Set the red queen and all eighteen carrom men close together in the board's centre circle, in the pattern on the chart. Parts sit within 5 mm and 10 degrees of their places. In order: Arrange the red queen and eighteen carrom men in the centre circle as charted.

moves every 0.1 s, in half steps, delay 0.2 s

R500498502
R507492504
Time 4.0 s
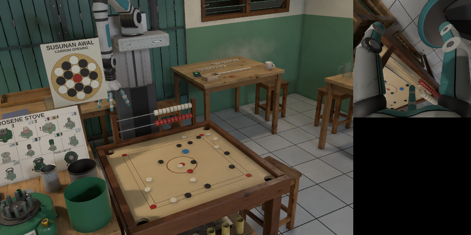C523 R393654682500600500594500533158t500410647i585472647m553573647r447573647l415472647e397490691

R521480506500502500500
R540464506t500504500i496501500m498497500r502497500l504501500
R556448504500504500500t500507500i493502500m496494500r504494500l507502500
R568440496t500510500i491503500m494492500r506492500l509503500
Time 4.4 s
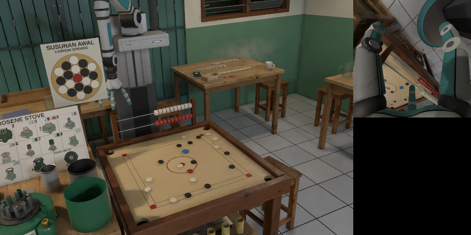C523 R398650682500600500595500532158t500411647i584472647m552572647r448572647l416472647e401486693

R574436489500502500500t500510500i491503500m494492500r506492500l509503500
R577434483500504500500t500508500i490503500m494492500r506492500l510503500
R576434479t500506500i490503500m494492500r506492500l510503500
R575434475500502498500t500505500i490504500m494491500r506491500l510504500
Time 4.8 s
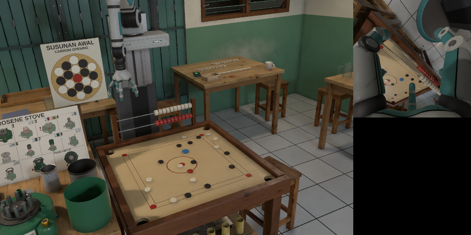C523 R414636680499600500596501529136t500424647i572476647m545562647r455562647l428476647e416474702

R575434473500504498500t500506500i490504500m494491500r506491500l510504500
R574436470t500507500i490504500m494491500r506491500l510504500
R572436468500502498500t500508500i489503500m493491500r507491500l511503500
R572434468500502498500t500508500i489503500m493491500r507491500l511503500
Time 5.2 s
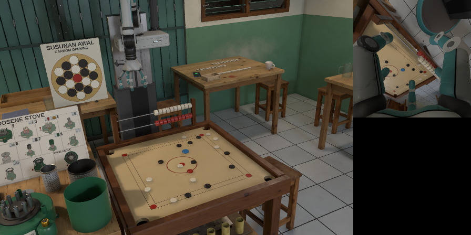C523 R431621673499600500596501527114t500431647i560481647m537551647r463551647l440481647e426465714

R572434468500502498500t500508500i489503500m493491500r507491500l511503500
R572436468500502498500t500508500i489504500m493491500r507491500l511504500
R572436468500502498500t500508500i489504500m493491500r507491500l511504500
R572436468500504498500t500509500i489504500m493490500r507490500l511504500
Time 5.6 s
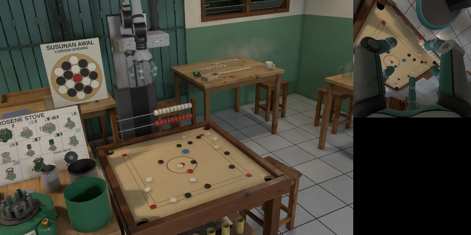C523 R446608667499600500597501526092t500440647i549484647m530542647r470542647l451484647e430462721

R572436468t500510500i489504500m493490500r507490500l511504500
R569436472500502498500t500511500i489503500m493490500r507490500l511503500
R566440475t500511499i489503499m493491499r507491499l511503499
R555450479500502500500t500511499i489503499m493491499r507491499l511503499
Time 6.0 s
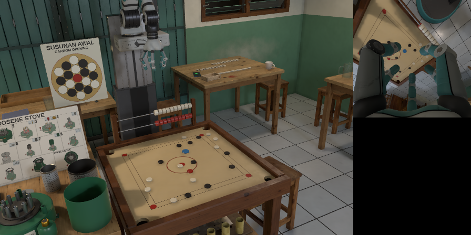C523 R463594659499600500597500523066t500452647i536489647m522530647r478530647l464489647e434460726

R540462486t500511500i494502500m497495500r503495500l506502500
R522476492498502498500t500511500i495502500m497496500r503496500l505502500
R507490497t500511500i497501500m498497500r502497500l503501500
Rt500501499i497501499m498498499r502498499l503501499
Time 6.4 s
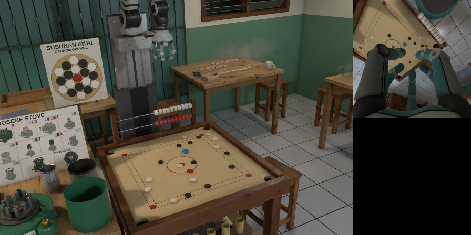C523 R475584655499600500598501522040t500468647i525492647m515521647r485521647l475492647e437460728

Rt500506497i488504495m493490495r508490495l512504495
Rt500502500i499500500m500499500r500499500l501500500
hold
R495498503t500501501
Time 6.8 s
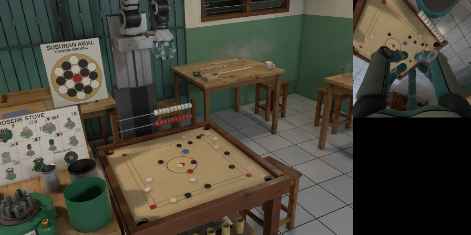C523 R475584655500600500598500522026t500474645i518494644m511515644r489515644l482494644e437460728

R493496503t500503499i496502498m497496498r503496498l504502498
R493496503t500510495i485505492m490487492r510487492l515505492
Rt500501501i502500501m501502501r499502501l498500501
Rt500502499i498500499m499499499r501499499l502500499
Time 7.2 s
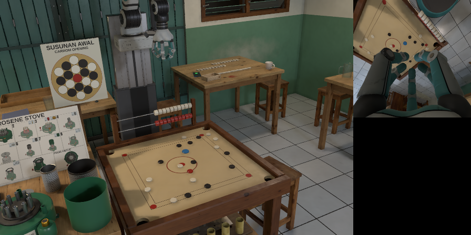C523 R475584655500600500598500522019t500479644i515495644m510513644r491513644l485495644e437460728

Rt500496503i509497504m506508504r494508504l491497504
B501500500
B507499503
B518498507
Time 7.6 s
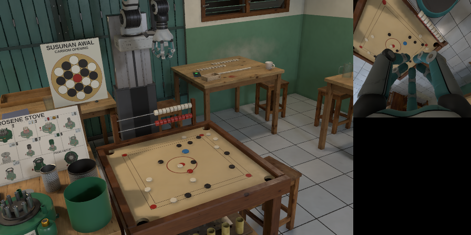C523 R475584655500600500598500522024t500479645i518494645m511515645r489515645l482494645e437460728

B529497511
B536496514
B538496515
B536497514
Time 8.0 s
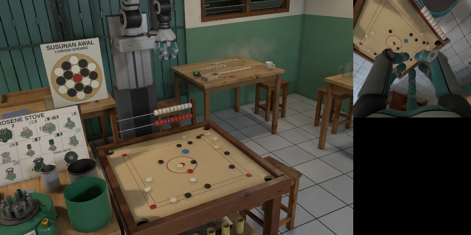C523 R479583648500600499597500524030t500477647i521493646m514518646r487518646l479493646e439460721

B530497512
R496496507500500500500 B520498508
B508499504
hold
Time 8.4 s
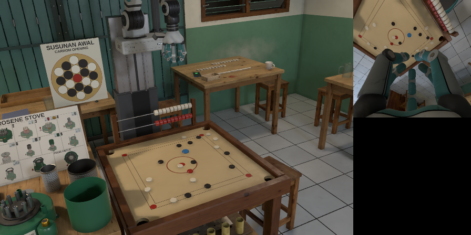C523 R489584635500600500596500528030t500477647i521493646m514518646r487518646l479493646e445460707

hold
hold
hold
hold
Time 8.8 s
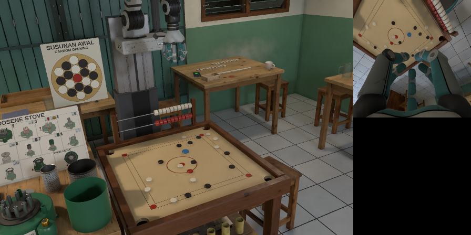C523 R489583636500600500596500528030t500477647i521493646m514518646r487518646l479493646e446460706

hold
hold
hold
hold
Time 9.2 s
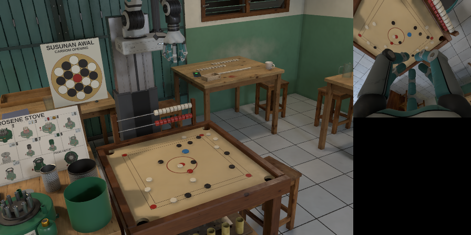C523 R489584635500600500596500528030t500477647i521493646m514518646r487518646l479493646e446460705

hold
R498502502
R496508501e500510500
R496514501e500518500
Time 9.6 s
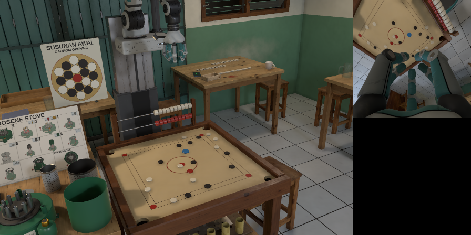C523 R489584635500600500596500528030t500477647i521493646m514518646r487518646l479493646e446460705

R498520502e500524500
R498526502e500528500
R498532502e500536500
R496538501e500540500
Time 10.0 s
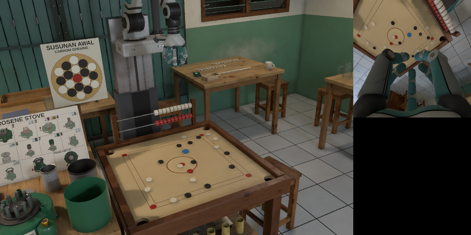C523 R489588635500600500596500528030t500477647i521493646m514518646r487518646l479493646e446464705

R496544501e501542496
R496546501e503542495
R498544502e503542496
R498540502e500542498
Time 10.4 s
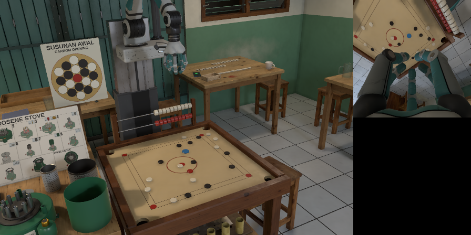C523 R489599635500600500596500528030t500477647i521493646m514518646r487518646l479493646e447474704

R498538502e500540500
R496538501e500540500
R496538501e500540500
R498538502e500540498
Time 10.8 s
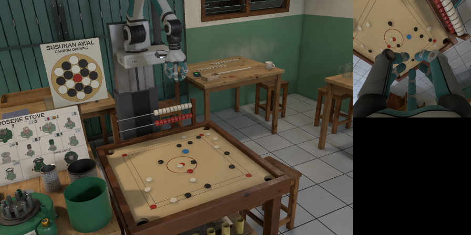C523 R489609635500600500596500528030t500477647i521493646m514518646r487518646l479493646e447484704

R498536502e500540500
R498538502e500540500
R498538502e500540500
R498536502e500540500
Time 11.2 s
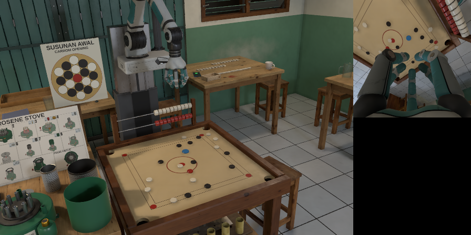C523 R489616635500600500596500528030t500477647i521493646m514518646r487518646l479493646e447490704

R496538501e500540498
R496536501e500538500
R498534502e500538500
R498534502e500538500
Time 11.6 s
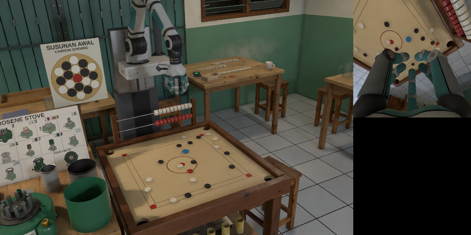C523 R489626635500600500596500528030t500477647i521493646m514518646r487518646l479493646e447501704

R498536500e500540500
R498540500e500542498
R498540502e500542500
R496540501e500542500
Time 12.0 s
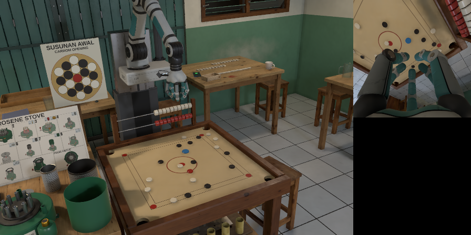C523 R489634635500600500596500528030t500477647i521493646m514518646r487518646l479493646e447508704

R496542501e500542498
R498540502e500540498
R498536502e500538500
R498532502e500538502
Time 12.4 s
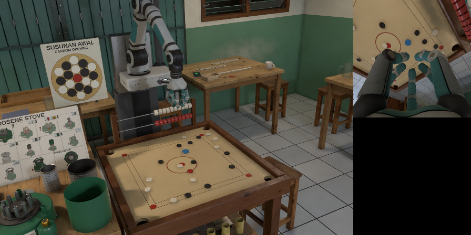C523 R489645635500600500596500528030t500477647i521493646m514518646r487518646l479493646e447519704

R498536502e500540500
R498538500e500540498
R498538500e500540498
R498538502e500540500
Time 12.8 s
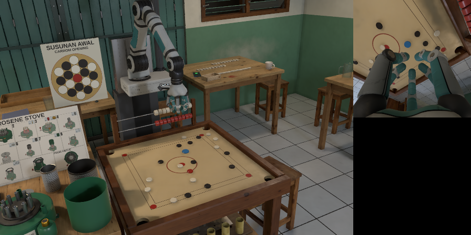C523 R489652635500600500596500528030t500477647i521493646m514518646r487518646l479493646e447526704

R498540502e500540500
R498536502e500540500
R498538502e500540500
R498536502e500540500
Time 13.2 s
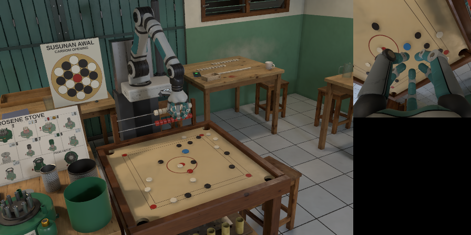C523 R489662635500600500596500528030t500477647i521493646m514518646r487518646l479493646e447537704

R498538502e500540500
R498538500e500540500
R496536499e500540500
R496532501e497538504
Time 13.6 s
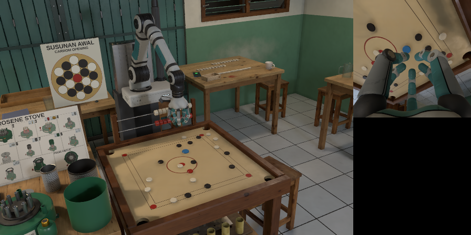C523 R489670635500600500596500528030t500477647i521493646m514518646r487518646l479493646e447544704

R498526502e497536505
R498518502e499526504
R498510500e500516500
R498506500
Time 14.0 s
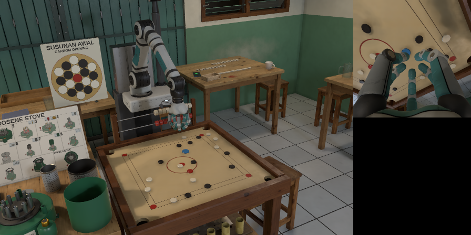C523 R489677635500600500596500528030t500477647i521493646m514518646r487518646l479493646e446552705

hold
hold
hold
R509506486
R521512466
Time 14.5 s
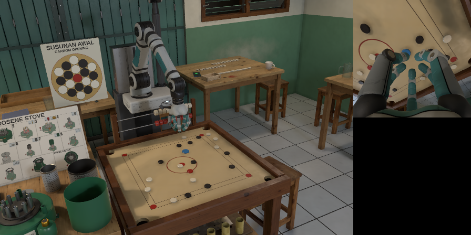C523 R489678635500600500596500528030t500477647i521493646m514518646r487518646l479493646e446554705

R534522444
R543530429
R547538424
R547542422
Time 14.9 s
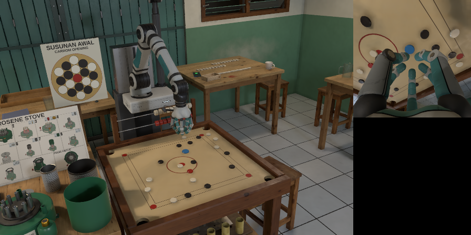C523 R494681628500600500596500528030t500477647i521493646m514518646r487518646l479493646e451558698

R547546424
R546548426
R545550430
R540548435
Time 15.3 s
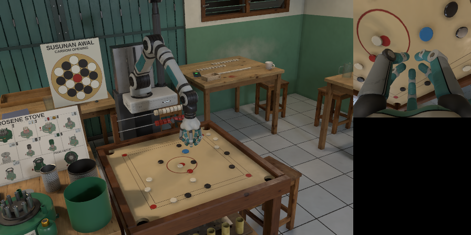C523 R505690610499600501596500528030t500477647i521493646m514518646r487518646l479493646e460572683

R529538451
R519526467
R509512486
hold
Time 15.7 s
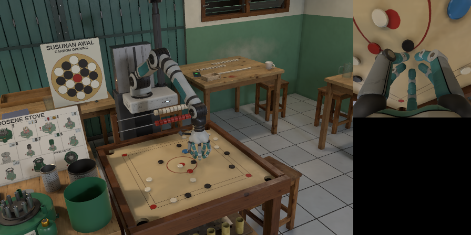C523 R514701596499600501596500528030t500477647i521493646m514518646r487518646l479493646e467588672

hold
hold
hold
hold
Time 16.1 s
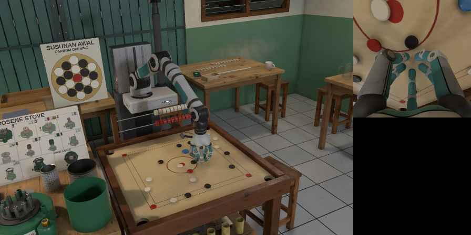C523 R515703594500600500596500528030t500477647i521493646m514518646r487518646l479493646e468591670

R498498500
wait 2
R500510502
R500520502
R498522500
R498518500
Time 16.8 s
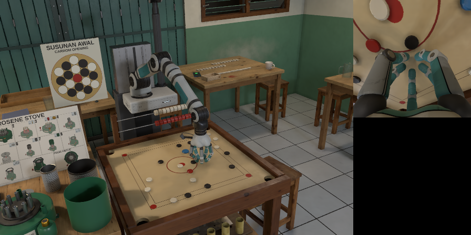C523 R515705594500600500596500528030t500477647i521493646m514518646r487518646l479493646e468592670

R498510502
hold
hold
R498498502
R496494501
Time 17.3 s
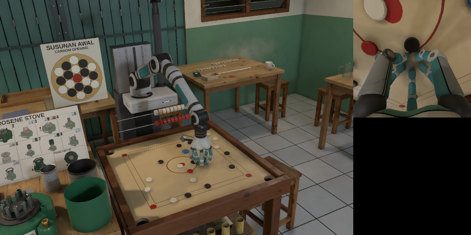C523 R515707594500600500596500528030t500477646i521493646m514518646r487518646l479493646e469594669

R491492504
R485494505
R478498508
R476498509
R476496509
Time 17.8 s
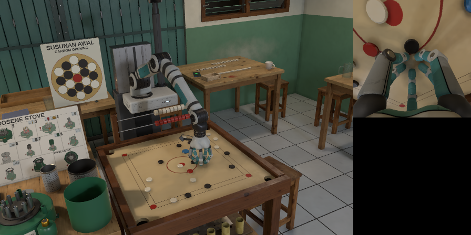C523 R513707595500600500596500528030t500477647i521493646m514518646r487518646l479493646e467591670

R478498508
R485498505
R489498504
hold
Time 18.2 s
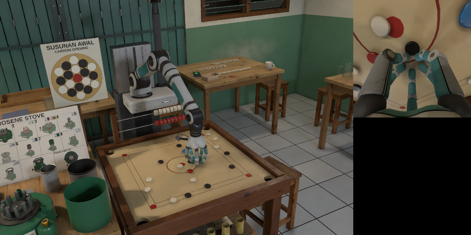C523 R508707596500600500596500528030t500477647i521493646m514518646r487518646l479493646e465588671

hold
hold
R487498503
R474498507
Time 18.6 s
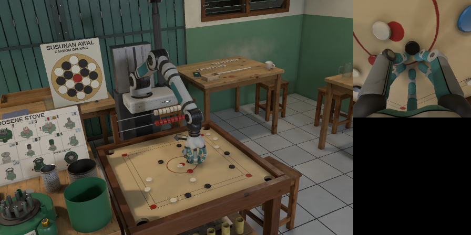C523 R508707596500600500596500528030t500477647i521493646m514518646r487518646l479493646e465588671

R474498509
R480496506
R489496504
hold
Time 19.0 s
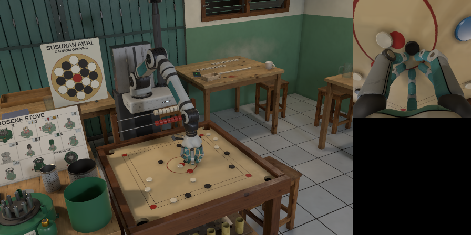C523 R503707598500600500596500528030t500477647i521493646m514518646r487518646l479493646e463586671

R498500502
hold
R498496502
R502484500
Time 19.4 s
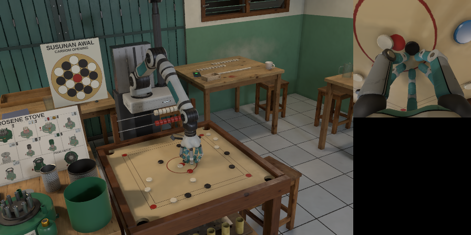C523 R503707598500600500596500528030t500477647i521493646m514518646r487518646l479493646e462585672

R503474496500502500500
R496478491500514500500
R485486483500532500500
R477492475500550498500
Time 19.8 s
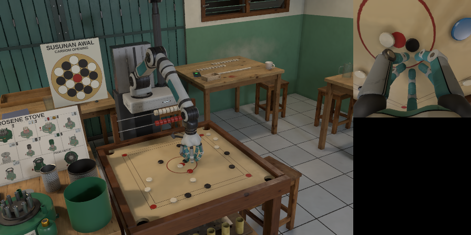C523 R503704597500600500596500526030t500477647i521493646m514518646r487518646l479493646e462584672

R470492469500562498500
R466494466500566500500
R468496467500566500500
R466500466500568500500
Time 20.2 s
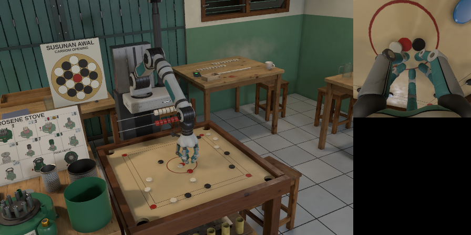C523 R498702591500600500599500486030t500477647i521493646m514518646r487518646l479493646e460585670

R468500467500568500500
R468502469500564500500
R471504472500560500500
R478504479500546500500
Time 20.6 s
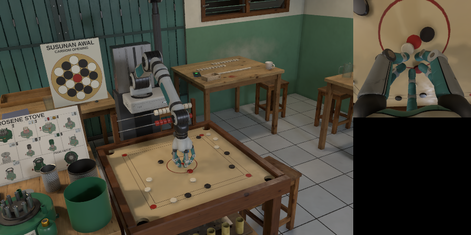C523 R490702583500600500575500434030t500477647i521493646m514518646r487518646l479493646e456590665

R485502485498530500500
R491500492498516500500
hold
hold
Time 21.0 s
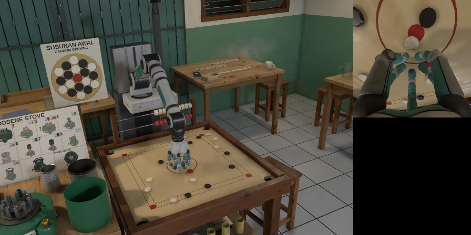C523 R487703579500600500556500417030t500477647i521493646m514518646r487518646l479493646e455592663

hold
R499510504
R499520506
R498516510
R497504514
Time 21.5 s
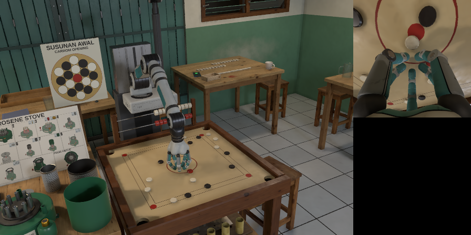C523 R487704579500600500556500417030t500477647i521493646m514518646r487518646l479493646e455592663

R495498525500504500500
R490498537500508500500
R487498542500516500500
R485498544500524500500
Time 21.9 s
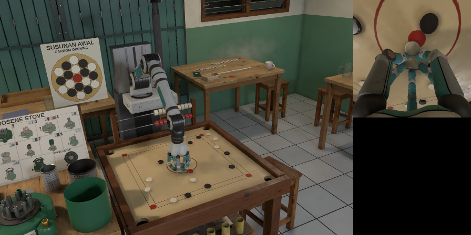C523 R486707583500600500554500416030t500477647i521493646m514518646r487518646l479493646e455591664

R489498534500524500500
R493498523500520500500
R497498516502514500500
R498498510500508500500
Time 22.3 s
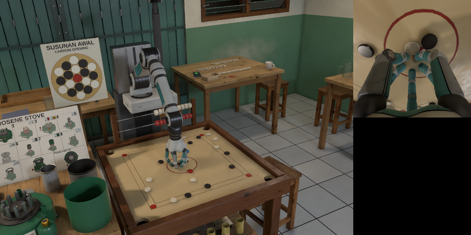C523 R484707592500600499539499408030t500477647i521493646m514518646r487518646l479493646e454583669

R499500506500504500500
hold
R498498502
hold
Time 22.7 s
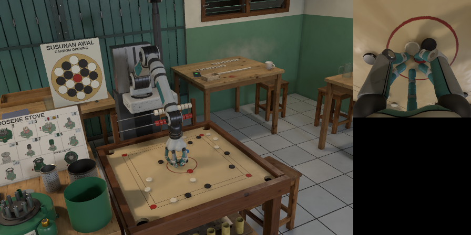C523 R484707593500600500534500406030t500477647i521493646m514518646r487518646l479493646e454583669

R498494500
R496484497
R498474491
R501474476494496499500
R507480457488492498500
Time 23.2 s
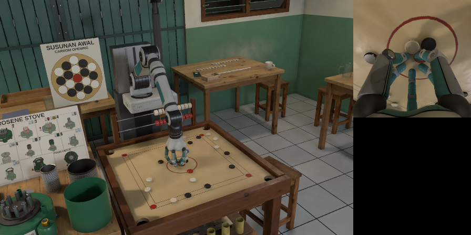C523 R483706593500600500534500406030t500477647i521493646m514518646r487518646l479493646e453582670

R512484435482486496500
R515484419478482497500
R514484411474482497500
R515484409474482497500
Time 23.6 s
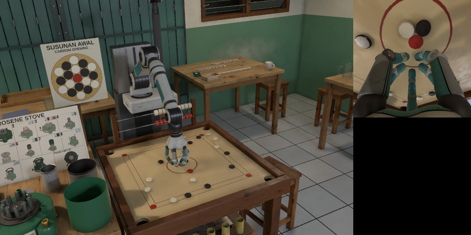C523 R485701583502600492540492409030t500477647i521493646m514518646r487518646l479493646e453583669

R515488409474482499500
R517492410471482500500
R517496410471482500500
R517500410471482500500
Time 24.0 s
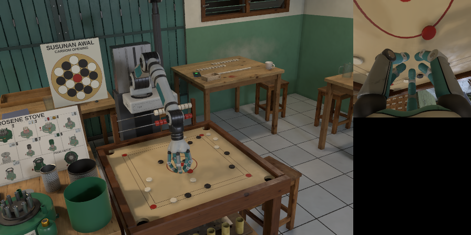C523 R489698562505596474552475418030t500477647i521493646m514518646r487518646l479493646e454591664

R515504409471484500500
R515506409473484503500
R516508413473484504500
R514510421475486503500
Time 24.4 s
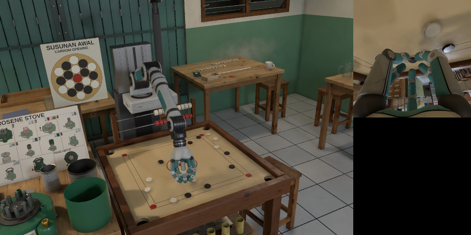C523 R494698539510588454563459434030t500477647i521493646m514518646r486518646l479493646e456608656

R511508439479490502500
R507506458485494501500
R504502480492496500500
hold
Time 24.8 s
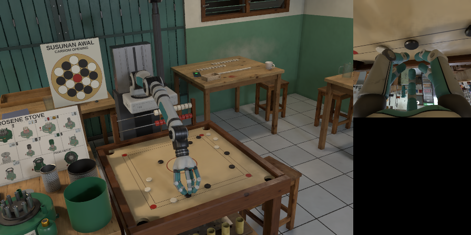C523 R497700524512581443570452447030t500477647i521493646m514518646r486518646l479493646e456623653

hold
hold
hold
R498498502
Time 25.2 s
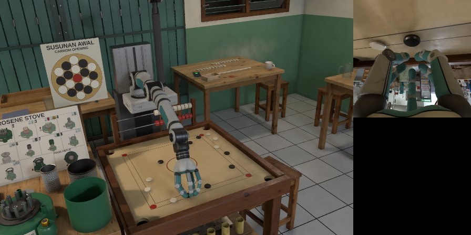C523 R497701521513579440571450450030t500477647i521493646m514518646r486518646l479493646e456628652

R497504504
R495516505
R494518507
R496510511
R496500522502500500500
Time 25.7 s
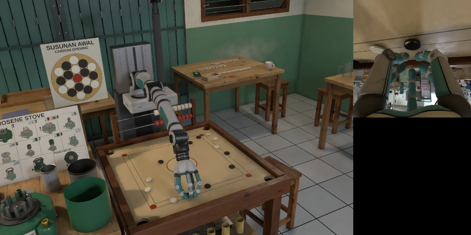C523 R497703521513579440571450450030t500477647i521493646m514518646r486518646l479493646e456628652

R493498533506500501500
R488498549514500503500
R484498566520500504500
R480498584525500505500
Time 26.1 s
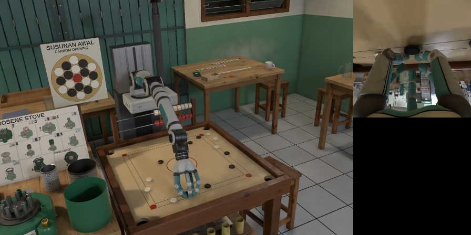C523 R495705528512582444571454447030t500477647i521493646m514518646r486518646l479493646e456617654

R478500594529500506500
R478500597531500507500
R479502600531500507500
R479502600531500507500
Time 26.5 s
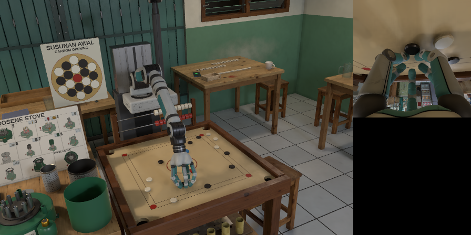C523 R492705546509591459573466440030t500477647i521493646m514518646r486518646l479493646e455605657

R478502597531500507500
R478502594529500506500
R480502586527500506500
R483500572523500505500
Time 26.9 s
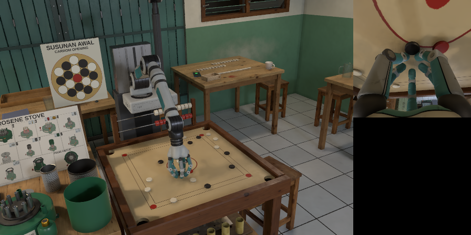C523 R487706568504598480574483435030t500477647i521493646m514518646r486518646l479493646e454593662

R486500558520500504500
R489500545516500503500
R491502533512500502500
R494500519
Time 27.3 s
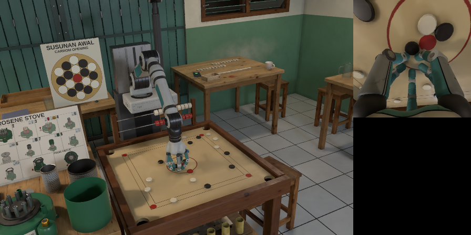C523 R484706583501600496574496433030t500477647i521493646m514518646r486518646l479493646e453588666

R496498507502500500500
R497498504502500500500
R500498502
hold
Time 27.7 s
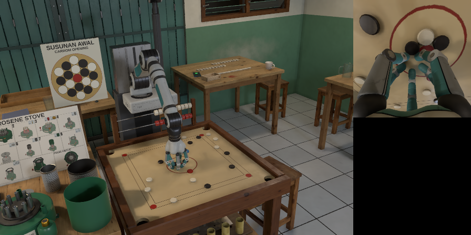C523 R483707587500600500574500433030t500477647i521493646m514518646r486518646l479493646e453587666

hold
R498498500
R498490498
R499478496
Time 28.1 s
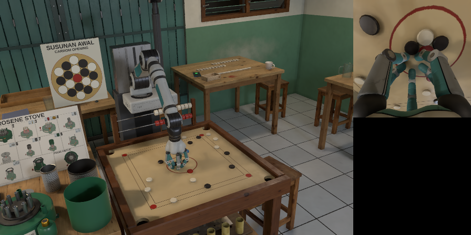C523 R483707587500600500574500433030t500477647i521493646m514518646r486518646l479493646e453587666

R509474488498496500500
R523480478496490497500
R539488467493484496500
R555490452489476496500
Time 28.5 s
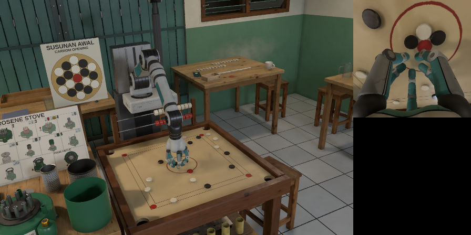C523 R485703585500600499576499435030t500477647i521493646m514518646r486518646l479493646e453586667

R564494448489472496500
R562500448489474496500
R552504458489478496500
R535506470491484496500
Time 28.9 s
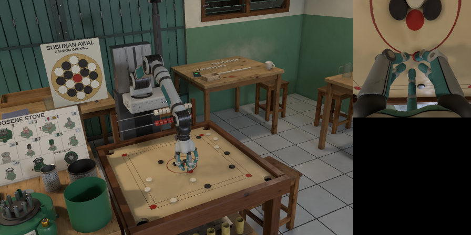C523 R498702574504600492586493450030t500477647i521493646m514518646r486518646l479493646e458593664

R518502483495492497500
R505500495
R500498500
hold
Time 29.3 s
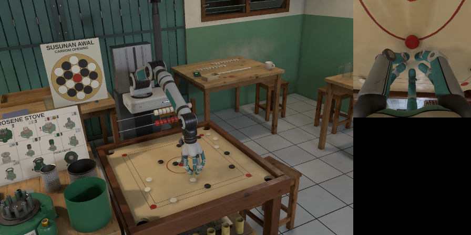C523 R505703568507599488591489459030t500477647i521493646m514518646r486518646l479493646e461601661

hold
R496508501
R495518503
R494514509
R491504514
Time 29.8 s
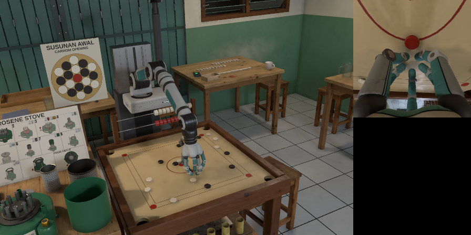C523 R505704568507599488591489459030t500477647i521493646m514518646r486518646l479493646e461602661

R485500521502500502500
R479500530505500503500
R472500545509500504500
R466500556513500507500
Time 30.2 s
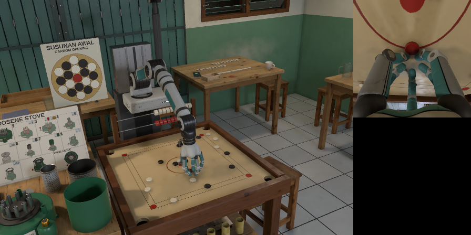C523 R502706571506599489591490459030t500477647i521493646m514518646r486518646l479493646e461599662

R468500555511500506500
R475500544509500506500
R481500531507500504500
R487500522505500503500
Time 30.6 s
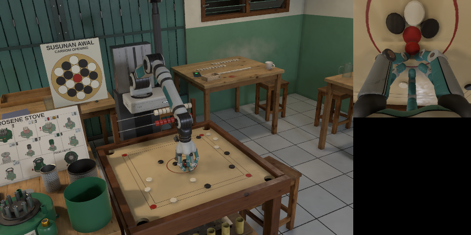C523 R496707583502600496591497458030t500477647i521493646m514518646r486518646l479493646e459592665

R492498511
hold
R498498502
hold
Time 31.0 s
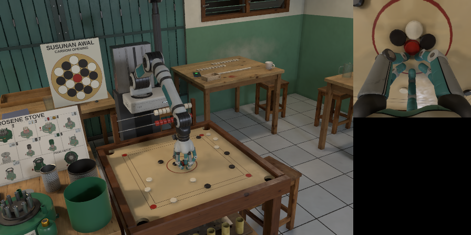C523 R494707587500600500591500458030t500477647i521493646m514518646r486518646l479493646e459590666

hold
R500484498
R504472493
R507474477496500497500
R512482460493498494500
R519486439489498494500
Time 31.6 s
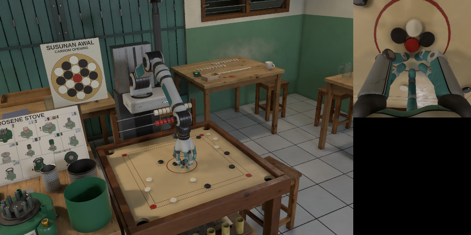C523 R494704586500600500591500458030t500477647i521493646m514518646r486518646l479493646e458589667

R526488424486500491500
R530492416482500490500
R528496414482500490500
R527500418482498490500
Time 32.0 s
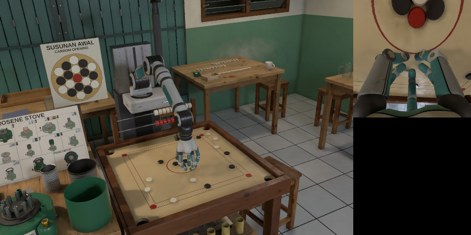C523 R499701573505600492591492459030t500477647i521493646m514518646r486518646l479493646e459596663

R525506428484498490500
R520506445488500491500
R512504464491500494500
R504500482
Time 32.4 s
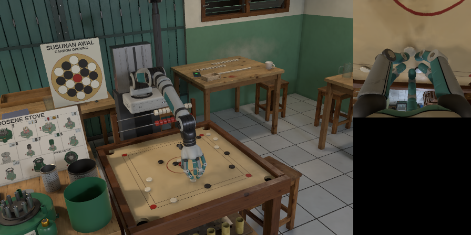C523 R505701554511597480591482462030t500477647i521493646m514518646r486518646l479493646e460611657

hold
hold
hold
R498510502
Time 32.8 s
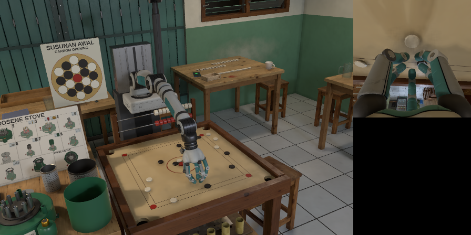C523 R507702549514596477590478462030t500477647i521493646m514518646r486518646l479493646e461618655

R497522504
R494518509
R491506512
R488498520
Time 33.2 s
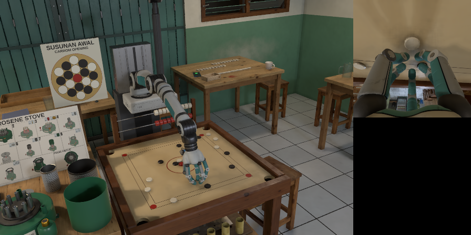C523 R507705549514596477590478462030t500477647i521493646m514518646r486518646l479493646e461619655

R481496531
R473496543505500503500
R466498554513500507500
R462502564516500510500
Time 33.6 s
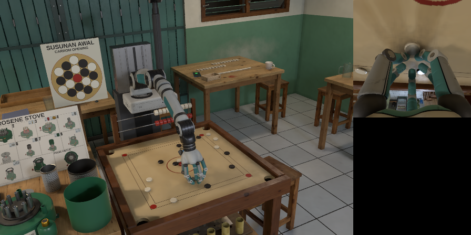C523 R504706555514596477590478462030t500477647i521493646m514518646r486518646l479493646e459607658

R459502569518500512500
R460500565518500510500
R466500556516500510500
R472500547514500509500
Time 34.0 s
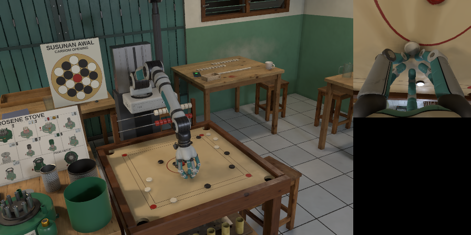C523 R496706569506599489591490460030t500477647i521493646m514518646r486518646l479493646e457597661

R478500538511500506500
R482500527509500504500
R488498518
hold
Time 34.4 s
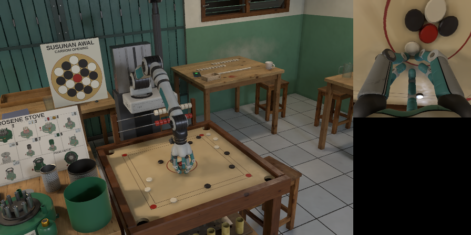C523 R490707578501600497592498460030t500477647i521493646m514518646r486518646l479493646e456594663

hold
R498498502502500500500
hold
hold
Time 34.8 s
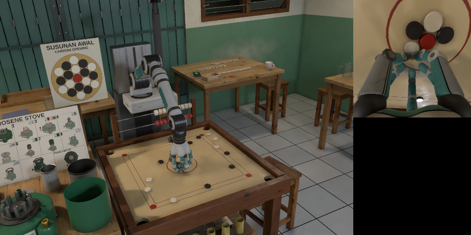C523 R489707580500600500592500460030t500477647i521493646m514518646r486518646l479493646e456593663

hold
R500484498
R507472497500498500500
R525474509500488498500
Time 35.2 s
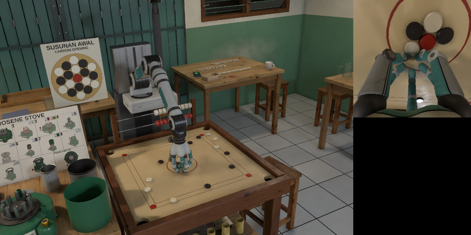C523 R489707580500600500592500460030t500477647i521493646m514518646r486518646l479493646e456594663

R544484525501474496500
R566486538502462492500
R582484546502454490500
R587484551500448490500
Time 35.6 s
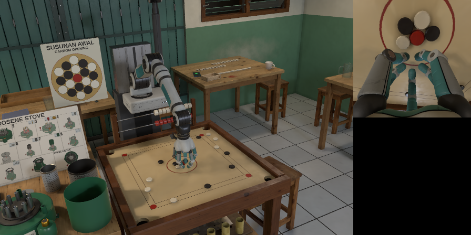C523 R499702585503600501597497477030t500477647i521493646m514518646r486518646l479493646e459591666

R587488553500448488500
R587492551499448487500
R587494551499448487500
R589496553499448485500
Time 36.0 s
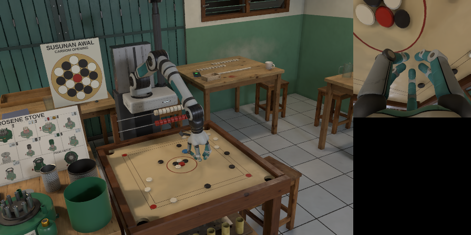C523 R517699595509599504599490512030t500477647i521493646m514518646r486518646l479493646e465589670

R589498551497450485500
R587502551495450487500
R587504551493450486500
R585508551493452484500
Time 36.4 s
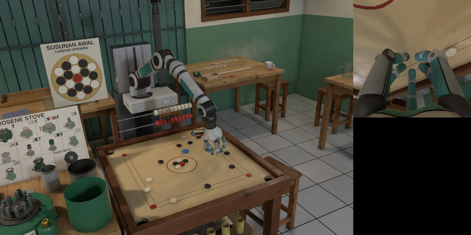C523 R540699608518598507582481554030t500477647i521493646m514518646r486518646l479493646e474590675

R578510547495454487500
R560508535494464489500
R542506525496476491500
R520500512497488495500
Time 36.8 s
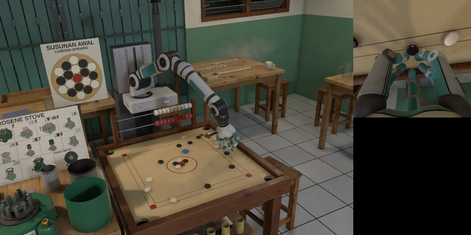C523 R556702617523597509559478578030t500477647i521493646m514518646r486518646l479493646e480593678

hold
hold
R496498501
R496500501
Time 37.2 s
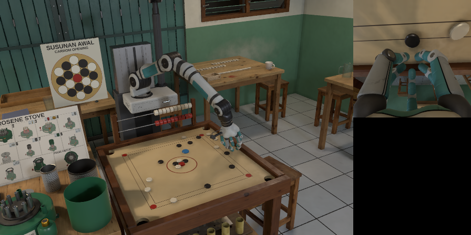C523 R561702619525596509552478583030t500477647i521493646m514518646r486518646l479493646e482595679

R496510501
R494518501
R488514498
R483506494
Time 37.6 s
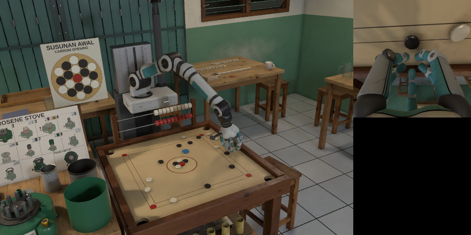C523 R560704619525596509552478582030t500477647i521493646m514518646r486518646l479493646e482595679

R475500491
R466498485499500504500
R448498473498500508500
R432498461496500509500
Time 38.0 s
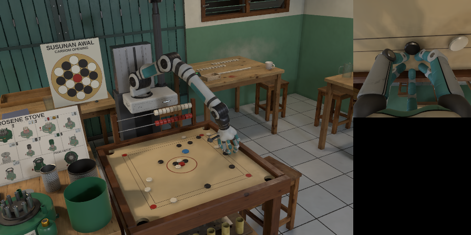C523 R556706617525596509552478582030t500477647i521493646m514518646r486518646l479493646e481595677

R422498455496500509500
R416498452496500511500
R413500449495500513500
R412500451495500513500
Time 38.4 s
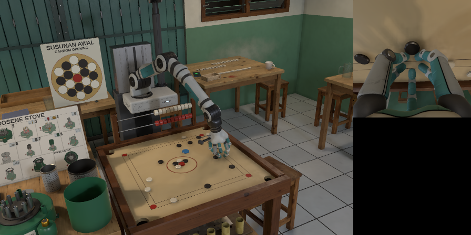C523 R538706607517598506554485583030t500477647i521493646m514518646r486518646l479493646e474593673

R412500453496500511500
R411498457496500511500
R416500464496500511500
R426500472496500511500
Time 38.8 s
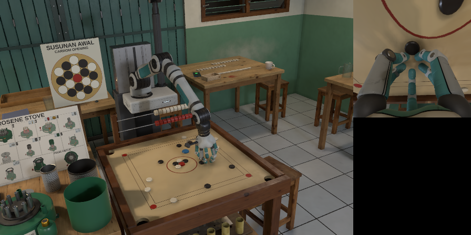C523 R521707597509600504555492583030t500477647i521493646m514518646r486518646l479493646e469593670

R439500481496500509500
R448498487497500505500
R461498492497500504500
R475498495499500504500
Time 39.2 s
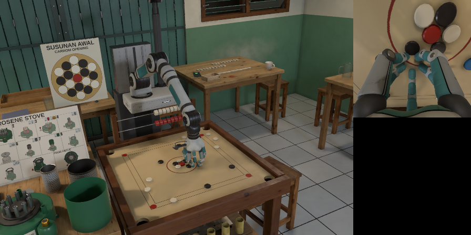C523 R504707591502600501555498583030t500477647i521493646m514518646r486518646l479493646e463591668

R486498499
hold
hold
hold
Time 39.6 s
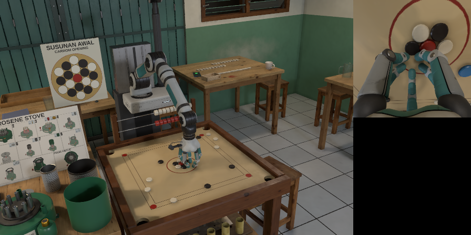C523 R501707590500600501555499583030t500477647i521493646m514518646r486518646l479493646e462590667

R502484502
R509472508
R520474523498498500500
R533482538500494500500
R550484555500490500500
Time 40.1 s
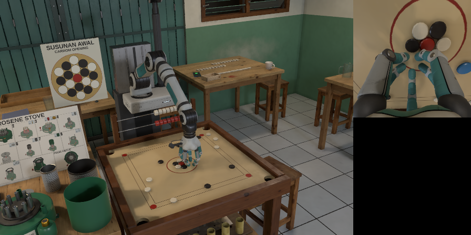C523 R502703591500600500555500584030t500477647i521493646m514518646r486518646l479493646e462587670

R563486568500490500500
R568488574500488500500
R568490575500488500500
R568494575500488498500
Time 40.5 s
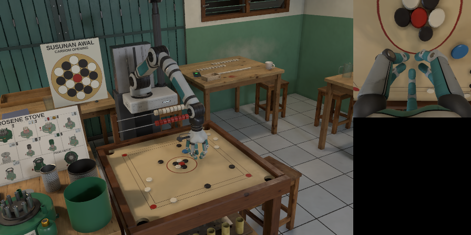C523 R513701602500600500550500587030t500477647i521493646m514518646r486518646l479493646e466584675

R568498575500488498500
R566502575502488500500
R566506573502488500500
R565510571500490498500
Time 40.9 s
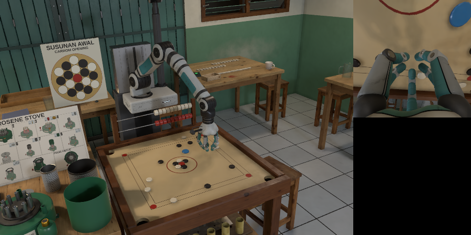C523 R529700619500600500541500591030t500477647i521493646m514518646r486518646l479493646e473580683

R559510568500490498500
R546508555500492500500
R531508535500494500500
R515504517
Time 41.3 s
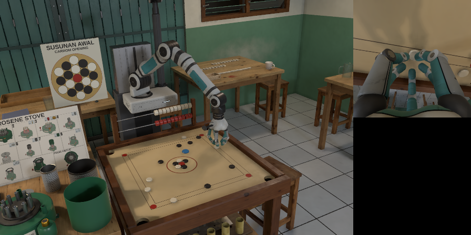C523 R543702635500600500534500594030t500477647i521493646m514518646r486518646l479493646e480581690

hold
hold
hold
hold
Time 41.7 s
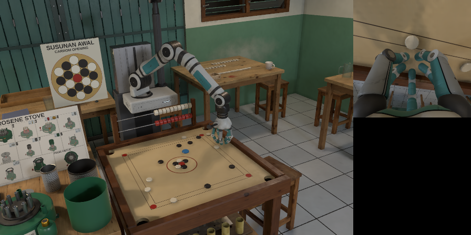C523 R548704639499600500531500595030t500477647i521493646m514518646r486518646l479493646e483582692

R496508499
R494518499
R491514496
R488506491
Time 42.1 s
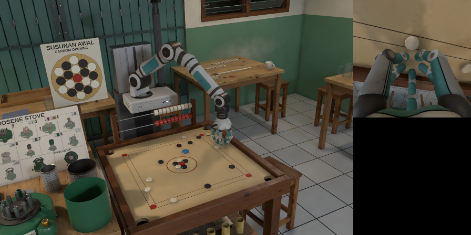C523 R548705639500600500531500595030t500477647i521493646m514518646r486518646l479493646e483582691

R479500483500498500500
R471498473
R460498459500496498500
R447498442
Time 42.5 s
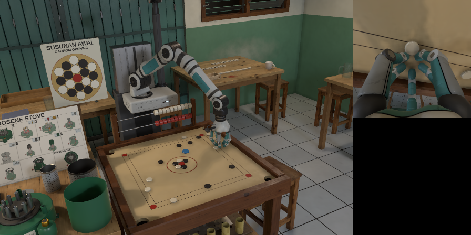C523 R544707636500600500530500595030t500477647i521493646m514518646r486518646l479493646e482583690

R441498429500502500500
R441498420500508502500
R439498418500514500500
R437498419498520500500
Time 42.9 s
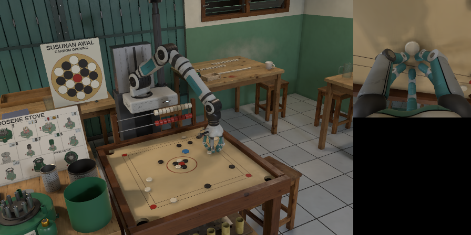C523 R533707622500600500530500595030t500477647i521493646m514518646r486518646l479493646e477584684

R436498425498526500500
R437498432500530500500
R442498447500532500500
R450498463500530502500
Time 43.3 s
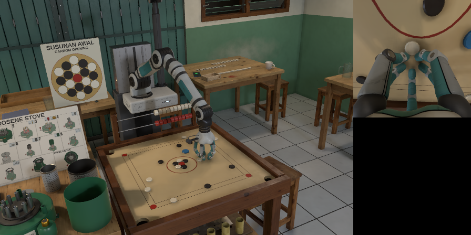C523 R519707605500600500546499589030t500477647i521493646m514518646r486518646l479493646e471587675

R460496475498524502500
R468498485498518500500
R473498490500514500500
R481498494500510500500
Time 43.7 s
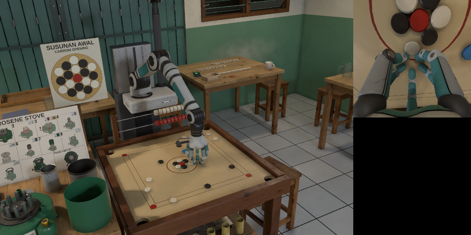C523 R509707596500600500565500576030t500477647i521493646m514518646r486518646l479493646e465589671

R488498498
hold
hold
hold
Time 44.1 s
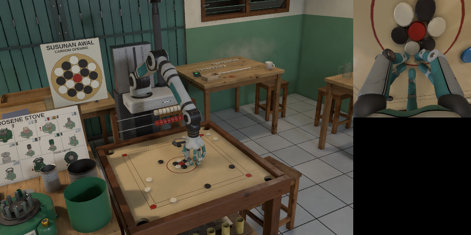C523 R506707595500600500568500573030t500477647i521493646m514518646r486518646l479493646e464588670

R502484500
R508470500
R527472496499504494500
R547482489500508490500
R569484482499510485500
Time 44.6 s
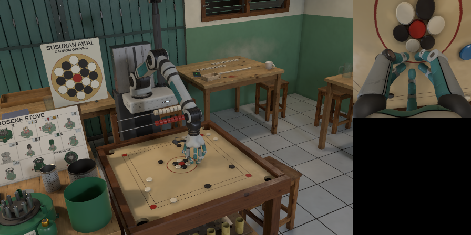C523 R507704595500600500568500573030t500477647i521493646m514518646r486518646l479493646e464587671

R588482478500512480500
R597484477501514478500
R597490475501514478500
R597496475501514478500
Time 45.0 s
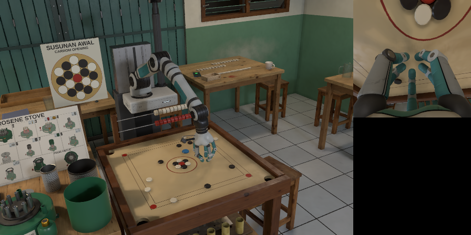C523 R526700591513599499574491567030t500477647i521493646m514518646r486518646l479493646e470595669

R595502475501514476500
R593506476501514476500
R586508477501514478500
R567510483501510484500
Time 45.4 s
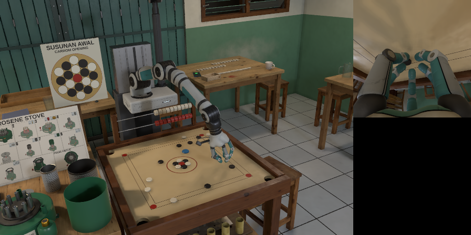C523 R545699586527596499578479559030t500477647i521493646m514518646r486518646l479493646e474606667

R545508489500506488500
R522502494
R504498499
hold
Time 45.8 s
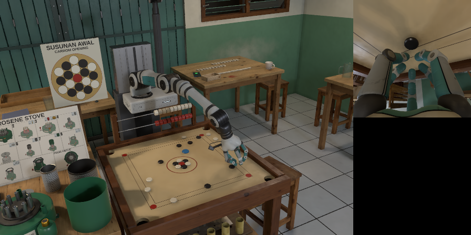C523 R561702581538593497579469553030t500477647i521493646m514518646r486518646l479493646e479623665

hold
R496510501
R491520502
R487516503
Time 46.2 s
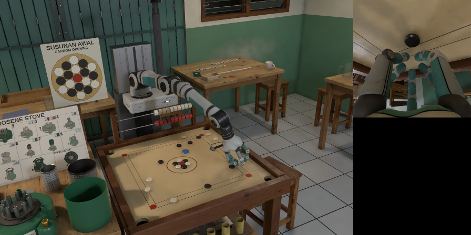C523 R562702581539592497579469553030t500477647i521493646m514518646r486518646l479493646e479624664

R483504503
R473498503
R462498504
R443498507500500508500
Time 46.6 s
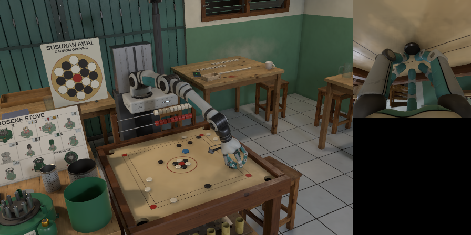C523 R559705581539592497579469553030t500477647i521493646m514518646r486518646l479493646e478622664

R425498507503500517500
R413498506502500521500
R407500507501500523500
R404500509503500525500
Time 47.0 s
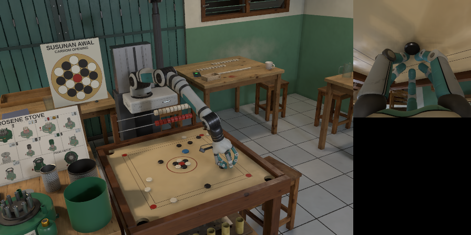C523 R546706582531595498581475553030t500477647i521493646m514518646r486518646l479493646e474612664

R404500509503500525500
R412500508501500523500
R423500506502500521500
R438500505502500519500
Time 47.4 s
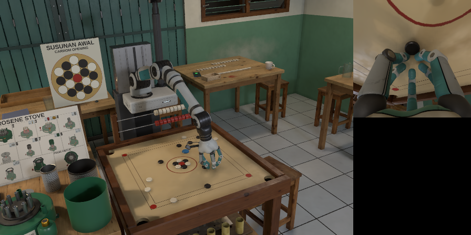C523 R522706584512599499585490552030t500477647i521493646m514518646r486518646l479493646e468600665

R450502504501500515500
R465500503500500510500
R475498503501500506500
R487498503
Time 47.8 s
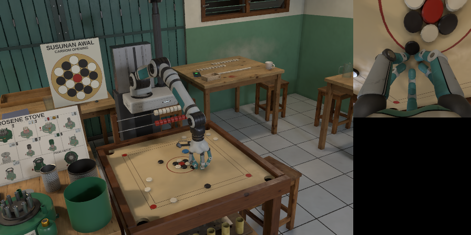C523 R512707585502600500585498552030t500477647i521493646m514518646r486518646l479493646e466598665

hold
hold
hold
R502484500
R505472503
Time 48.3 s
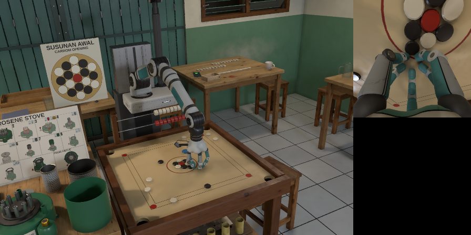C523 R509707585500600500585500552030t500477647i521493646m514518646r486518646l479493646e466597665

R514474523502496500500
R519482547504490501500
R526484571506484501500
R533482587508482502500
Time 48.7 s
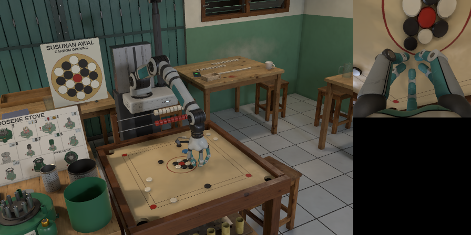C523 R511703587500600501584500553030t500477647i521493646m514518646r486518646l479493646e466595667

R538482594510482502500
R538484594510480500500
R538488594510480500500
R538490594510480500500
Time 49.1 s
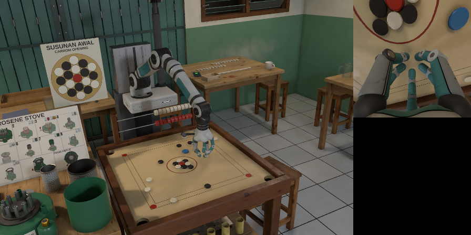C523 R519700606498600506577498564030t500477647i521493646m514518646r486518646l479493646e469586675

R537492596510480500500
R537492596513480499500
R536496593513480499500
R536498593511480498500
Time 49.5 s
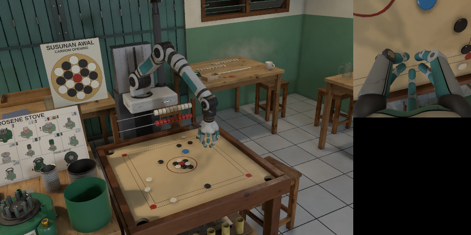C523 R528698627497599512566493575030t500477647i521493646m514518646r486518646l479493646e473580684

R537500596511480498500
R538502594511480498500
R537506589511482496500
R531506584511484496500
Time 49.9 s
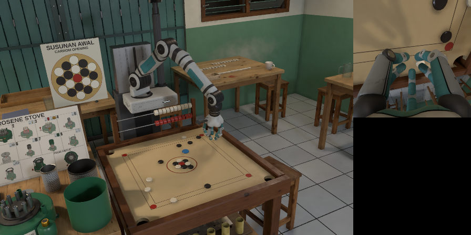C523 R537698648495598520553486583030t500477647i521493646m514518646r486518646l479493646e477577691

R525504566509486498500
R517504546504490499500
R507502524502496498500
hold
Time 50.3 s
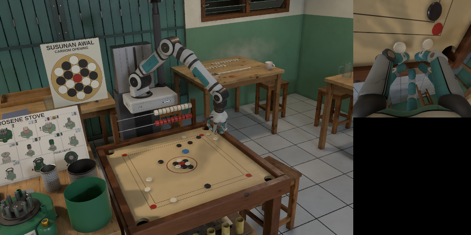C523 R544699666494596526542479588030t500477647i521493646m514518646r486518646l479493646e482577697

hold
R471510492
R450522487
R463524490
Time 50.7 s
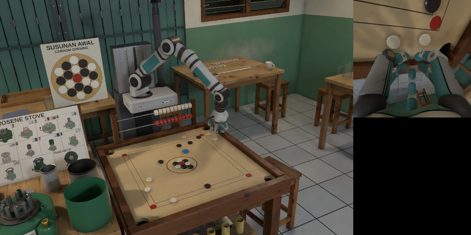C523 R545700669494596527540478589030t500477647i521493646m514518646r486518646l479493646e483577698

R487518495
R499510494
R502504488500500500500
R505500485504504501500
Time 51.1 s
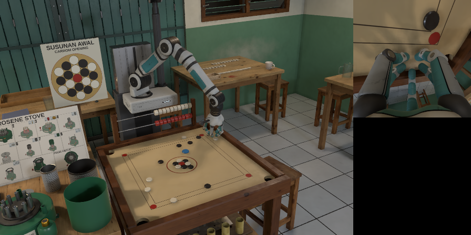C523 R539705667494596527540478589030t500477647i521493646m514518646r486518646l479493646e481577696

R508496481510510502500
R511496478514518501500
R514496474514524501500
R512498470508530502500
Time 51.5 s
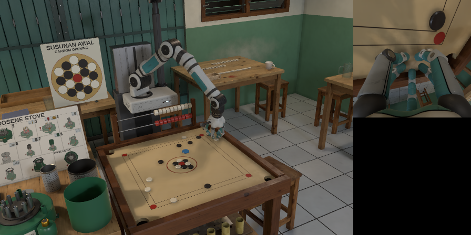C523 R540705664494595531544475586030t500477647i521493646m514518646r486518646l479493646e482580693

R509498465502534500500
R505498458496536499500
R500498453492536500500
R489498443490534500500
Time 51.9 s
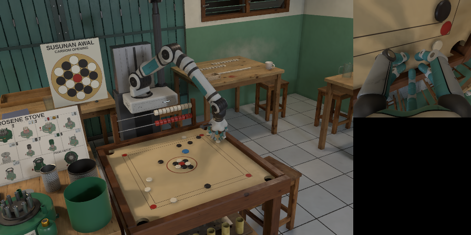C523 R543705657501593538562470573030t500477647i521493646m514518646r486518646l479493646e482585687

R478498430487532501500
R464500419485528505500
R452500414485524505500
R442500416485518505500
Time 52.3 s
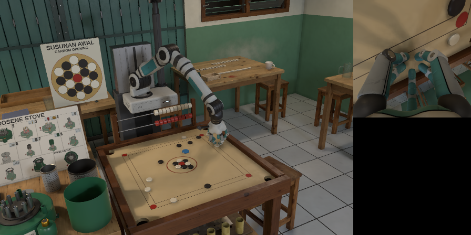C523 R542705644509595529579475556030t500477647i521493646m514518646r486518646l479493646e478585684

R437500419482512507500
R434500423482506508500
R434500425484502509500
R437500432486500507500
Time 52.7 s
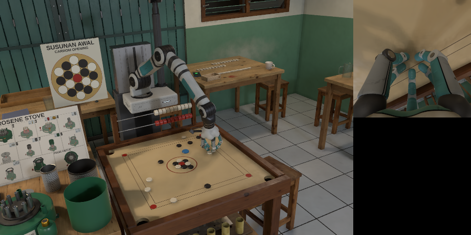C523 R530706624508598516587485546030t500477647i521493646m514518646r486518646l479493646e473585679

R443500439487498505500
R451500449489496506500
R461500459491496504500
R471500472493496503500
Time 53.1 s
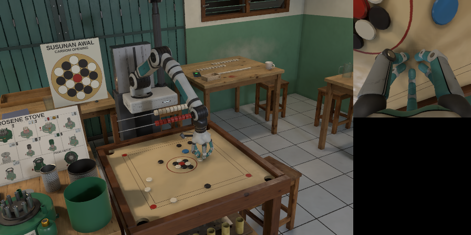C523 R516707608503600506588494547030t500477647i521493646m514518646r486518646l479493646e468585675

R481498482493498503500
R490496490
hold
R498498502
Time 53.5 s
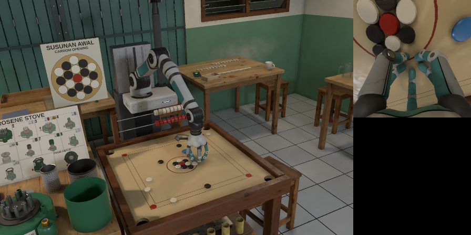C523 R510707601500600501587499549030t500477647i521493646m514518646r486518646l479493646e466586673

hold
hold
R499484504
R502472511500498500500
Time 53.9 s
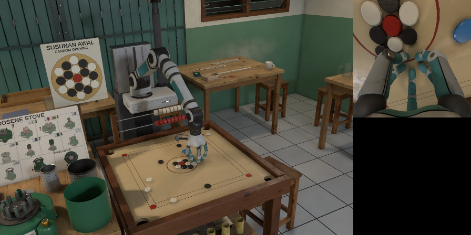C523 R509707601500600500587500549030t500477647i521493646m514518646r486518646l479493646e466586673

R501472533502494500500
R499478555504490499500
R498480579506486499500
R498480598506482499500
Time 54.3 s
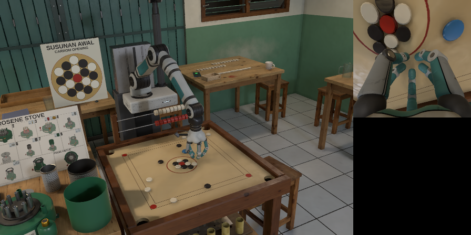C523 R510702606500600501586500552030t500477647i521493646m514518646r486518646l479493646e465582675

R498482606507482497500
R498486608509482498500
R498492608508480500500
R500498608508480500500
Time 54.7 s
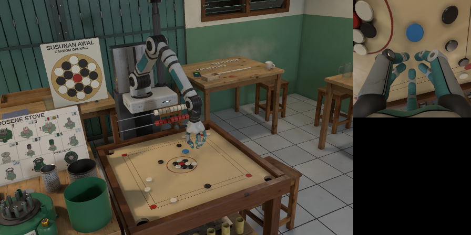C523 R510699627501600505578496562030t500477647i521493646m514518646r486518646l479493646e463571686

R499504604509482498500
R498508596509482498500
R499506575507486497500
R497506553506492499500
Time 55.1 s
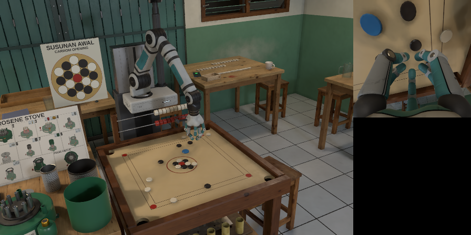C523 R510699654501599511566491574030t500477647i521493646m514518646r486518646l479493646e462563698

R499502526504496499500
hold
R498498500
hold
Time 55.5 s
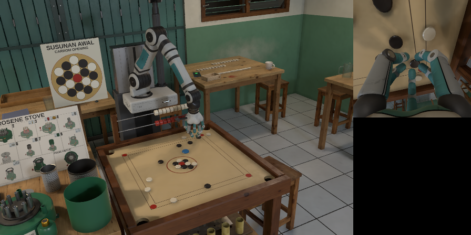C523 R510700661501599514563489577030t500477647i521493646m514518646r486518646l479493646e462562700

R494500501
R471512500
R451522500
R461522500
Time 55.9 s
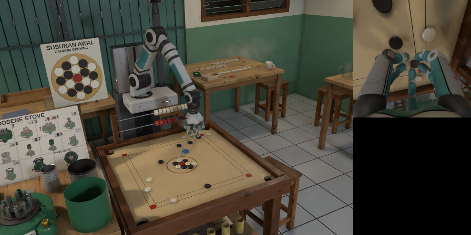C523 R509701661501599514563488577030t500477647i521493646m514518646r486518646l479493646e462562700

R486518499
R497512495
R499504487
R499500475500498500500
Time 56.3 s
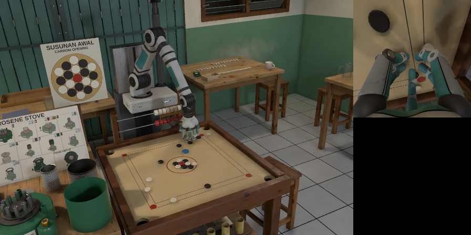C523 R503706660501599515563488576030t500477647i521493646m514518646r486518646l479493646e461563697

R504498460502498500500
R511498439504496499500
R517498420506498499500
R520498412508508500500
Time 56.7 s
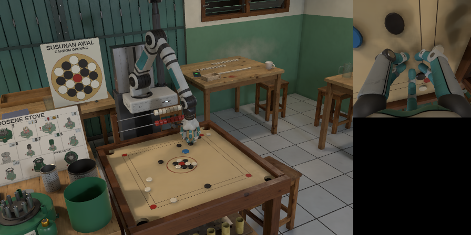C523 R504706653500599516562487577030t500477647i521493646m514518646r486518646l479493646e462565694

R520496416506520499500
R513496435504530499500
R509496457502536498500
R505498468502536498500
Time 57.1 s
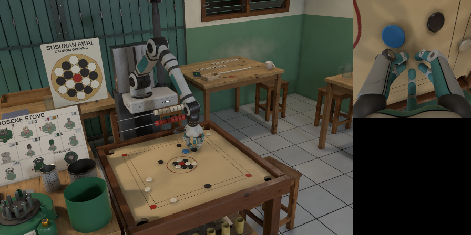C523 R508706634503598521569483570030t500477647i521493646m514518646r486518646l479493646e464574684

R501498474502536498500
R499498475500538498500
R495498476500538498500
R491498476500536498500
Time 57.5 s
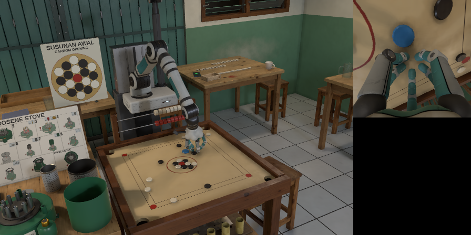C523 R510706627509597522586481547030t500477647i521493646m514518646r486518646l479493646e463577679

R485498472500536498500
R477496471503534496500
R468498469503530496500
R459498471503522496500
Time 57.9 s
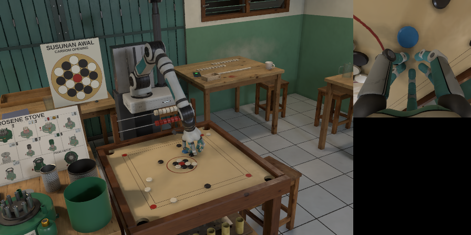C523 R508706621516597519596480521030t500477647i521493646m514518646r486518646l479493646e461578677

R456498475502516498500
R465498480500510498500
R476498489
R485498495
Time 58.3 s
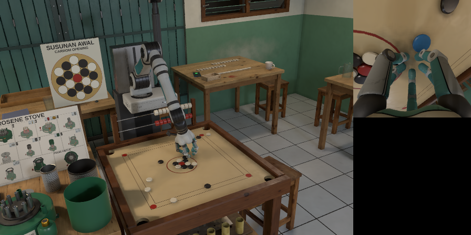C523 R500706615521596518597478505030t500477647i521493646m514518646r486518646l479493646e456578674

hold
hold
hold
R501484504
R506470509
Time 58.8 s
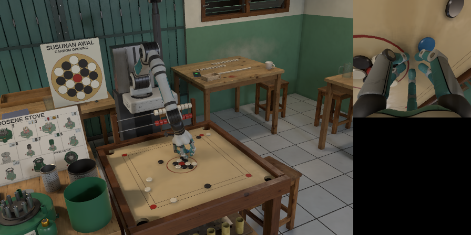C523 R497706614522596517597477504030t500477647i521493646m514518646r486518646l479493646e454578673

R513472527498494502500
R519482547493486503500
R529484567489478504500
R537482585489474506500
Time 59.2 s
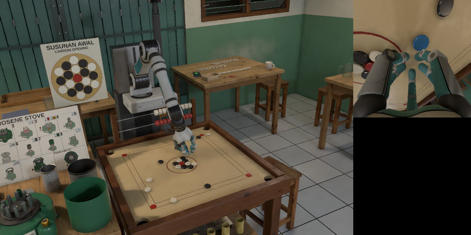C523 R500701618520596517597478508030t500477647i521493646m514518646r486518646l479493646e455573679

R540484594489472506500
R540488594489470506500
R540492594489470506500
R540496594491470506500
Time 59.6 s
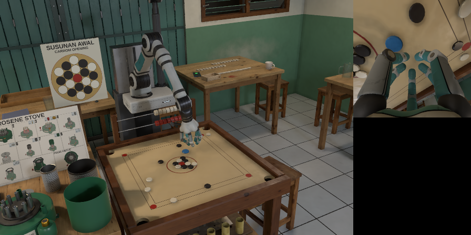C523 R508698636513598511594484529030t500477647i521493646m514518646r486518646l479493646e459565692

R540500594491470506500
R540504594491472506500
R536508591492472507500
R534510583492474507500
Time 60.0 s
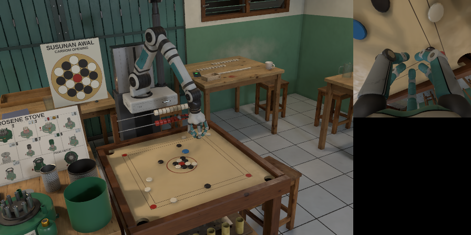C523 R516698655507600506587491549030t500477647i521493646m514518646r486518646l479493646e462561701

R525510565495480505500
R517508544497486504500
R508502522500492502500
hold
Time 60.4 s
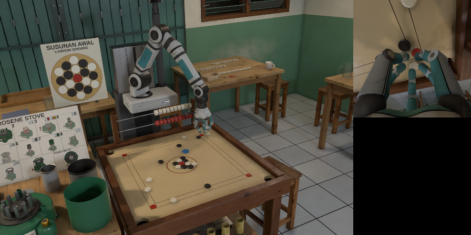C523 R524700672501600500576499565030t500477647i521493646m514518646r486518646l479493646e467561709

R498498500
hold
R494500501
R473510504
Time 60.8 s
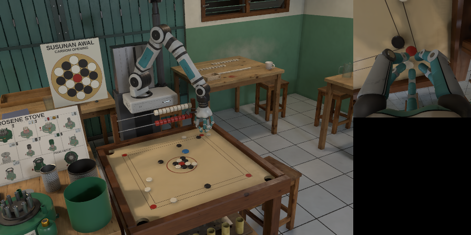C523 R525701675500600500574500568030t500477647i521493646m514518646r486518646l479493646e468561710

R452522506
R462524506
R485518501
R497512495
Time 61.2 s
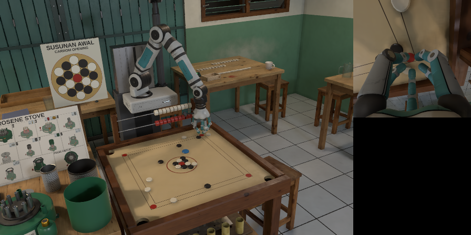C523 R520704676500600500574500568030t500477647i521493646m514518646r486518646l479493646e467560710

R497504487
R493498476502500500500
R489498463504500499500
R485498444509500498500
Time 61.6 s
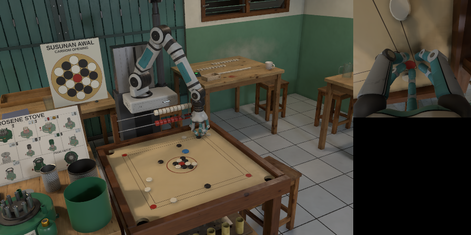C523 R518707674500600500574500567030t500477647i521493646m514518646r486518646l479493646e468562708

R483496425511500498500
R482496410513500497500
R479496404515500497500
R478496401515500497500
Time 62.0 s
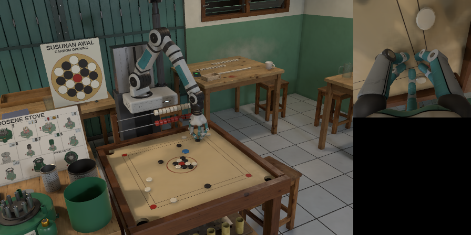C523 R515707662501600506574495567030t500477647i521493646m514518646r486518646l479493646e467564700

R478496401513500497500
R478496401513500497500
R477496403513500497500
R478498412504500499500
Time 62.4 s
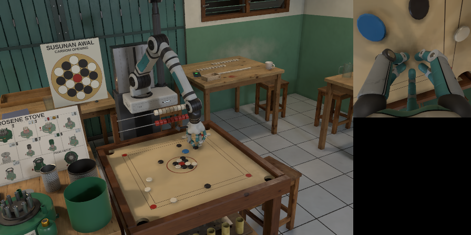C523 R511706640504598518573485566030t500477647i521493646m514518646r486518646l479493646e465572686

R482500421492500500500
R486500438481500504500
R489500453476502505500
R493500466476500505500
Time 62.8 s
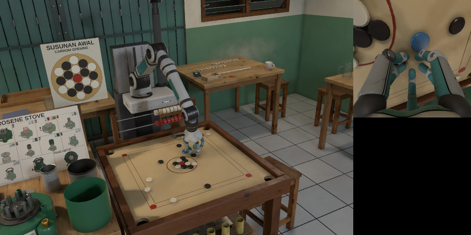C523 R507706620505598521573482566030t500477647i521493646m514518646r486518646l479493646e463581676

R494502472479500504500
R494500478483500503500
R495498487489500502500
R495498493
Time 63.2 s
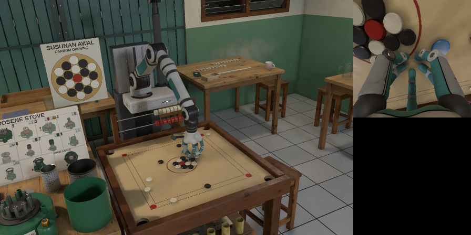C523 R505707610501600504574497567030t500477647i521493646m514518646r486518646l479493646e463580676

R496498497498500500500
hold
hold
R499484506
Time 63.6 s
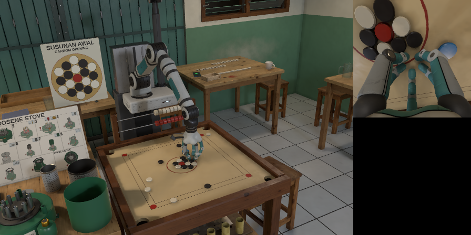C523 R504707609500600500574500567030t500477647i521493646m514518646r486518646l479493646e463580676

R501472513
R511474527505502497500
R521482545509506496500
R534480564514508493500
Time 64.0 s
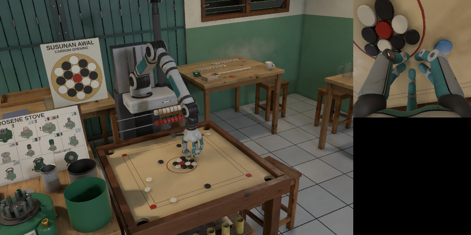C523 R505703611501600501574499567030t500477647i521493646m514518646r486518646l479493646e463578678

R541480580519510490500
R544480585520512490500
R545484587522512490500
R547486589522512490500
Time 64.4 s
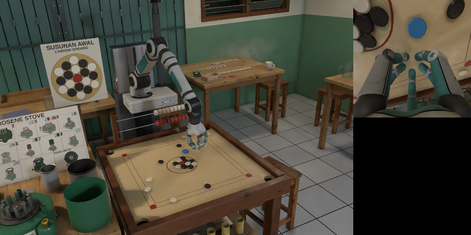C523 R515699628508599513579486560030t500477647i521493646m514518646r486518646l479493646e464573685

R547490589522510490500
R547492589522510490500
R545496589522512492500
R545498589524512493500
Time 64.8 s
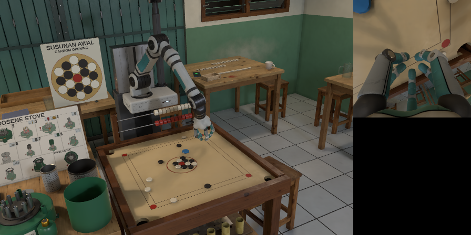C523 R525697646515595526582473551030t500477647i521493646m514518646r486518646l479493646e466571689

R547502587524510493500
R546506585522510492500
R541508580522508492500
R530506563518506493500
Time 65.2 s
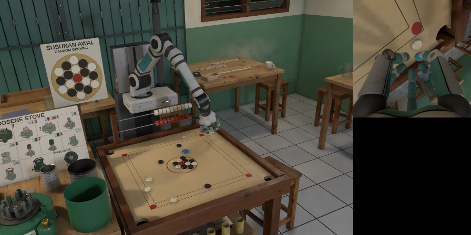C523 R537697668523588542584460537030t500477647i521493646m514518646r486518646l479493646e470570693

R522504543511506496500
R510502522
R501500506502500498500
hold
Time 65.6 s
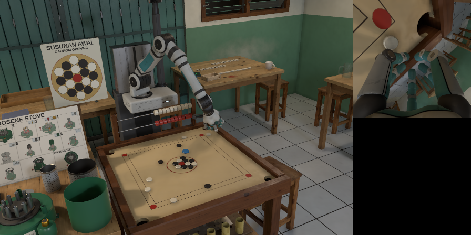C523 R542699678527583548584455530030t500477647i521493646m514518646r486518646l479493646e473571694

hold
R473510513
R452522523
R464522517
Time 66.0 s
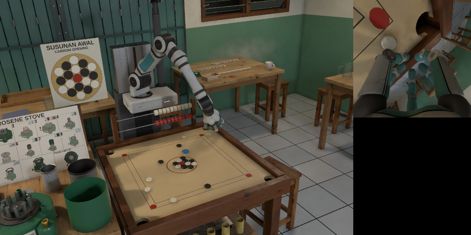C523 R540700679527583549584455530030t500477647i521493646m514518646r486518646l479493646e473571694

R487518505
R495512495
R492504488
R486500479498500502500
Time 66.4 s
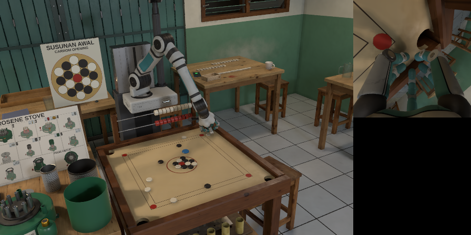C523 R536704681528583549584455530030t500477647i521493646m514518646r486518646l479493646e473572693

R481500465493500503500
R475498446491500506500
R468498430486500507500
R462500418484500509500
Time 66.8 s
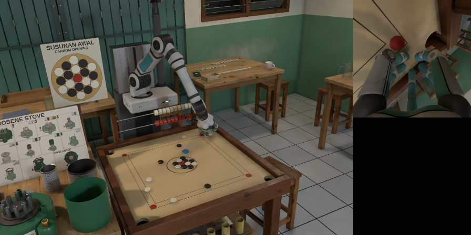C523 R532705673525586545585458532030t500477647i521493646m514518646r486518646l479493646e471572691

R462500410484500509500
R460500408484500509500
R458500407481500510500
R458500407481500510500
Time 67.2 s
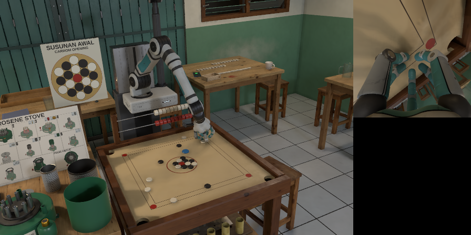C523 R524705655520591536587466535030t500477647i521493646m514518646r486518646l479493646e468573687

R458500409481500510500
R455500411481500510500
R453500413482500508500
R451500420482500508500
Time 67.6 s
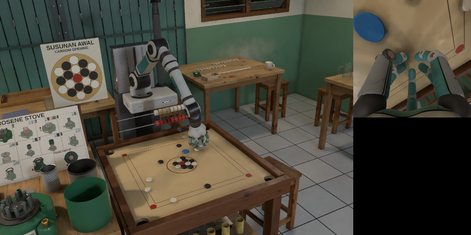C523 R515706634513596524589478539030t500477647i521493646m514518646r486518646l479493646e465576682

R455500431484500509500
R472500457481500510500
R487500483481500510500
R495500497484500509500
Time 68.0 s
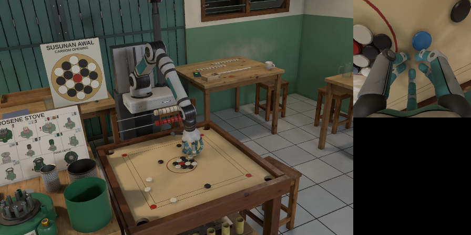C523 R504706616505599510591491541030t500477647i521493646m514518646r486518646l478493646e462578677

R495500497486500507500
hold
hold
hold
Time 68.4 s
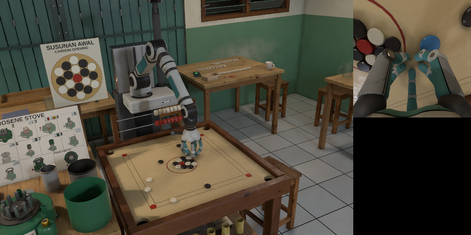C523 R503707615500600501591500542030t500477647i521493646m514518646r486518646l478493646e463576680

R501484504
R502472511
R495474525498494500500
R487482542500486500500
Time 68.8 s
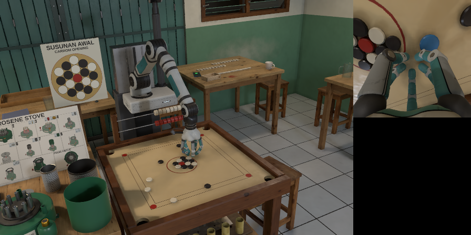C523 R504705616500600501591500542030t500477647i521493646m514518646r486518646l478493646e463576680

R483484564500480500500
R477484581500476500500
R475486589500472500500
R475492591500470500500
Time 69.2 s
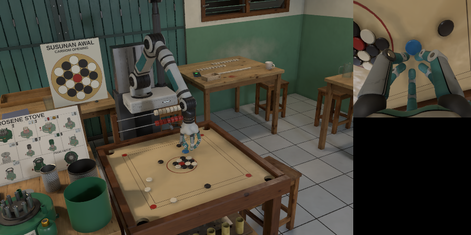C523 R501701629500600500584500554030t500477647i521493646m514518646r486518646l479493646e459566690

R476498585502472500500
R478502577502476500500
R482504558502482500500
R488504538500488500500
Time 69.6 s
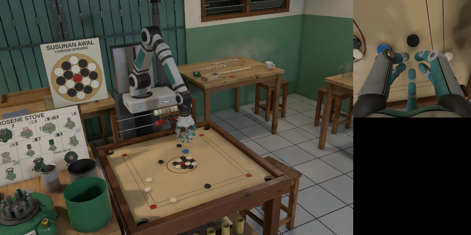C523 R496700646500600500572500569030t500477647i521493646m514518646r486518646l478493646e456560698

R494502519
hold
hold
hold
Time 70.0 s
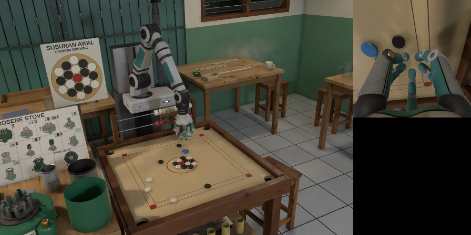C523 R495701653500600500567500575030t500477647i521493646m514518646r486518646l478493646e455558702

R469512502
R446524503
R461524502
R485518501
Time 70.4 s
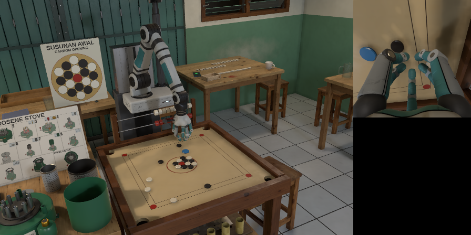C523 R490703654500600500567500575030t500477647i521493646m514518646r486518646l478493646e454558702

R497512495
R497504487
R495500476
R489498465500498500500
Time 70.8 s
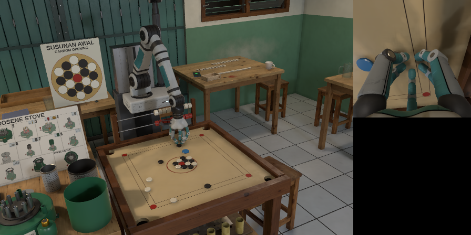C523 R487707653500600500567500575030t500477647i521493646m514518646r486518646l478493646e454559699

R481498445500496500500
R477498426500496500500
R471498414500492500500
R470498410500488500500
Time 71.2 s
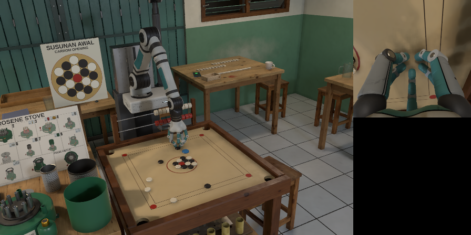C523 R484707640500600500565500576030t500477647i521493646m514518646r486518646l478493646e453562692

R473498415498486500500
R479498424498486500500
R487498436498486500500
R492498449500488500500
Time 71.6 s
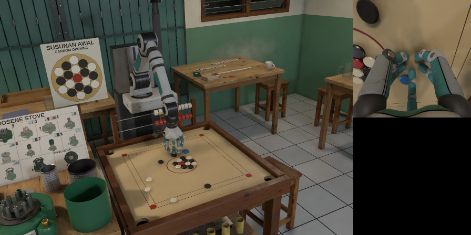C523 R478707621500600501557499582030t500477647i521493646m514518646r486518646l478493646e451568683

R495498464500490500500
R499498475498494500500
R498498489498496500500
R498498498
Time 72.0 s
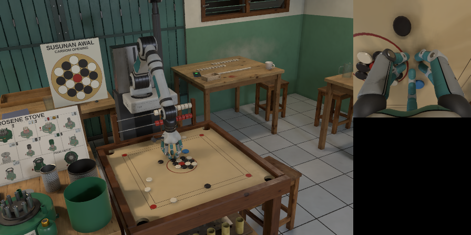C523 R477707613500600501551499586030t500477647i521493646m514518646r486518646l478493646e450571679

hold
hold
R499484506
R499472506500502500500
R511474486496510497500
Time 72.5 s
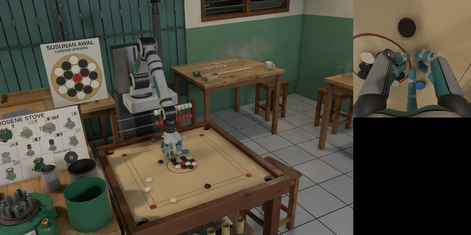C523 R477707612500600500550500587030t500477647i521493646m514518646r486518646l478493646e450571679

R525484460493520492500
R537486438490532490500
R544484425488538487500
R549484420489540483500
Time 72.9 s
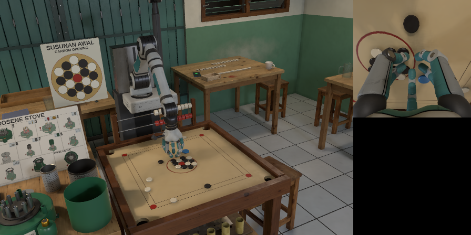C523 R480702608503600497556501583030t500477647i521493646m514518646r486518646l478493646e450571679

R550486418490542481500
R550488418490542481500
R552490419490540480500
R552494419490540478500
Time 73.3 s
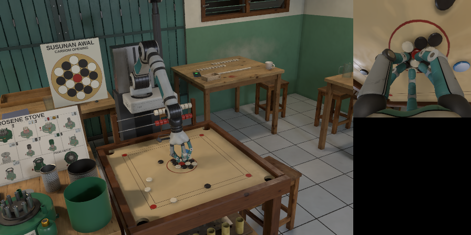C523 R492699590511599487579499561030t500477647i521493646m514518646r486518646l478493646e453577674

R550496416490540478500
R550498416493540476500
R552500419493540474500
R552502419493538474500
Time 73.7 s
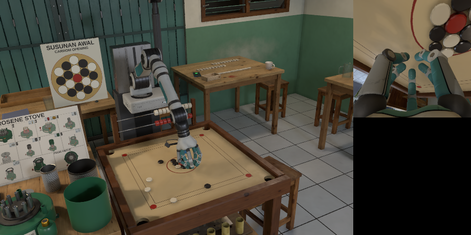C523 R503698571521595476593488534030t500477647i521493646m514518646r486518646l478493646e456587667

R552506419496538473500
R549508420497536473500
R546510426497532473500
R537508442497526477500
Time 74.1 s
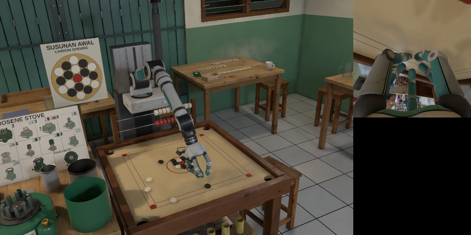C523 R516699552530589466595471506030t500477647i521493646m514518646r486518646l478493646e460603660

R522506462497518485500
R510502482498508491500
R503500495
hold
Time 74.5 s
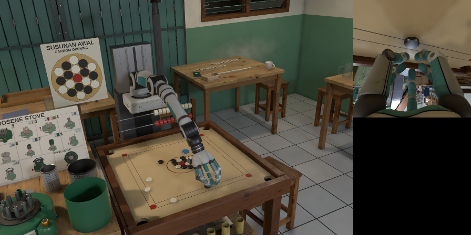C523 R524701538535584458589456487030t500477647i521493646m514518646r486518646l478493646e462622655

hold
hold
hold
R495510505
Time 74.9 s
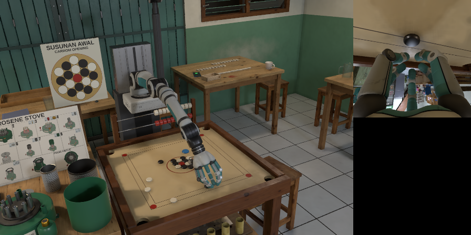C523 R525701537536583458588455487030t500477647i521493646m514518646r486518646l478493646e462624655

R492520507
R490514508
R487504512
R482498519504500503500
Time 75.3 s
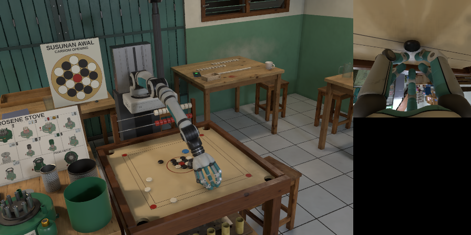C523 R524704538536583458588455487030t500477647i521493646m514518646r486518646l478493646e462624655

R476498526509500508500
R468498538514500513500
R459500551519500516500
R451498559523500519500
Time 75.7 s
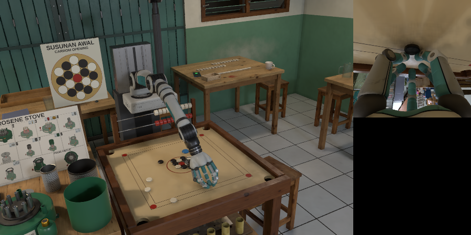C523 R520705543533586461590459485030t500477647i521493646m514518646r486518646l478493646e461618656

R444500564526500522500
R441500565526500522500
R444502564526500522500
R449502559525500519500
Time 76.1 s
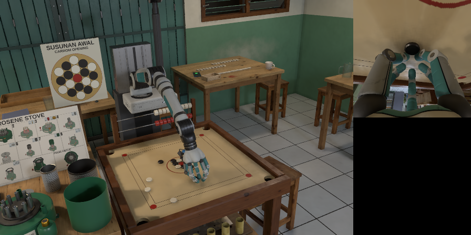C523 R508705556520595477595475480030t500477647i521493646m514518646r486518646l478493646e460608658

R454502552521500519500
R463500541517500516500
R470502535514500511500
R478502526511500508500
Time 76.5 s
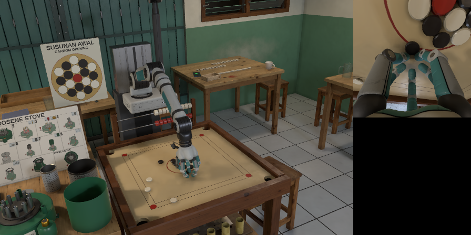C523 R497706570505600494597494477030t500477647i521493646m514518646r486518646l478493646e459602660

R484498517507500506500
hold
hold
R498498502
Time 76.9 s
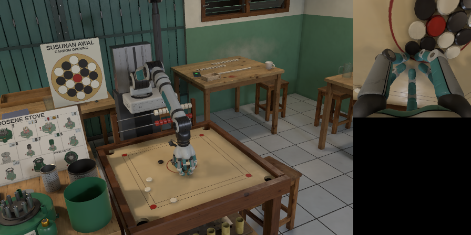C523 R494707574501600500597499477030t500477647i521493646m514518646r486518646l478493646e458601660

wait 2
R500484498
R502472492500502500500
R497472475492508500500
R489480457484514499500
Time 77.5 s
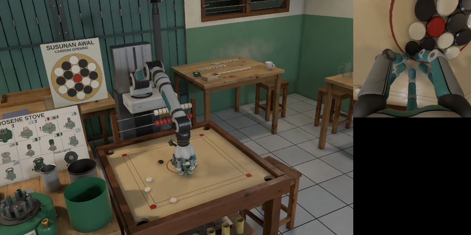C523 R494705573501600500597499476030t500477647i521493646m514518646r486518646l478493646e458601660

R482482437477518495500
R479480422471524494500
R479482416467526491500
R477486414465526491500
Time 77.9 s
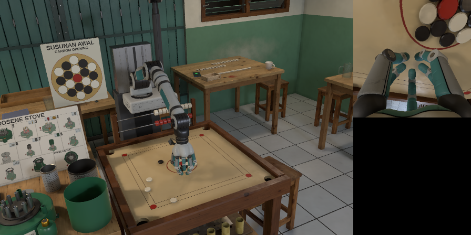C523 R491700561502599486594494465030t500477647i522493646m514518646r486518646l478493646e456601659

R477490414468526489500
R479494414468524487500
R478500412466524485500
R477506414467524483500
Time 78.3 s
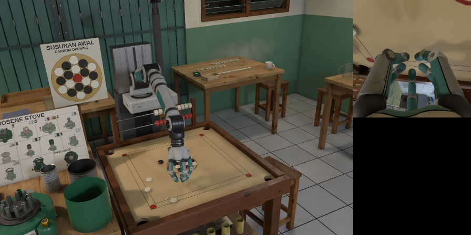C523 R487698541504592462584477451030t500477647i522493646m514518646r486518646l478493646e454607656

R479510416467522483500
R479510422469520483500
R484510439476514487500
R490508461482510490500
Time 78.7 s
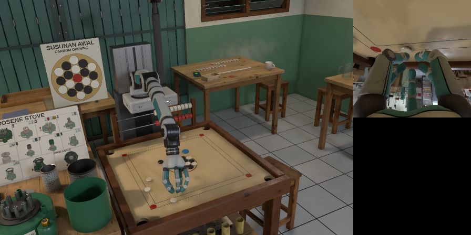C523 R482699521506580441571455446030t500477647i522493646m514518646r486518646l478493646e451620652

R494504480
hold
hold
hold
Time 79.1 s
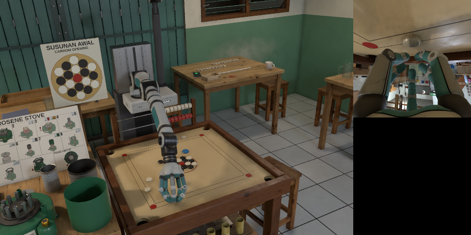C523 R480701513506573432564445446030t500477647i522493646m514518646r486518646l478493646e451626651

hold
hold
R497510504
R497518505
R496516509
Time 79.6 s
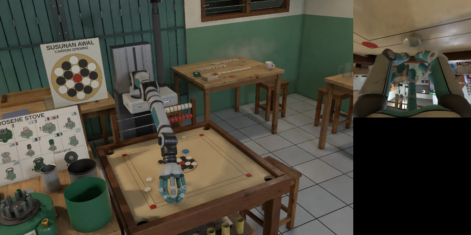C523 R480701513506573432564445447030t500477647i522493646m514518646r486518646l478493646e451627651

R497504516
R494498521504504499500
R491496525508510500500
R489498532512516500500
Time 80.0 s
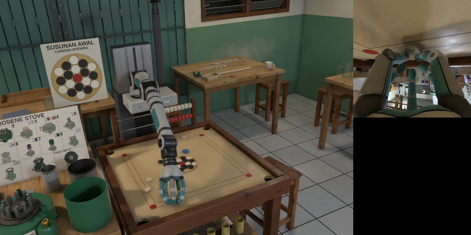C523 R480704515506573432564445447030t500477647i522493646m514518646r486518646l478493646e451625651

R491498543515520499500
R497498554518524500500
R503498564525524499500
R514500572529520498500
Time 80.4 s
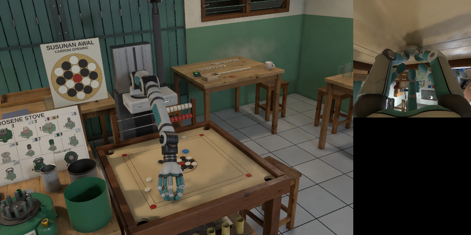C523 R478704522499579438557450435030t500477647i522493646m514518646r486518646l478493646e452618652

R523500578531516496500
R532500582534510495500
R536502581534504493500
R538502582534500493500
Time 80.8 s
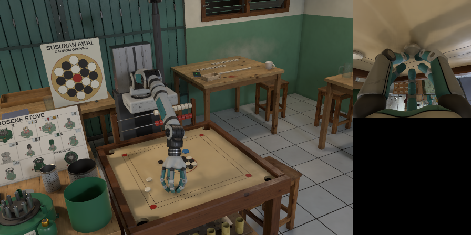C523 R480705538492589456545464418030t500477647i522493646m514518646r486518646l478493646e455610655

R539502580534498493500
R534502572532494494500
R528502563527490496500
R522500552521488496500
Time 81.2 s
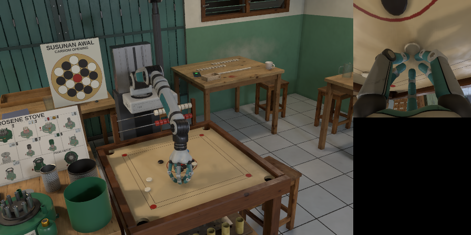C523 R489706556496598480543483411030t500477647i522493646m514518646r486518646l478493646e457606658

R514500540517488497500
R506500528513492499500
R504500521509496498500
hold
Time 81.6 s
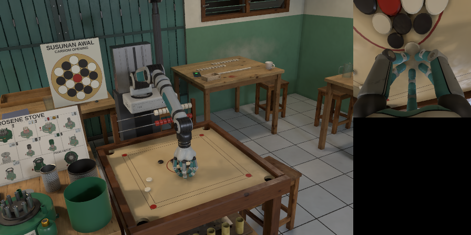C523 R494706568499600496550497413030t500477647i522493646m514518646r486518646l478493646e459605659

R499498504
hold
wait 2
R496484497
R493472492
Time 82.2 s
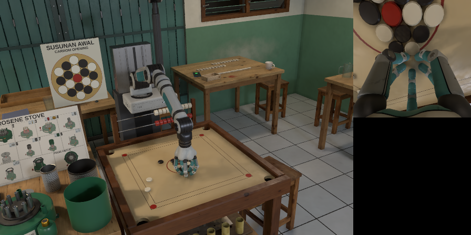C523 R495707571500600500551500414030t500477647i522493646m514518646r486518646l478493646e459605659

R479474483498506502500
R462482476495512503500
R442484463493518505500
R428482454491524506500
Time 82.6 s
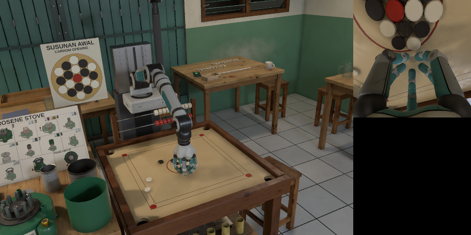C523 R493703569500600499549499413030t500477647i522493646m514518646r486518646l478493646e458604659

R420484451489526506500
R418488450489526506500
R418492450489526506500
R418498450489526506500
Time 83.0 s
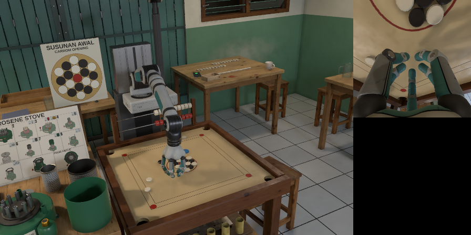C523 R476699558494600492532494405030t500477647i522493646m514518646r486518646l478493646e451606655

R421502449487526505500
R421506449485524505500
R424508453487524503500
R431510457487522503500
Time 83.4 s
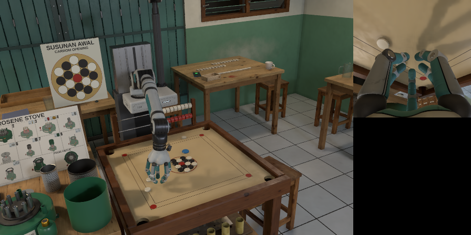C523 R460699547489598486515488402030t500477647i522493646m514518646r486518646l478493646e446611652

R448510467489516502500
R464506478493510503500
R481502492496506501500
hold
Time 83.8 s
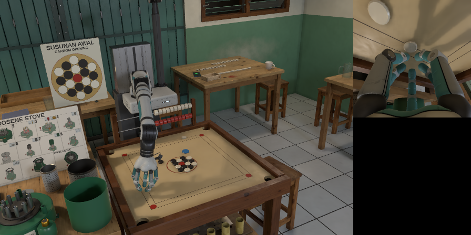C523 R444702537484596479498479402030t500477647i522493646m514518646r486518646l478493646e440623649

R500496502
hold
hold
hold
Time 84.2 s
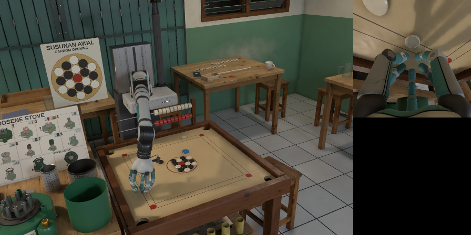C523 R443702536483596479497478403030t500477647i522493646m514518646r486518646l478493646e440623649

hold
hold
R501498504
hold
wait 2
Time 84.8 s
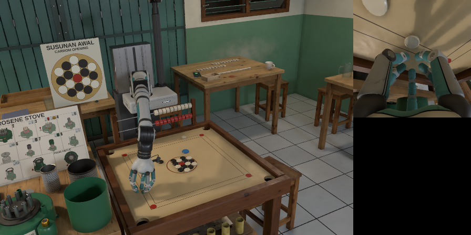C523 R443702536483596479497478403030t500477647i522493646m514518646r486518646l478493646e440623649

R497508504
R497518505
R502516509
R507506514
R514498521
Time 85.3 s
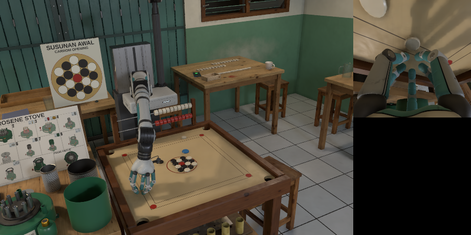C523 R443704536483596479497478403030t500477647i522493646m514518646r486518646l478493646e440623649

R521496529
R532498541505500497500
R542500556509500494500
R550500566512500490500
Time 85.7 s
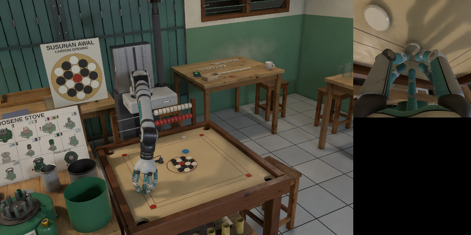C523 R447705541483596479497478403030t500477647i522493646m514518646r486518646l478493646e442613651

R557498571513500488500
R556500573515500489500
R555500571515500489500
R550502564512500490500
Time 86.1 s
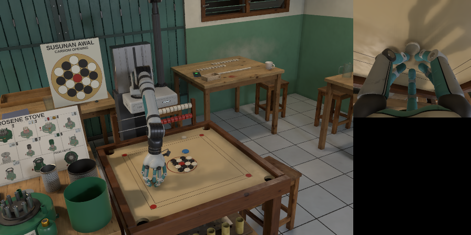C523 R459706556490599487496487401030t500477647i522493646m514518646r486518646l478493646e446601656

R542500556510500492500
R535500546510500492500
R527500536509500494500
R519500526507500495500
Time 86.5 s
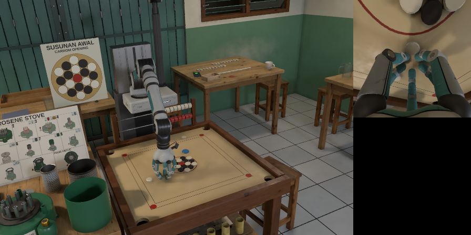C523 R470707570497600496495495400030t500477647i522493646m514518646r486518646l478493646e449595660

R512498519
R506498511
R501498504
hold
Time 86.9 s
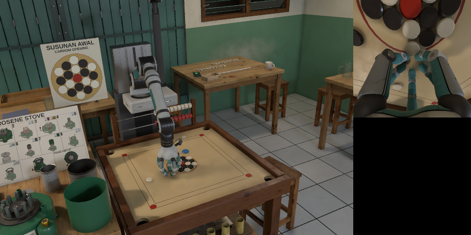C523 R474707575499600499495499400030t500477647i522493646m514518646r486518646l478493646e449594661

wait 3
R498498500
hold
hold
R498498502
hold
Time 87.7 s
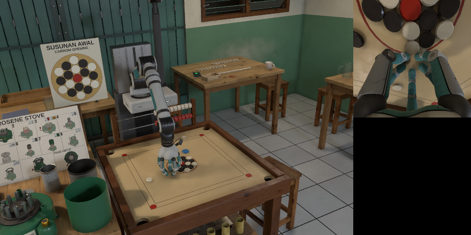C523 R474707575500600500495500400030t500477647i522493646m514518646r486518646l478493646e450594661

hold
R496484497
R496472499500498498500
R502474521504484499500
R511484547506468499500
R518486569509452498500
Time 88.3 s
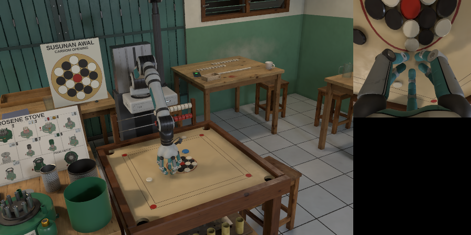C523 R474703575500600500497500400030t500477647i522493646m514518646r486518646l478493646e449591662

R521484584513440497500
R524484591513436495500
R524486593514436493500
R522486592514438491500
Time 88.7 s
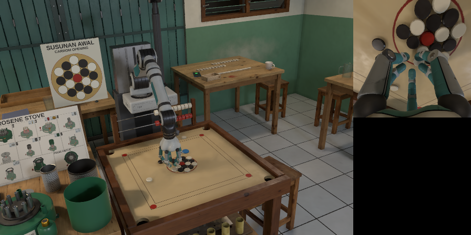C523 R478700591501600508536507407030t500477647i522493646m514518646r486518646l478493646e451582669

R524488593515438489500
R524490591513436486500
R524492591513436486500
R524494593513438484500
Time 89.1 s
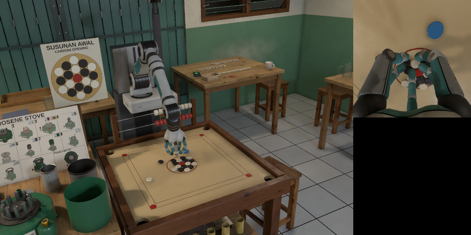C523 R484698612502598518576510436030t500477647i522493646m514518646r486518646l478493646e452574677

R524496593514440482500
R522494590512440482500
R522496590512438480500
R524498593513438478500
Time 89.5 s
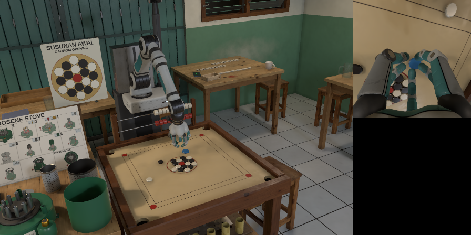C523 R489697630503596527596505474030t500477647i522493646m514518646r486518646l478493646e454569682

R524500591513440476500
R522500590512442474500
R522502590512442474500
R522506588512444474500
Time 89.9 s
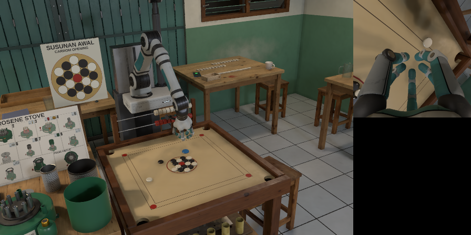C523 R496697654503593538596486526030t500477647i522493646m514518646r486518646l478493646e456565691

R522506582512448474500
R515506566509460477500
R509504547506472483500
R503502523504484491500
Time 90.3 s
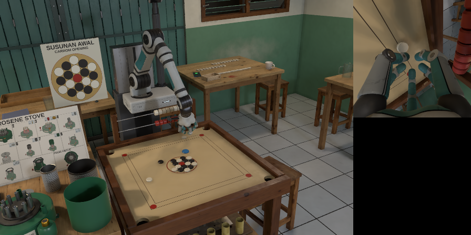C523 R501698673503589546573466560030t500477647i522493646m514518646r486518646l478493646e460563695

hold
hold
hold
R469510502
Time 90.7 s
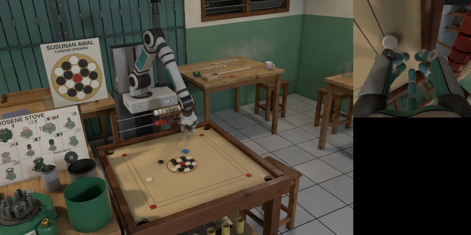C523 R502699677504587549564461566030t500477647i522493646m514518646r486518646l478493646e460564695

R446522503
R461524502
R486518499
R497512495
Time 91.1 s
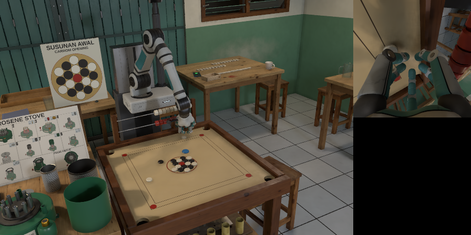C523 R496702677504587549564460565030t500477647i522493646m514518646r486518646l478493646e459564694

R497504487
R495500476498500500500
R491498465494500499500
R484498448492500500500
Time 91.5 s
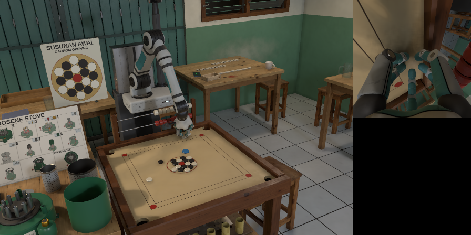C523 R494705675504587549564461566030t500477647i522493646m514518646r486518646l478493646e459566691

R480500430492500500500
R475500415489500502500
R472500408487500501500
R473500406487500501500
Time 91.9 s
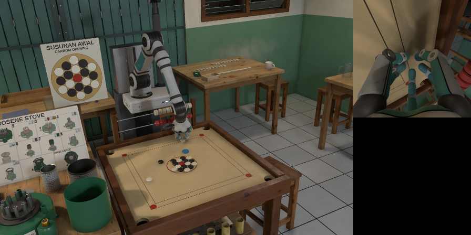C523 R492705664504589544564464567030t500477647i522493646m514518646r486518646l478493646e457567688

R474500407487500501500
R477498405485500501500
R481500406485500501500
R489500416484500501500
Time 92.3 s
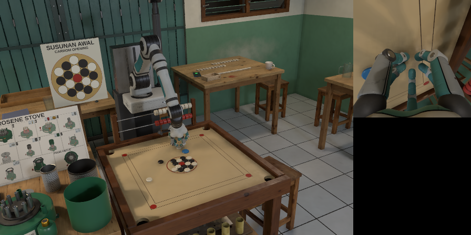C523 R486705643503593536565470570030t500477647i522493646m514518646r486518646l478493646e454571681

R496500430479500502500
R499500455475500503500
R500502480473500503500
R502502492473500501500
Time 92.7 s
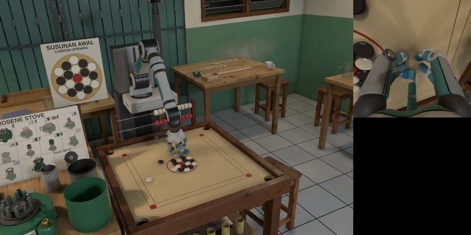C523 R483706623502597525565480573030t500477647i522493646m514518646r486518646l478493646e453575676

R501500494477500501500
R499500496484500501500
R501500496487500501500
R500500498492500500500
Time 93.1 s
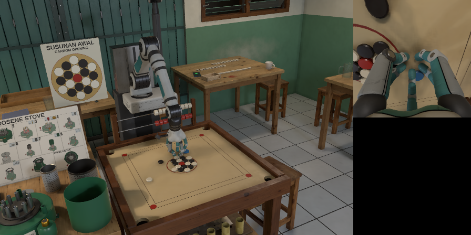C523 R484707619500600506565495575030t500477647i522493646m514518646r486518646l478493646e453571680

hold
hold
hold
R497484505
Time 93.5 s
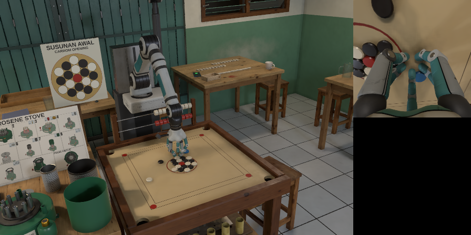C523 R484707618500600500565500576030t500477647i522493646m514518646r486518646l478493646e454570682

R496472507500504500500
R491476502500518500500
R482488496500536500500
R473492490500554500500
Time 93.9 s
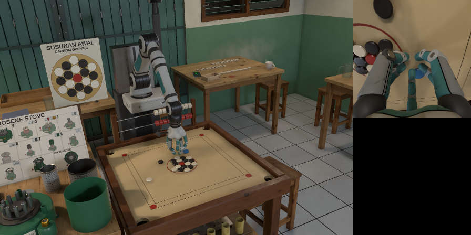C523 R484703619500600500568500574030t500477647i522493646m514518646r486518646l478493646e453568684

R468490487500564500500
R468490485500570500500
R468492485500572500500
R468494487500570500500
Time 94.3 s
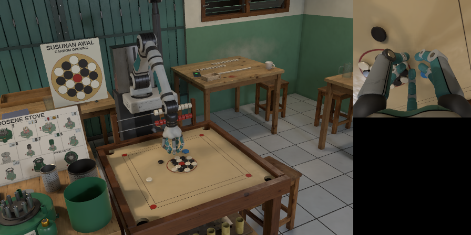C523 R478702617500600500592500538030t500477647i522493646m514518646r486518646l478493646e450567684

R466492487500570500500
R466494487500570500500
R466494485500570500500
R468496485500570500500
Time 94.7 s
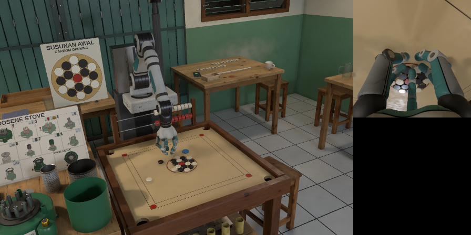C523 R470700613500600500597500478030t500477647i522493646m514518646r486518646l478493646e446567683

R468496487500572500500
R468498487500572500500
R468498485500570500500
R468498485500570500500
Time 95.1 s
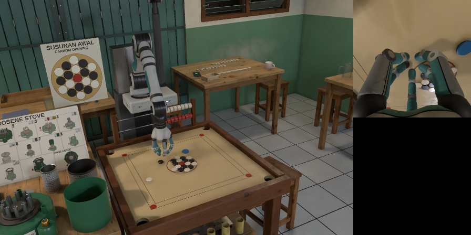C523 R464700610500600500576500435030t500477647i522493646m514518646r486518646l478493646e444567682

R468500487500570500500
R468500487498570500500
R468500487498570500500
R468502487500570500500
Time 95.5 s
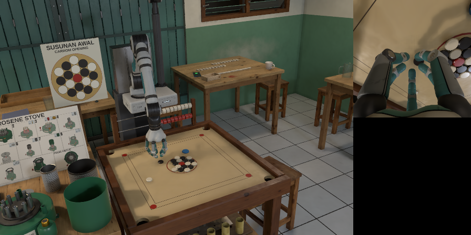C523 R457700607500600500531500405030t500477647i522493646m514518646r486518646l478493646e441568680

R470502488500566500500
R476502489500552500500
R483502494500536500500
R490500498500518500500
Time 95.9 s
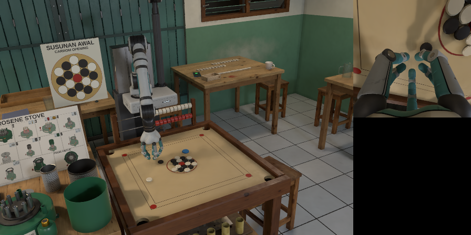C523 R450701603500600500476500403030t500477647i522493646m514518646r486518646l478493646e437569678

hold
hold
R516510522
R529524539
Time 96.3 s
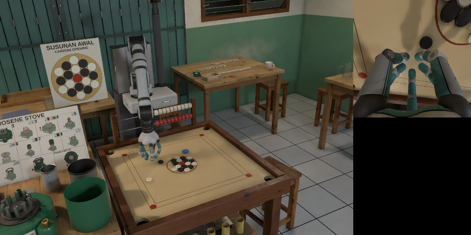C523 R449701603500600500468500405030t500477647i522493646m514518646r486518646l478493646e437569677

R521524529
R508518510
R504512499
R510504492
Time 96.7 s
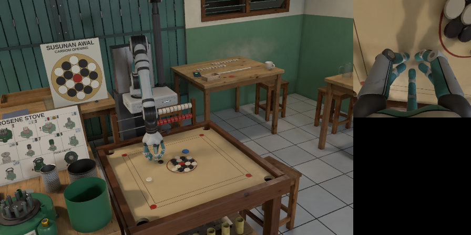C523 R453705608500600500468500405030t500477647i522493646m514518646r486518646l478493646e439569678

R518500483
R526500473500498500500
R537498459500490500500
R545498450500484500500
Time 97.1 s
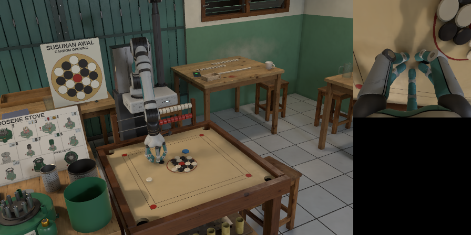C523 R458707604500600500469500405030t500477647i522493646m514518646r486518646l478493646e441572675

R542498456498482500500
R533498468498480500500
R521498480500486500500
R513498488500492500500
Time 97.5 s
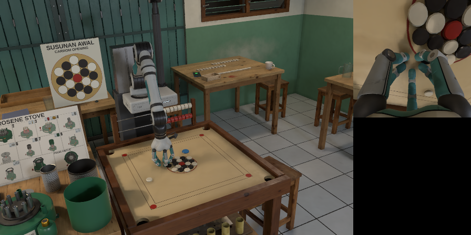C523 R466707595500600500480500402030t500477647i522493646m514518646r486518646l478493646e445577671

R507498497
R502498500498498498500
hold
hold
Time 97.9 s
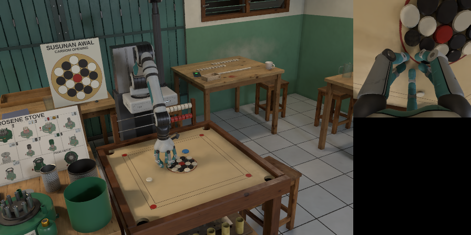C523 R469707593500600500486500401030t500477647i522493646m514518646r486518646l478493646e447580669

R495484503
R490472500
R479474481500496500500
R470484459500492500500
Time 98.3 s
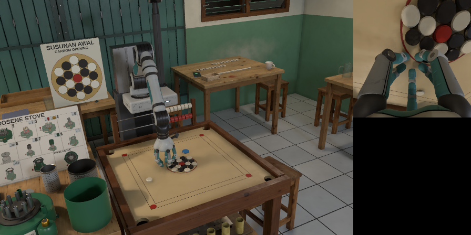C523 R468705593500600500486500401030t500477647i522493646m514518646r486518646l478493646e446579670

R459488434500490500500
R450488418500486500500
R445492411500486500500
R445498411500486500500
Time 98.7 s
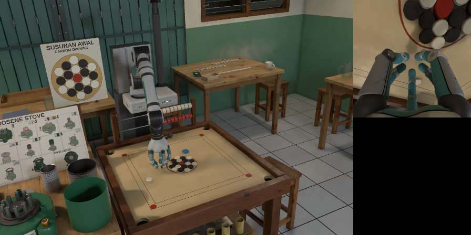C523 R461701582500600500493500400030t500477647i522493646m514518646r486518646l478493646e443582667

R447506413500486500500
R449510420498486502500
R462510439498490502500
R476506460498494500500
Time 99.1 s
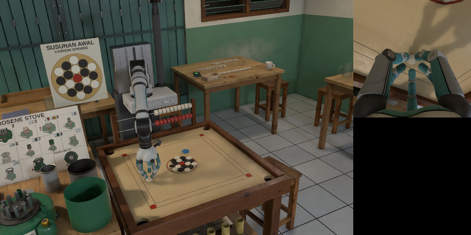C523 R447702560500600501506501400030t500477647i522493646m514518646r486518646l478493646e437602654

R488504481498496500500
hold
hold
hold
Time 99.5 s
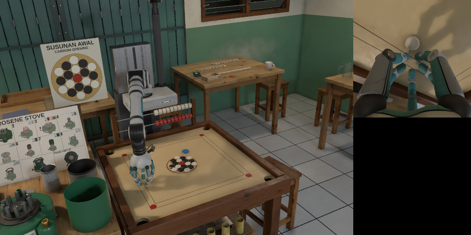C523 R444704554500600500509500400030t500477647i522493646m514518646r486518646l478493646e435610651

hold
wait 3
R500496500
hold
R500498502
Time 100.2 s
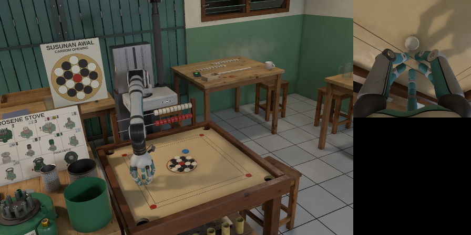C523 R444703554500600500509500400030t500477647i522493646m514518646r486518646l478493646e435610651

hold
R499504504
R499516504
R499520506
R502512511
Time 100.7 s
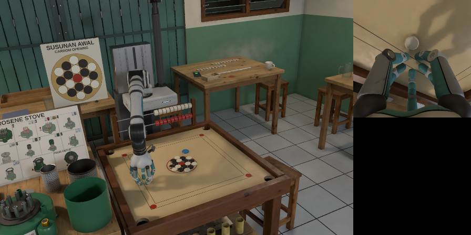C523 R444704554500600500509500400030t500477647i522493646m514518646r486518646l478493646e435610651

R506502520
R510498531500502500500
R513496546500506500500
R515496564500512500500
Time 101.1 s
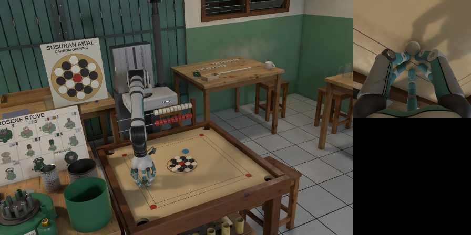C523 R445707557500600500509500400030t500477647i522493646m514518646r486518646l478493646e436606653

R521496578500520500500
R528496583500528500500
R529498578500532500500
R527498565500534500500
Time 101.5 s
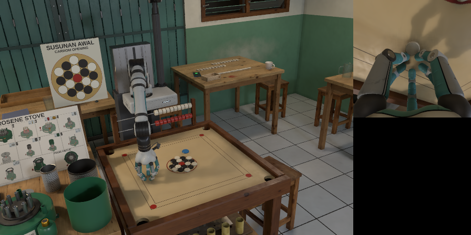C523 R450707572500600499496499400030t500477647i522493646m514518646r486518646l478493646e438590660

R525498554502534500500
R523498546502534498500
R523498537500534498500
R522498531500534500500
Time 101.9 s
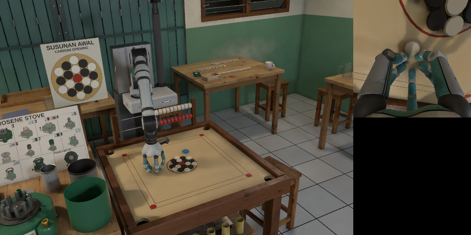C523 R455707584499600499474499404030t500477647i522493646m514518646r486518646l478493646e440583665

R519498524500532500500
R518498520500528500500
R515496517502524500500
R514498513502520498500
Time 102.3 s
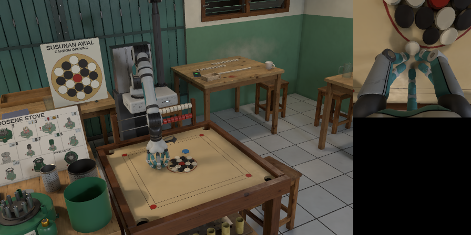C523 R460707591500600499450499414030t500477647i522493646m514518646r486518646l478493646e443579669

R514498511500516498500
R511498508500512500500
R507498506500508500500
hold
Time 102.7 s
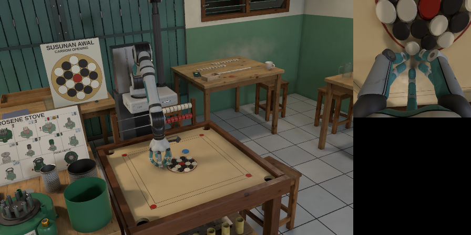C523 R464707594500600500435500424030t500477647i522493646m514518646r486518646l478493646e445578670

hold
hold
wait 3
R496500501
hold
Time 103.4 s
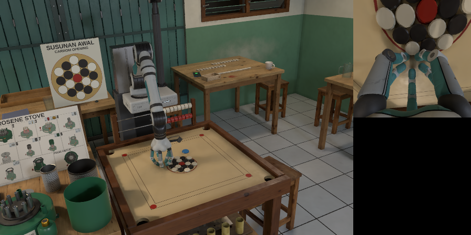C523 R465707595500600500434500425030t500477647i522493646m514518646r486518646l478493646e445578670

hold
R500498500
R500496500
R496484501
R491472502t500498500i502499500m501502500r499502500l498499500
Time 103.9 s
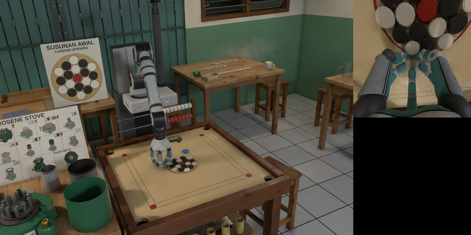C523 R465707595500600500434500425030t500477647i522493646m514518646r486518646l478493646e445578670

R485464515t500494500i506498500m503505500r497505500l494498500
R479462530t500491500i508497500m505507500r495507500l491497500
R474450548t500490500i510497500m506509500r494509500l490497500
R467442561t500489500i511497500m507509500r493509500l489497500
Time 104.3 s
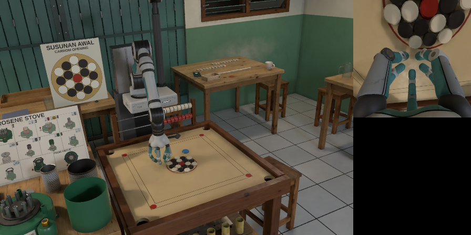C523 R462700598500600500434500425040t500472647i526491646m516522646r484522646l474491646e443573675

R463438568t500489500i511496500m507509500r493509500l489497500
R461440570t500489500i512496500m507510500r493510500l489496500
R461444571t500489500i511496500m507510500r493510500l489496500
R461448571t500489500i511497500m507510500r493510500l489496500
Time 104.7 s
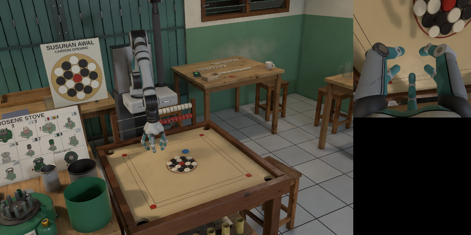C523 R455689610500600499434500425063t500459647i537488646m523532646r477532646l463488646e439563686

R461452570t500489500i511497500m507509500r493509500l489496500
R462458566t500489500i511496500m507509500r493509500l489496500
R471468551t500489500i512496500m507509500r493509500l488496500
R481480533t500489500i512496500m507510500r493510500l488497500
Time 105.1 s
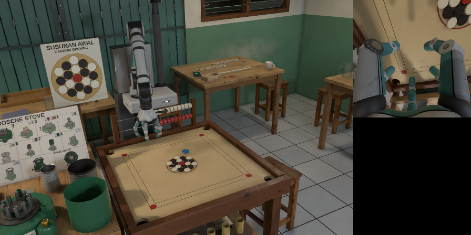C523 R446677628500600499434500425095t500444647i552483646m532544646r468544646l448483646e432551707

R490490516t500489500i511496500m507510500r493510500l489497500
Rt500489500i511497500m507510500r493510500l489497500
Rt500489500i511497500m507509500r493509500l489496500
Rt500488500i511497500m507509500r493509500l489496500
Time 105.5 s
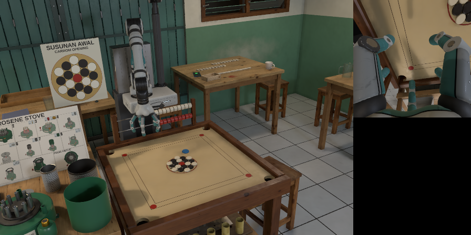C523 R443674632500600500434500425124t500430647i566478647m541556647r459556647l434479647e431550713

Rt500490500i511496500m506509500r494509500l489496500
Rt500490500i511496500m506509500r494509500l489497500
Ri509497500m505508500r495508500l491497500
Rt500495500
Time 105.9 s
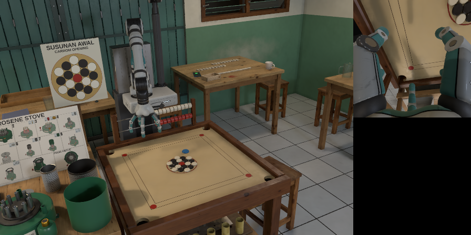C523 R443674632500600500434500425153t500415647i581474647m550568647r451568647l419474647e431550712

hold
hold
hold
hold
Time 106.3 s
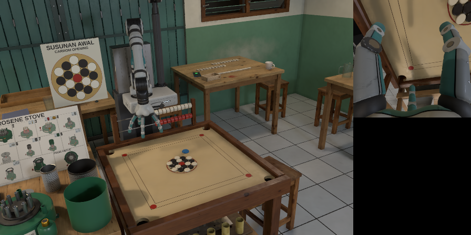C523 R443674632500600500434500425158t500410647i586472647m553573647r447573647l414472647e431550712

hold
hold
hold
hold
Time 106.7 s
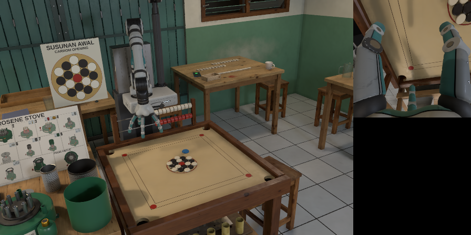C523 R443674632500600500434500425158t500410647i586472647m553573647r447573647l414472647e431550712

hold
hold
hold
hold
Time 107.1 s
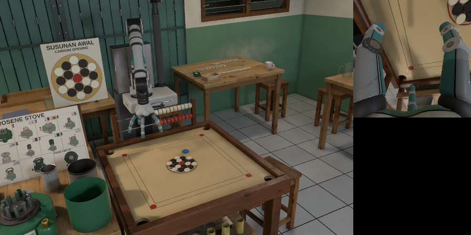C523 R443674632500600500434500425158t500410647i586472647m553573647r447573647l414472647e431550712

done
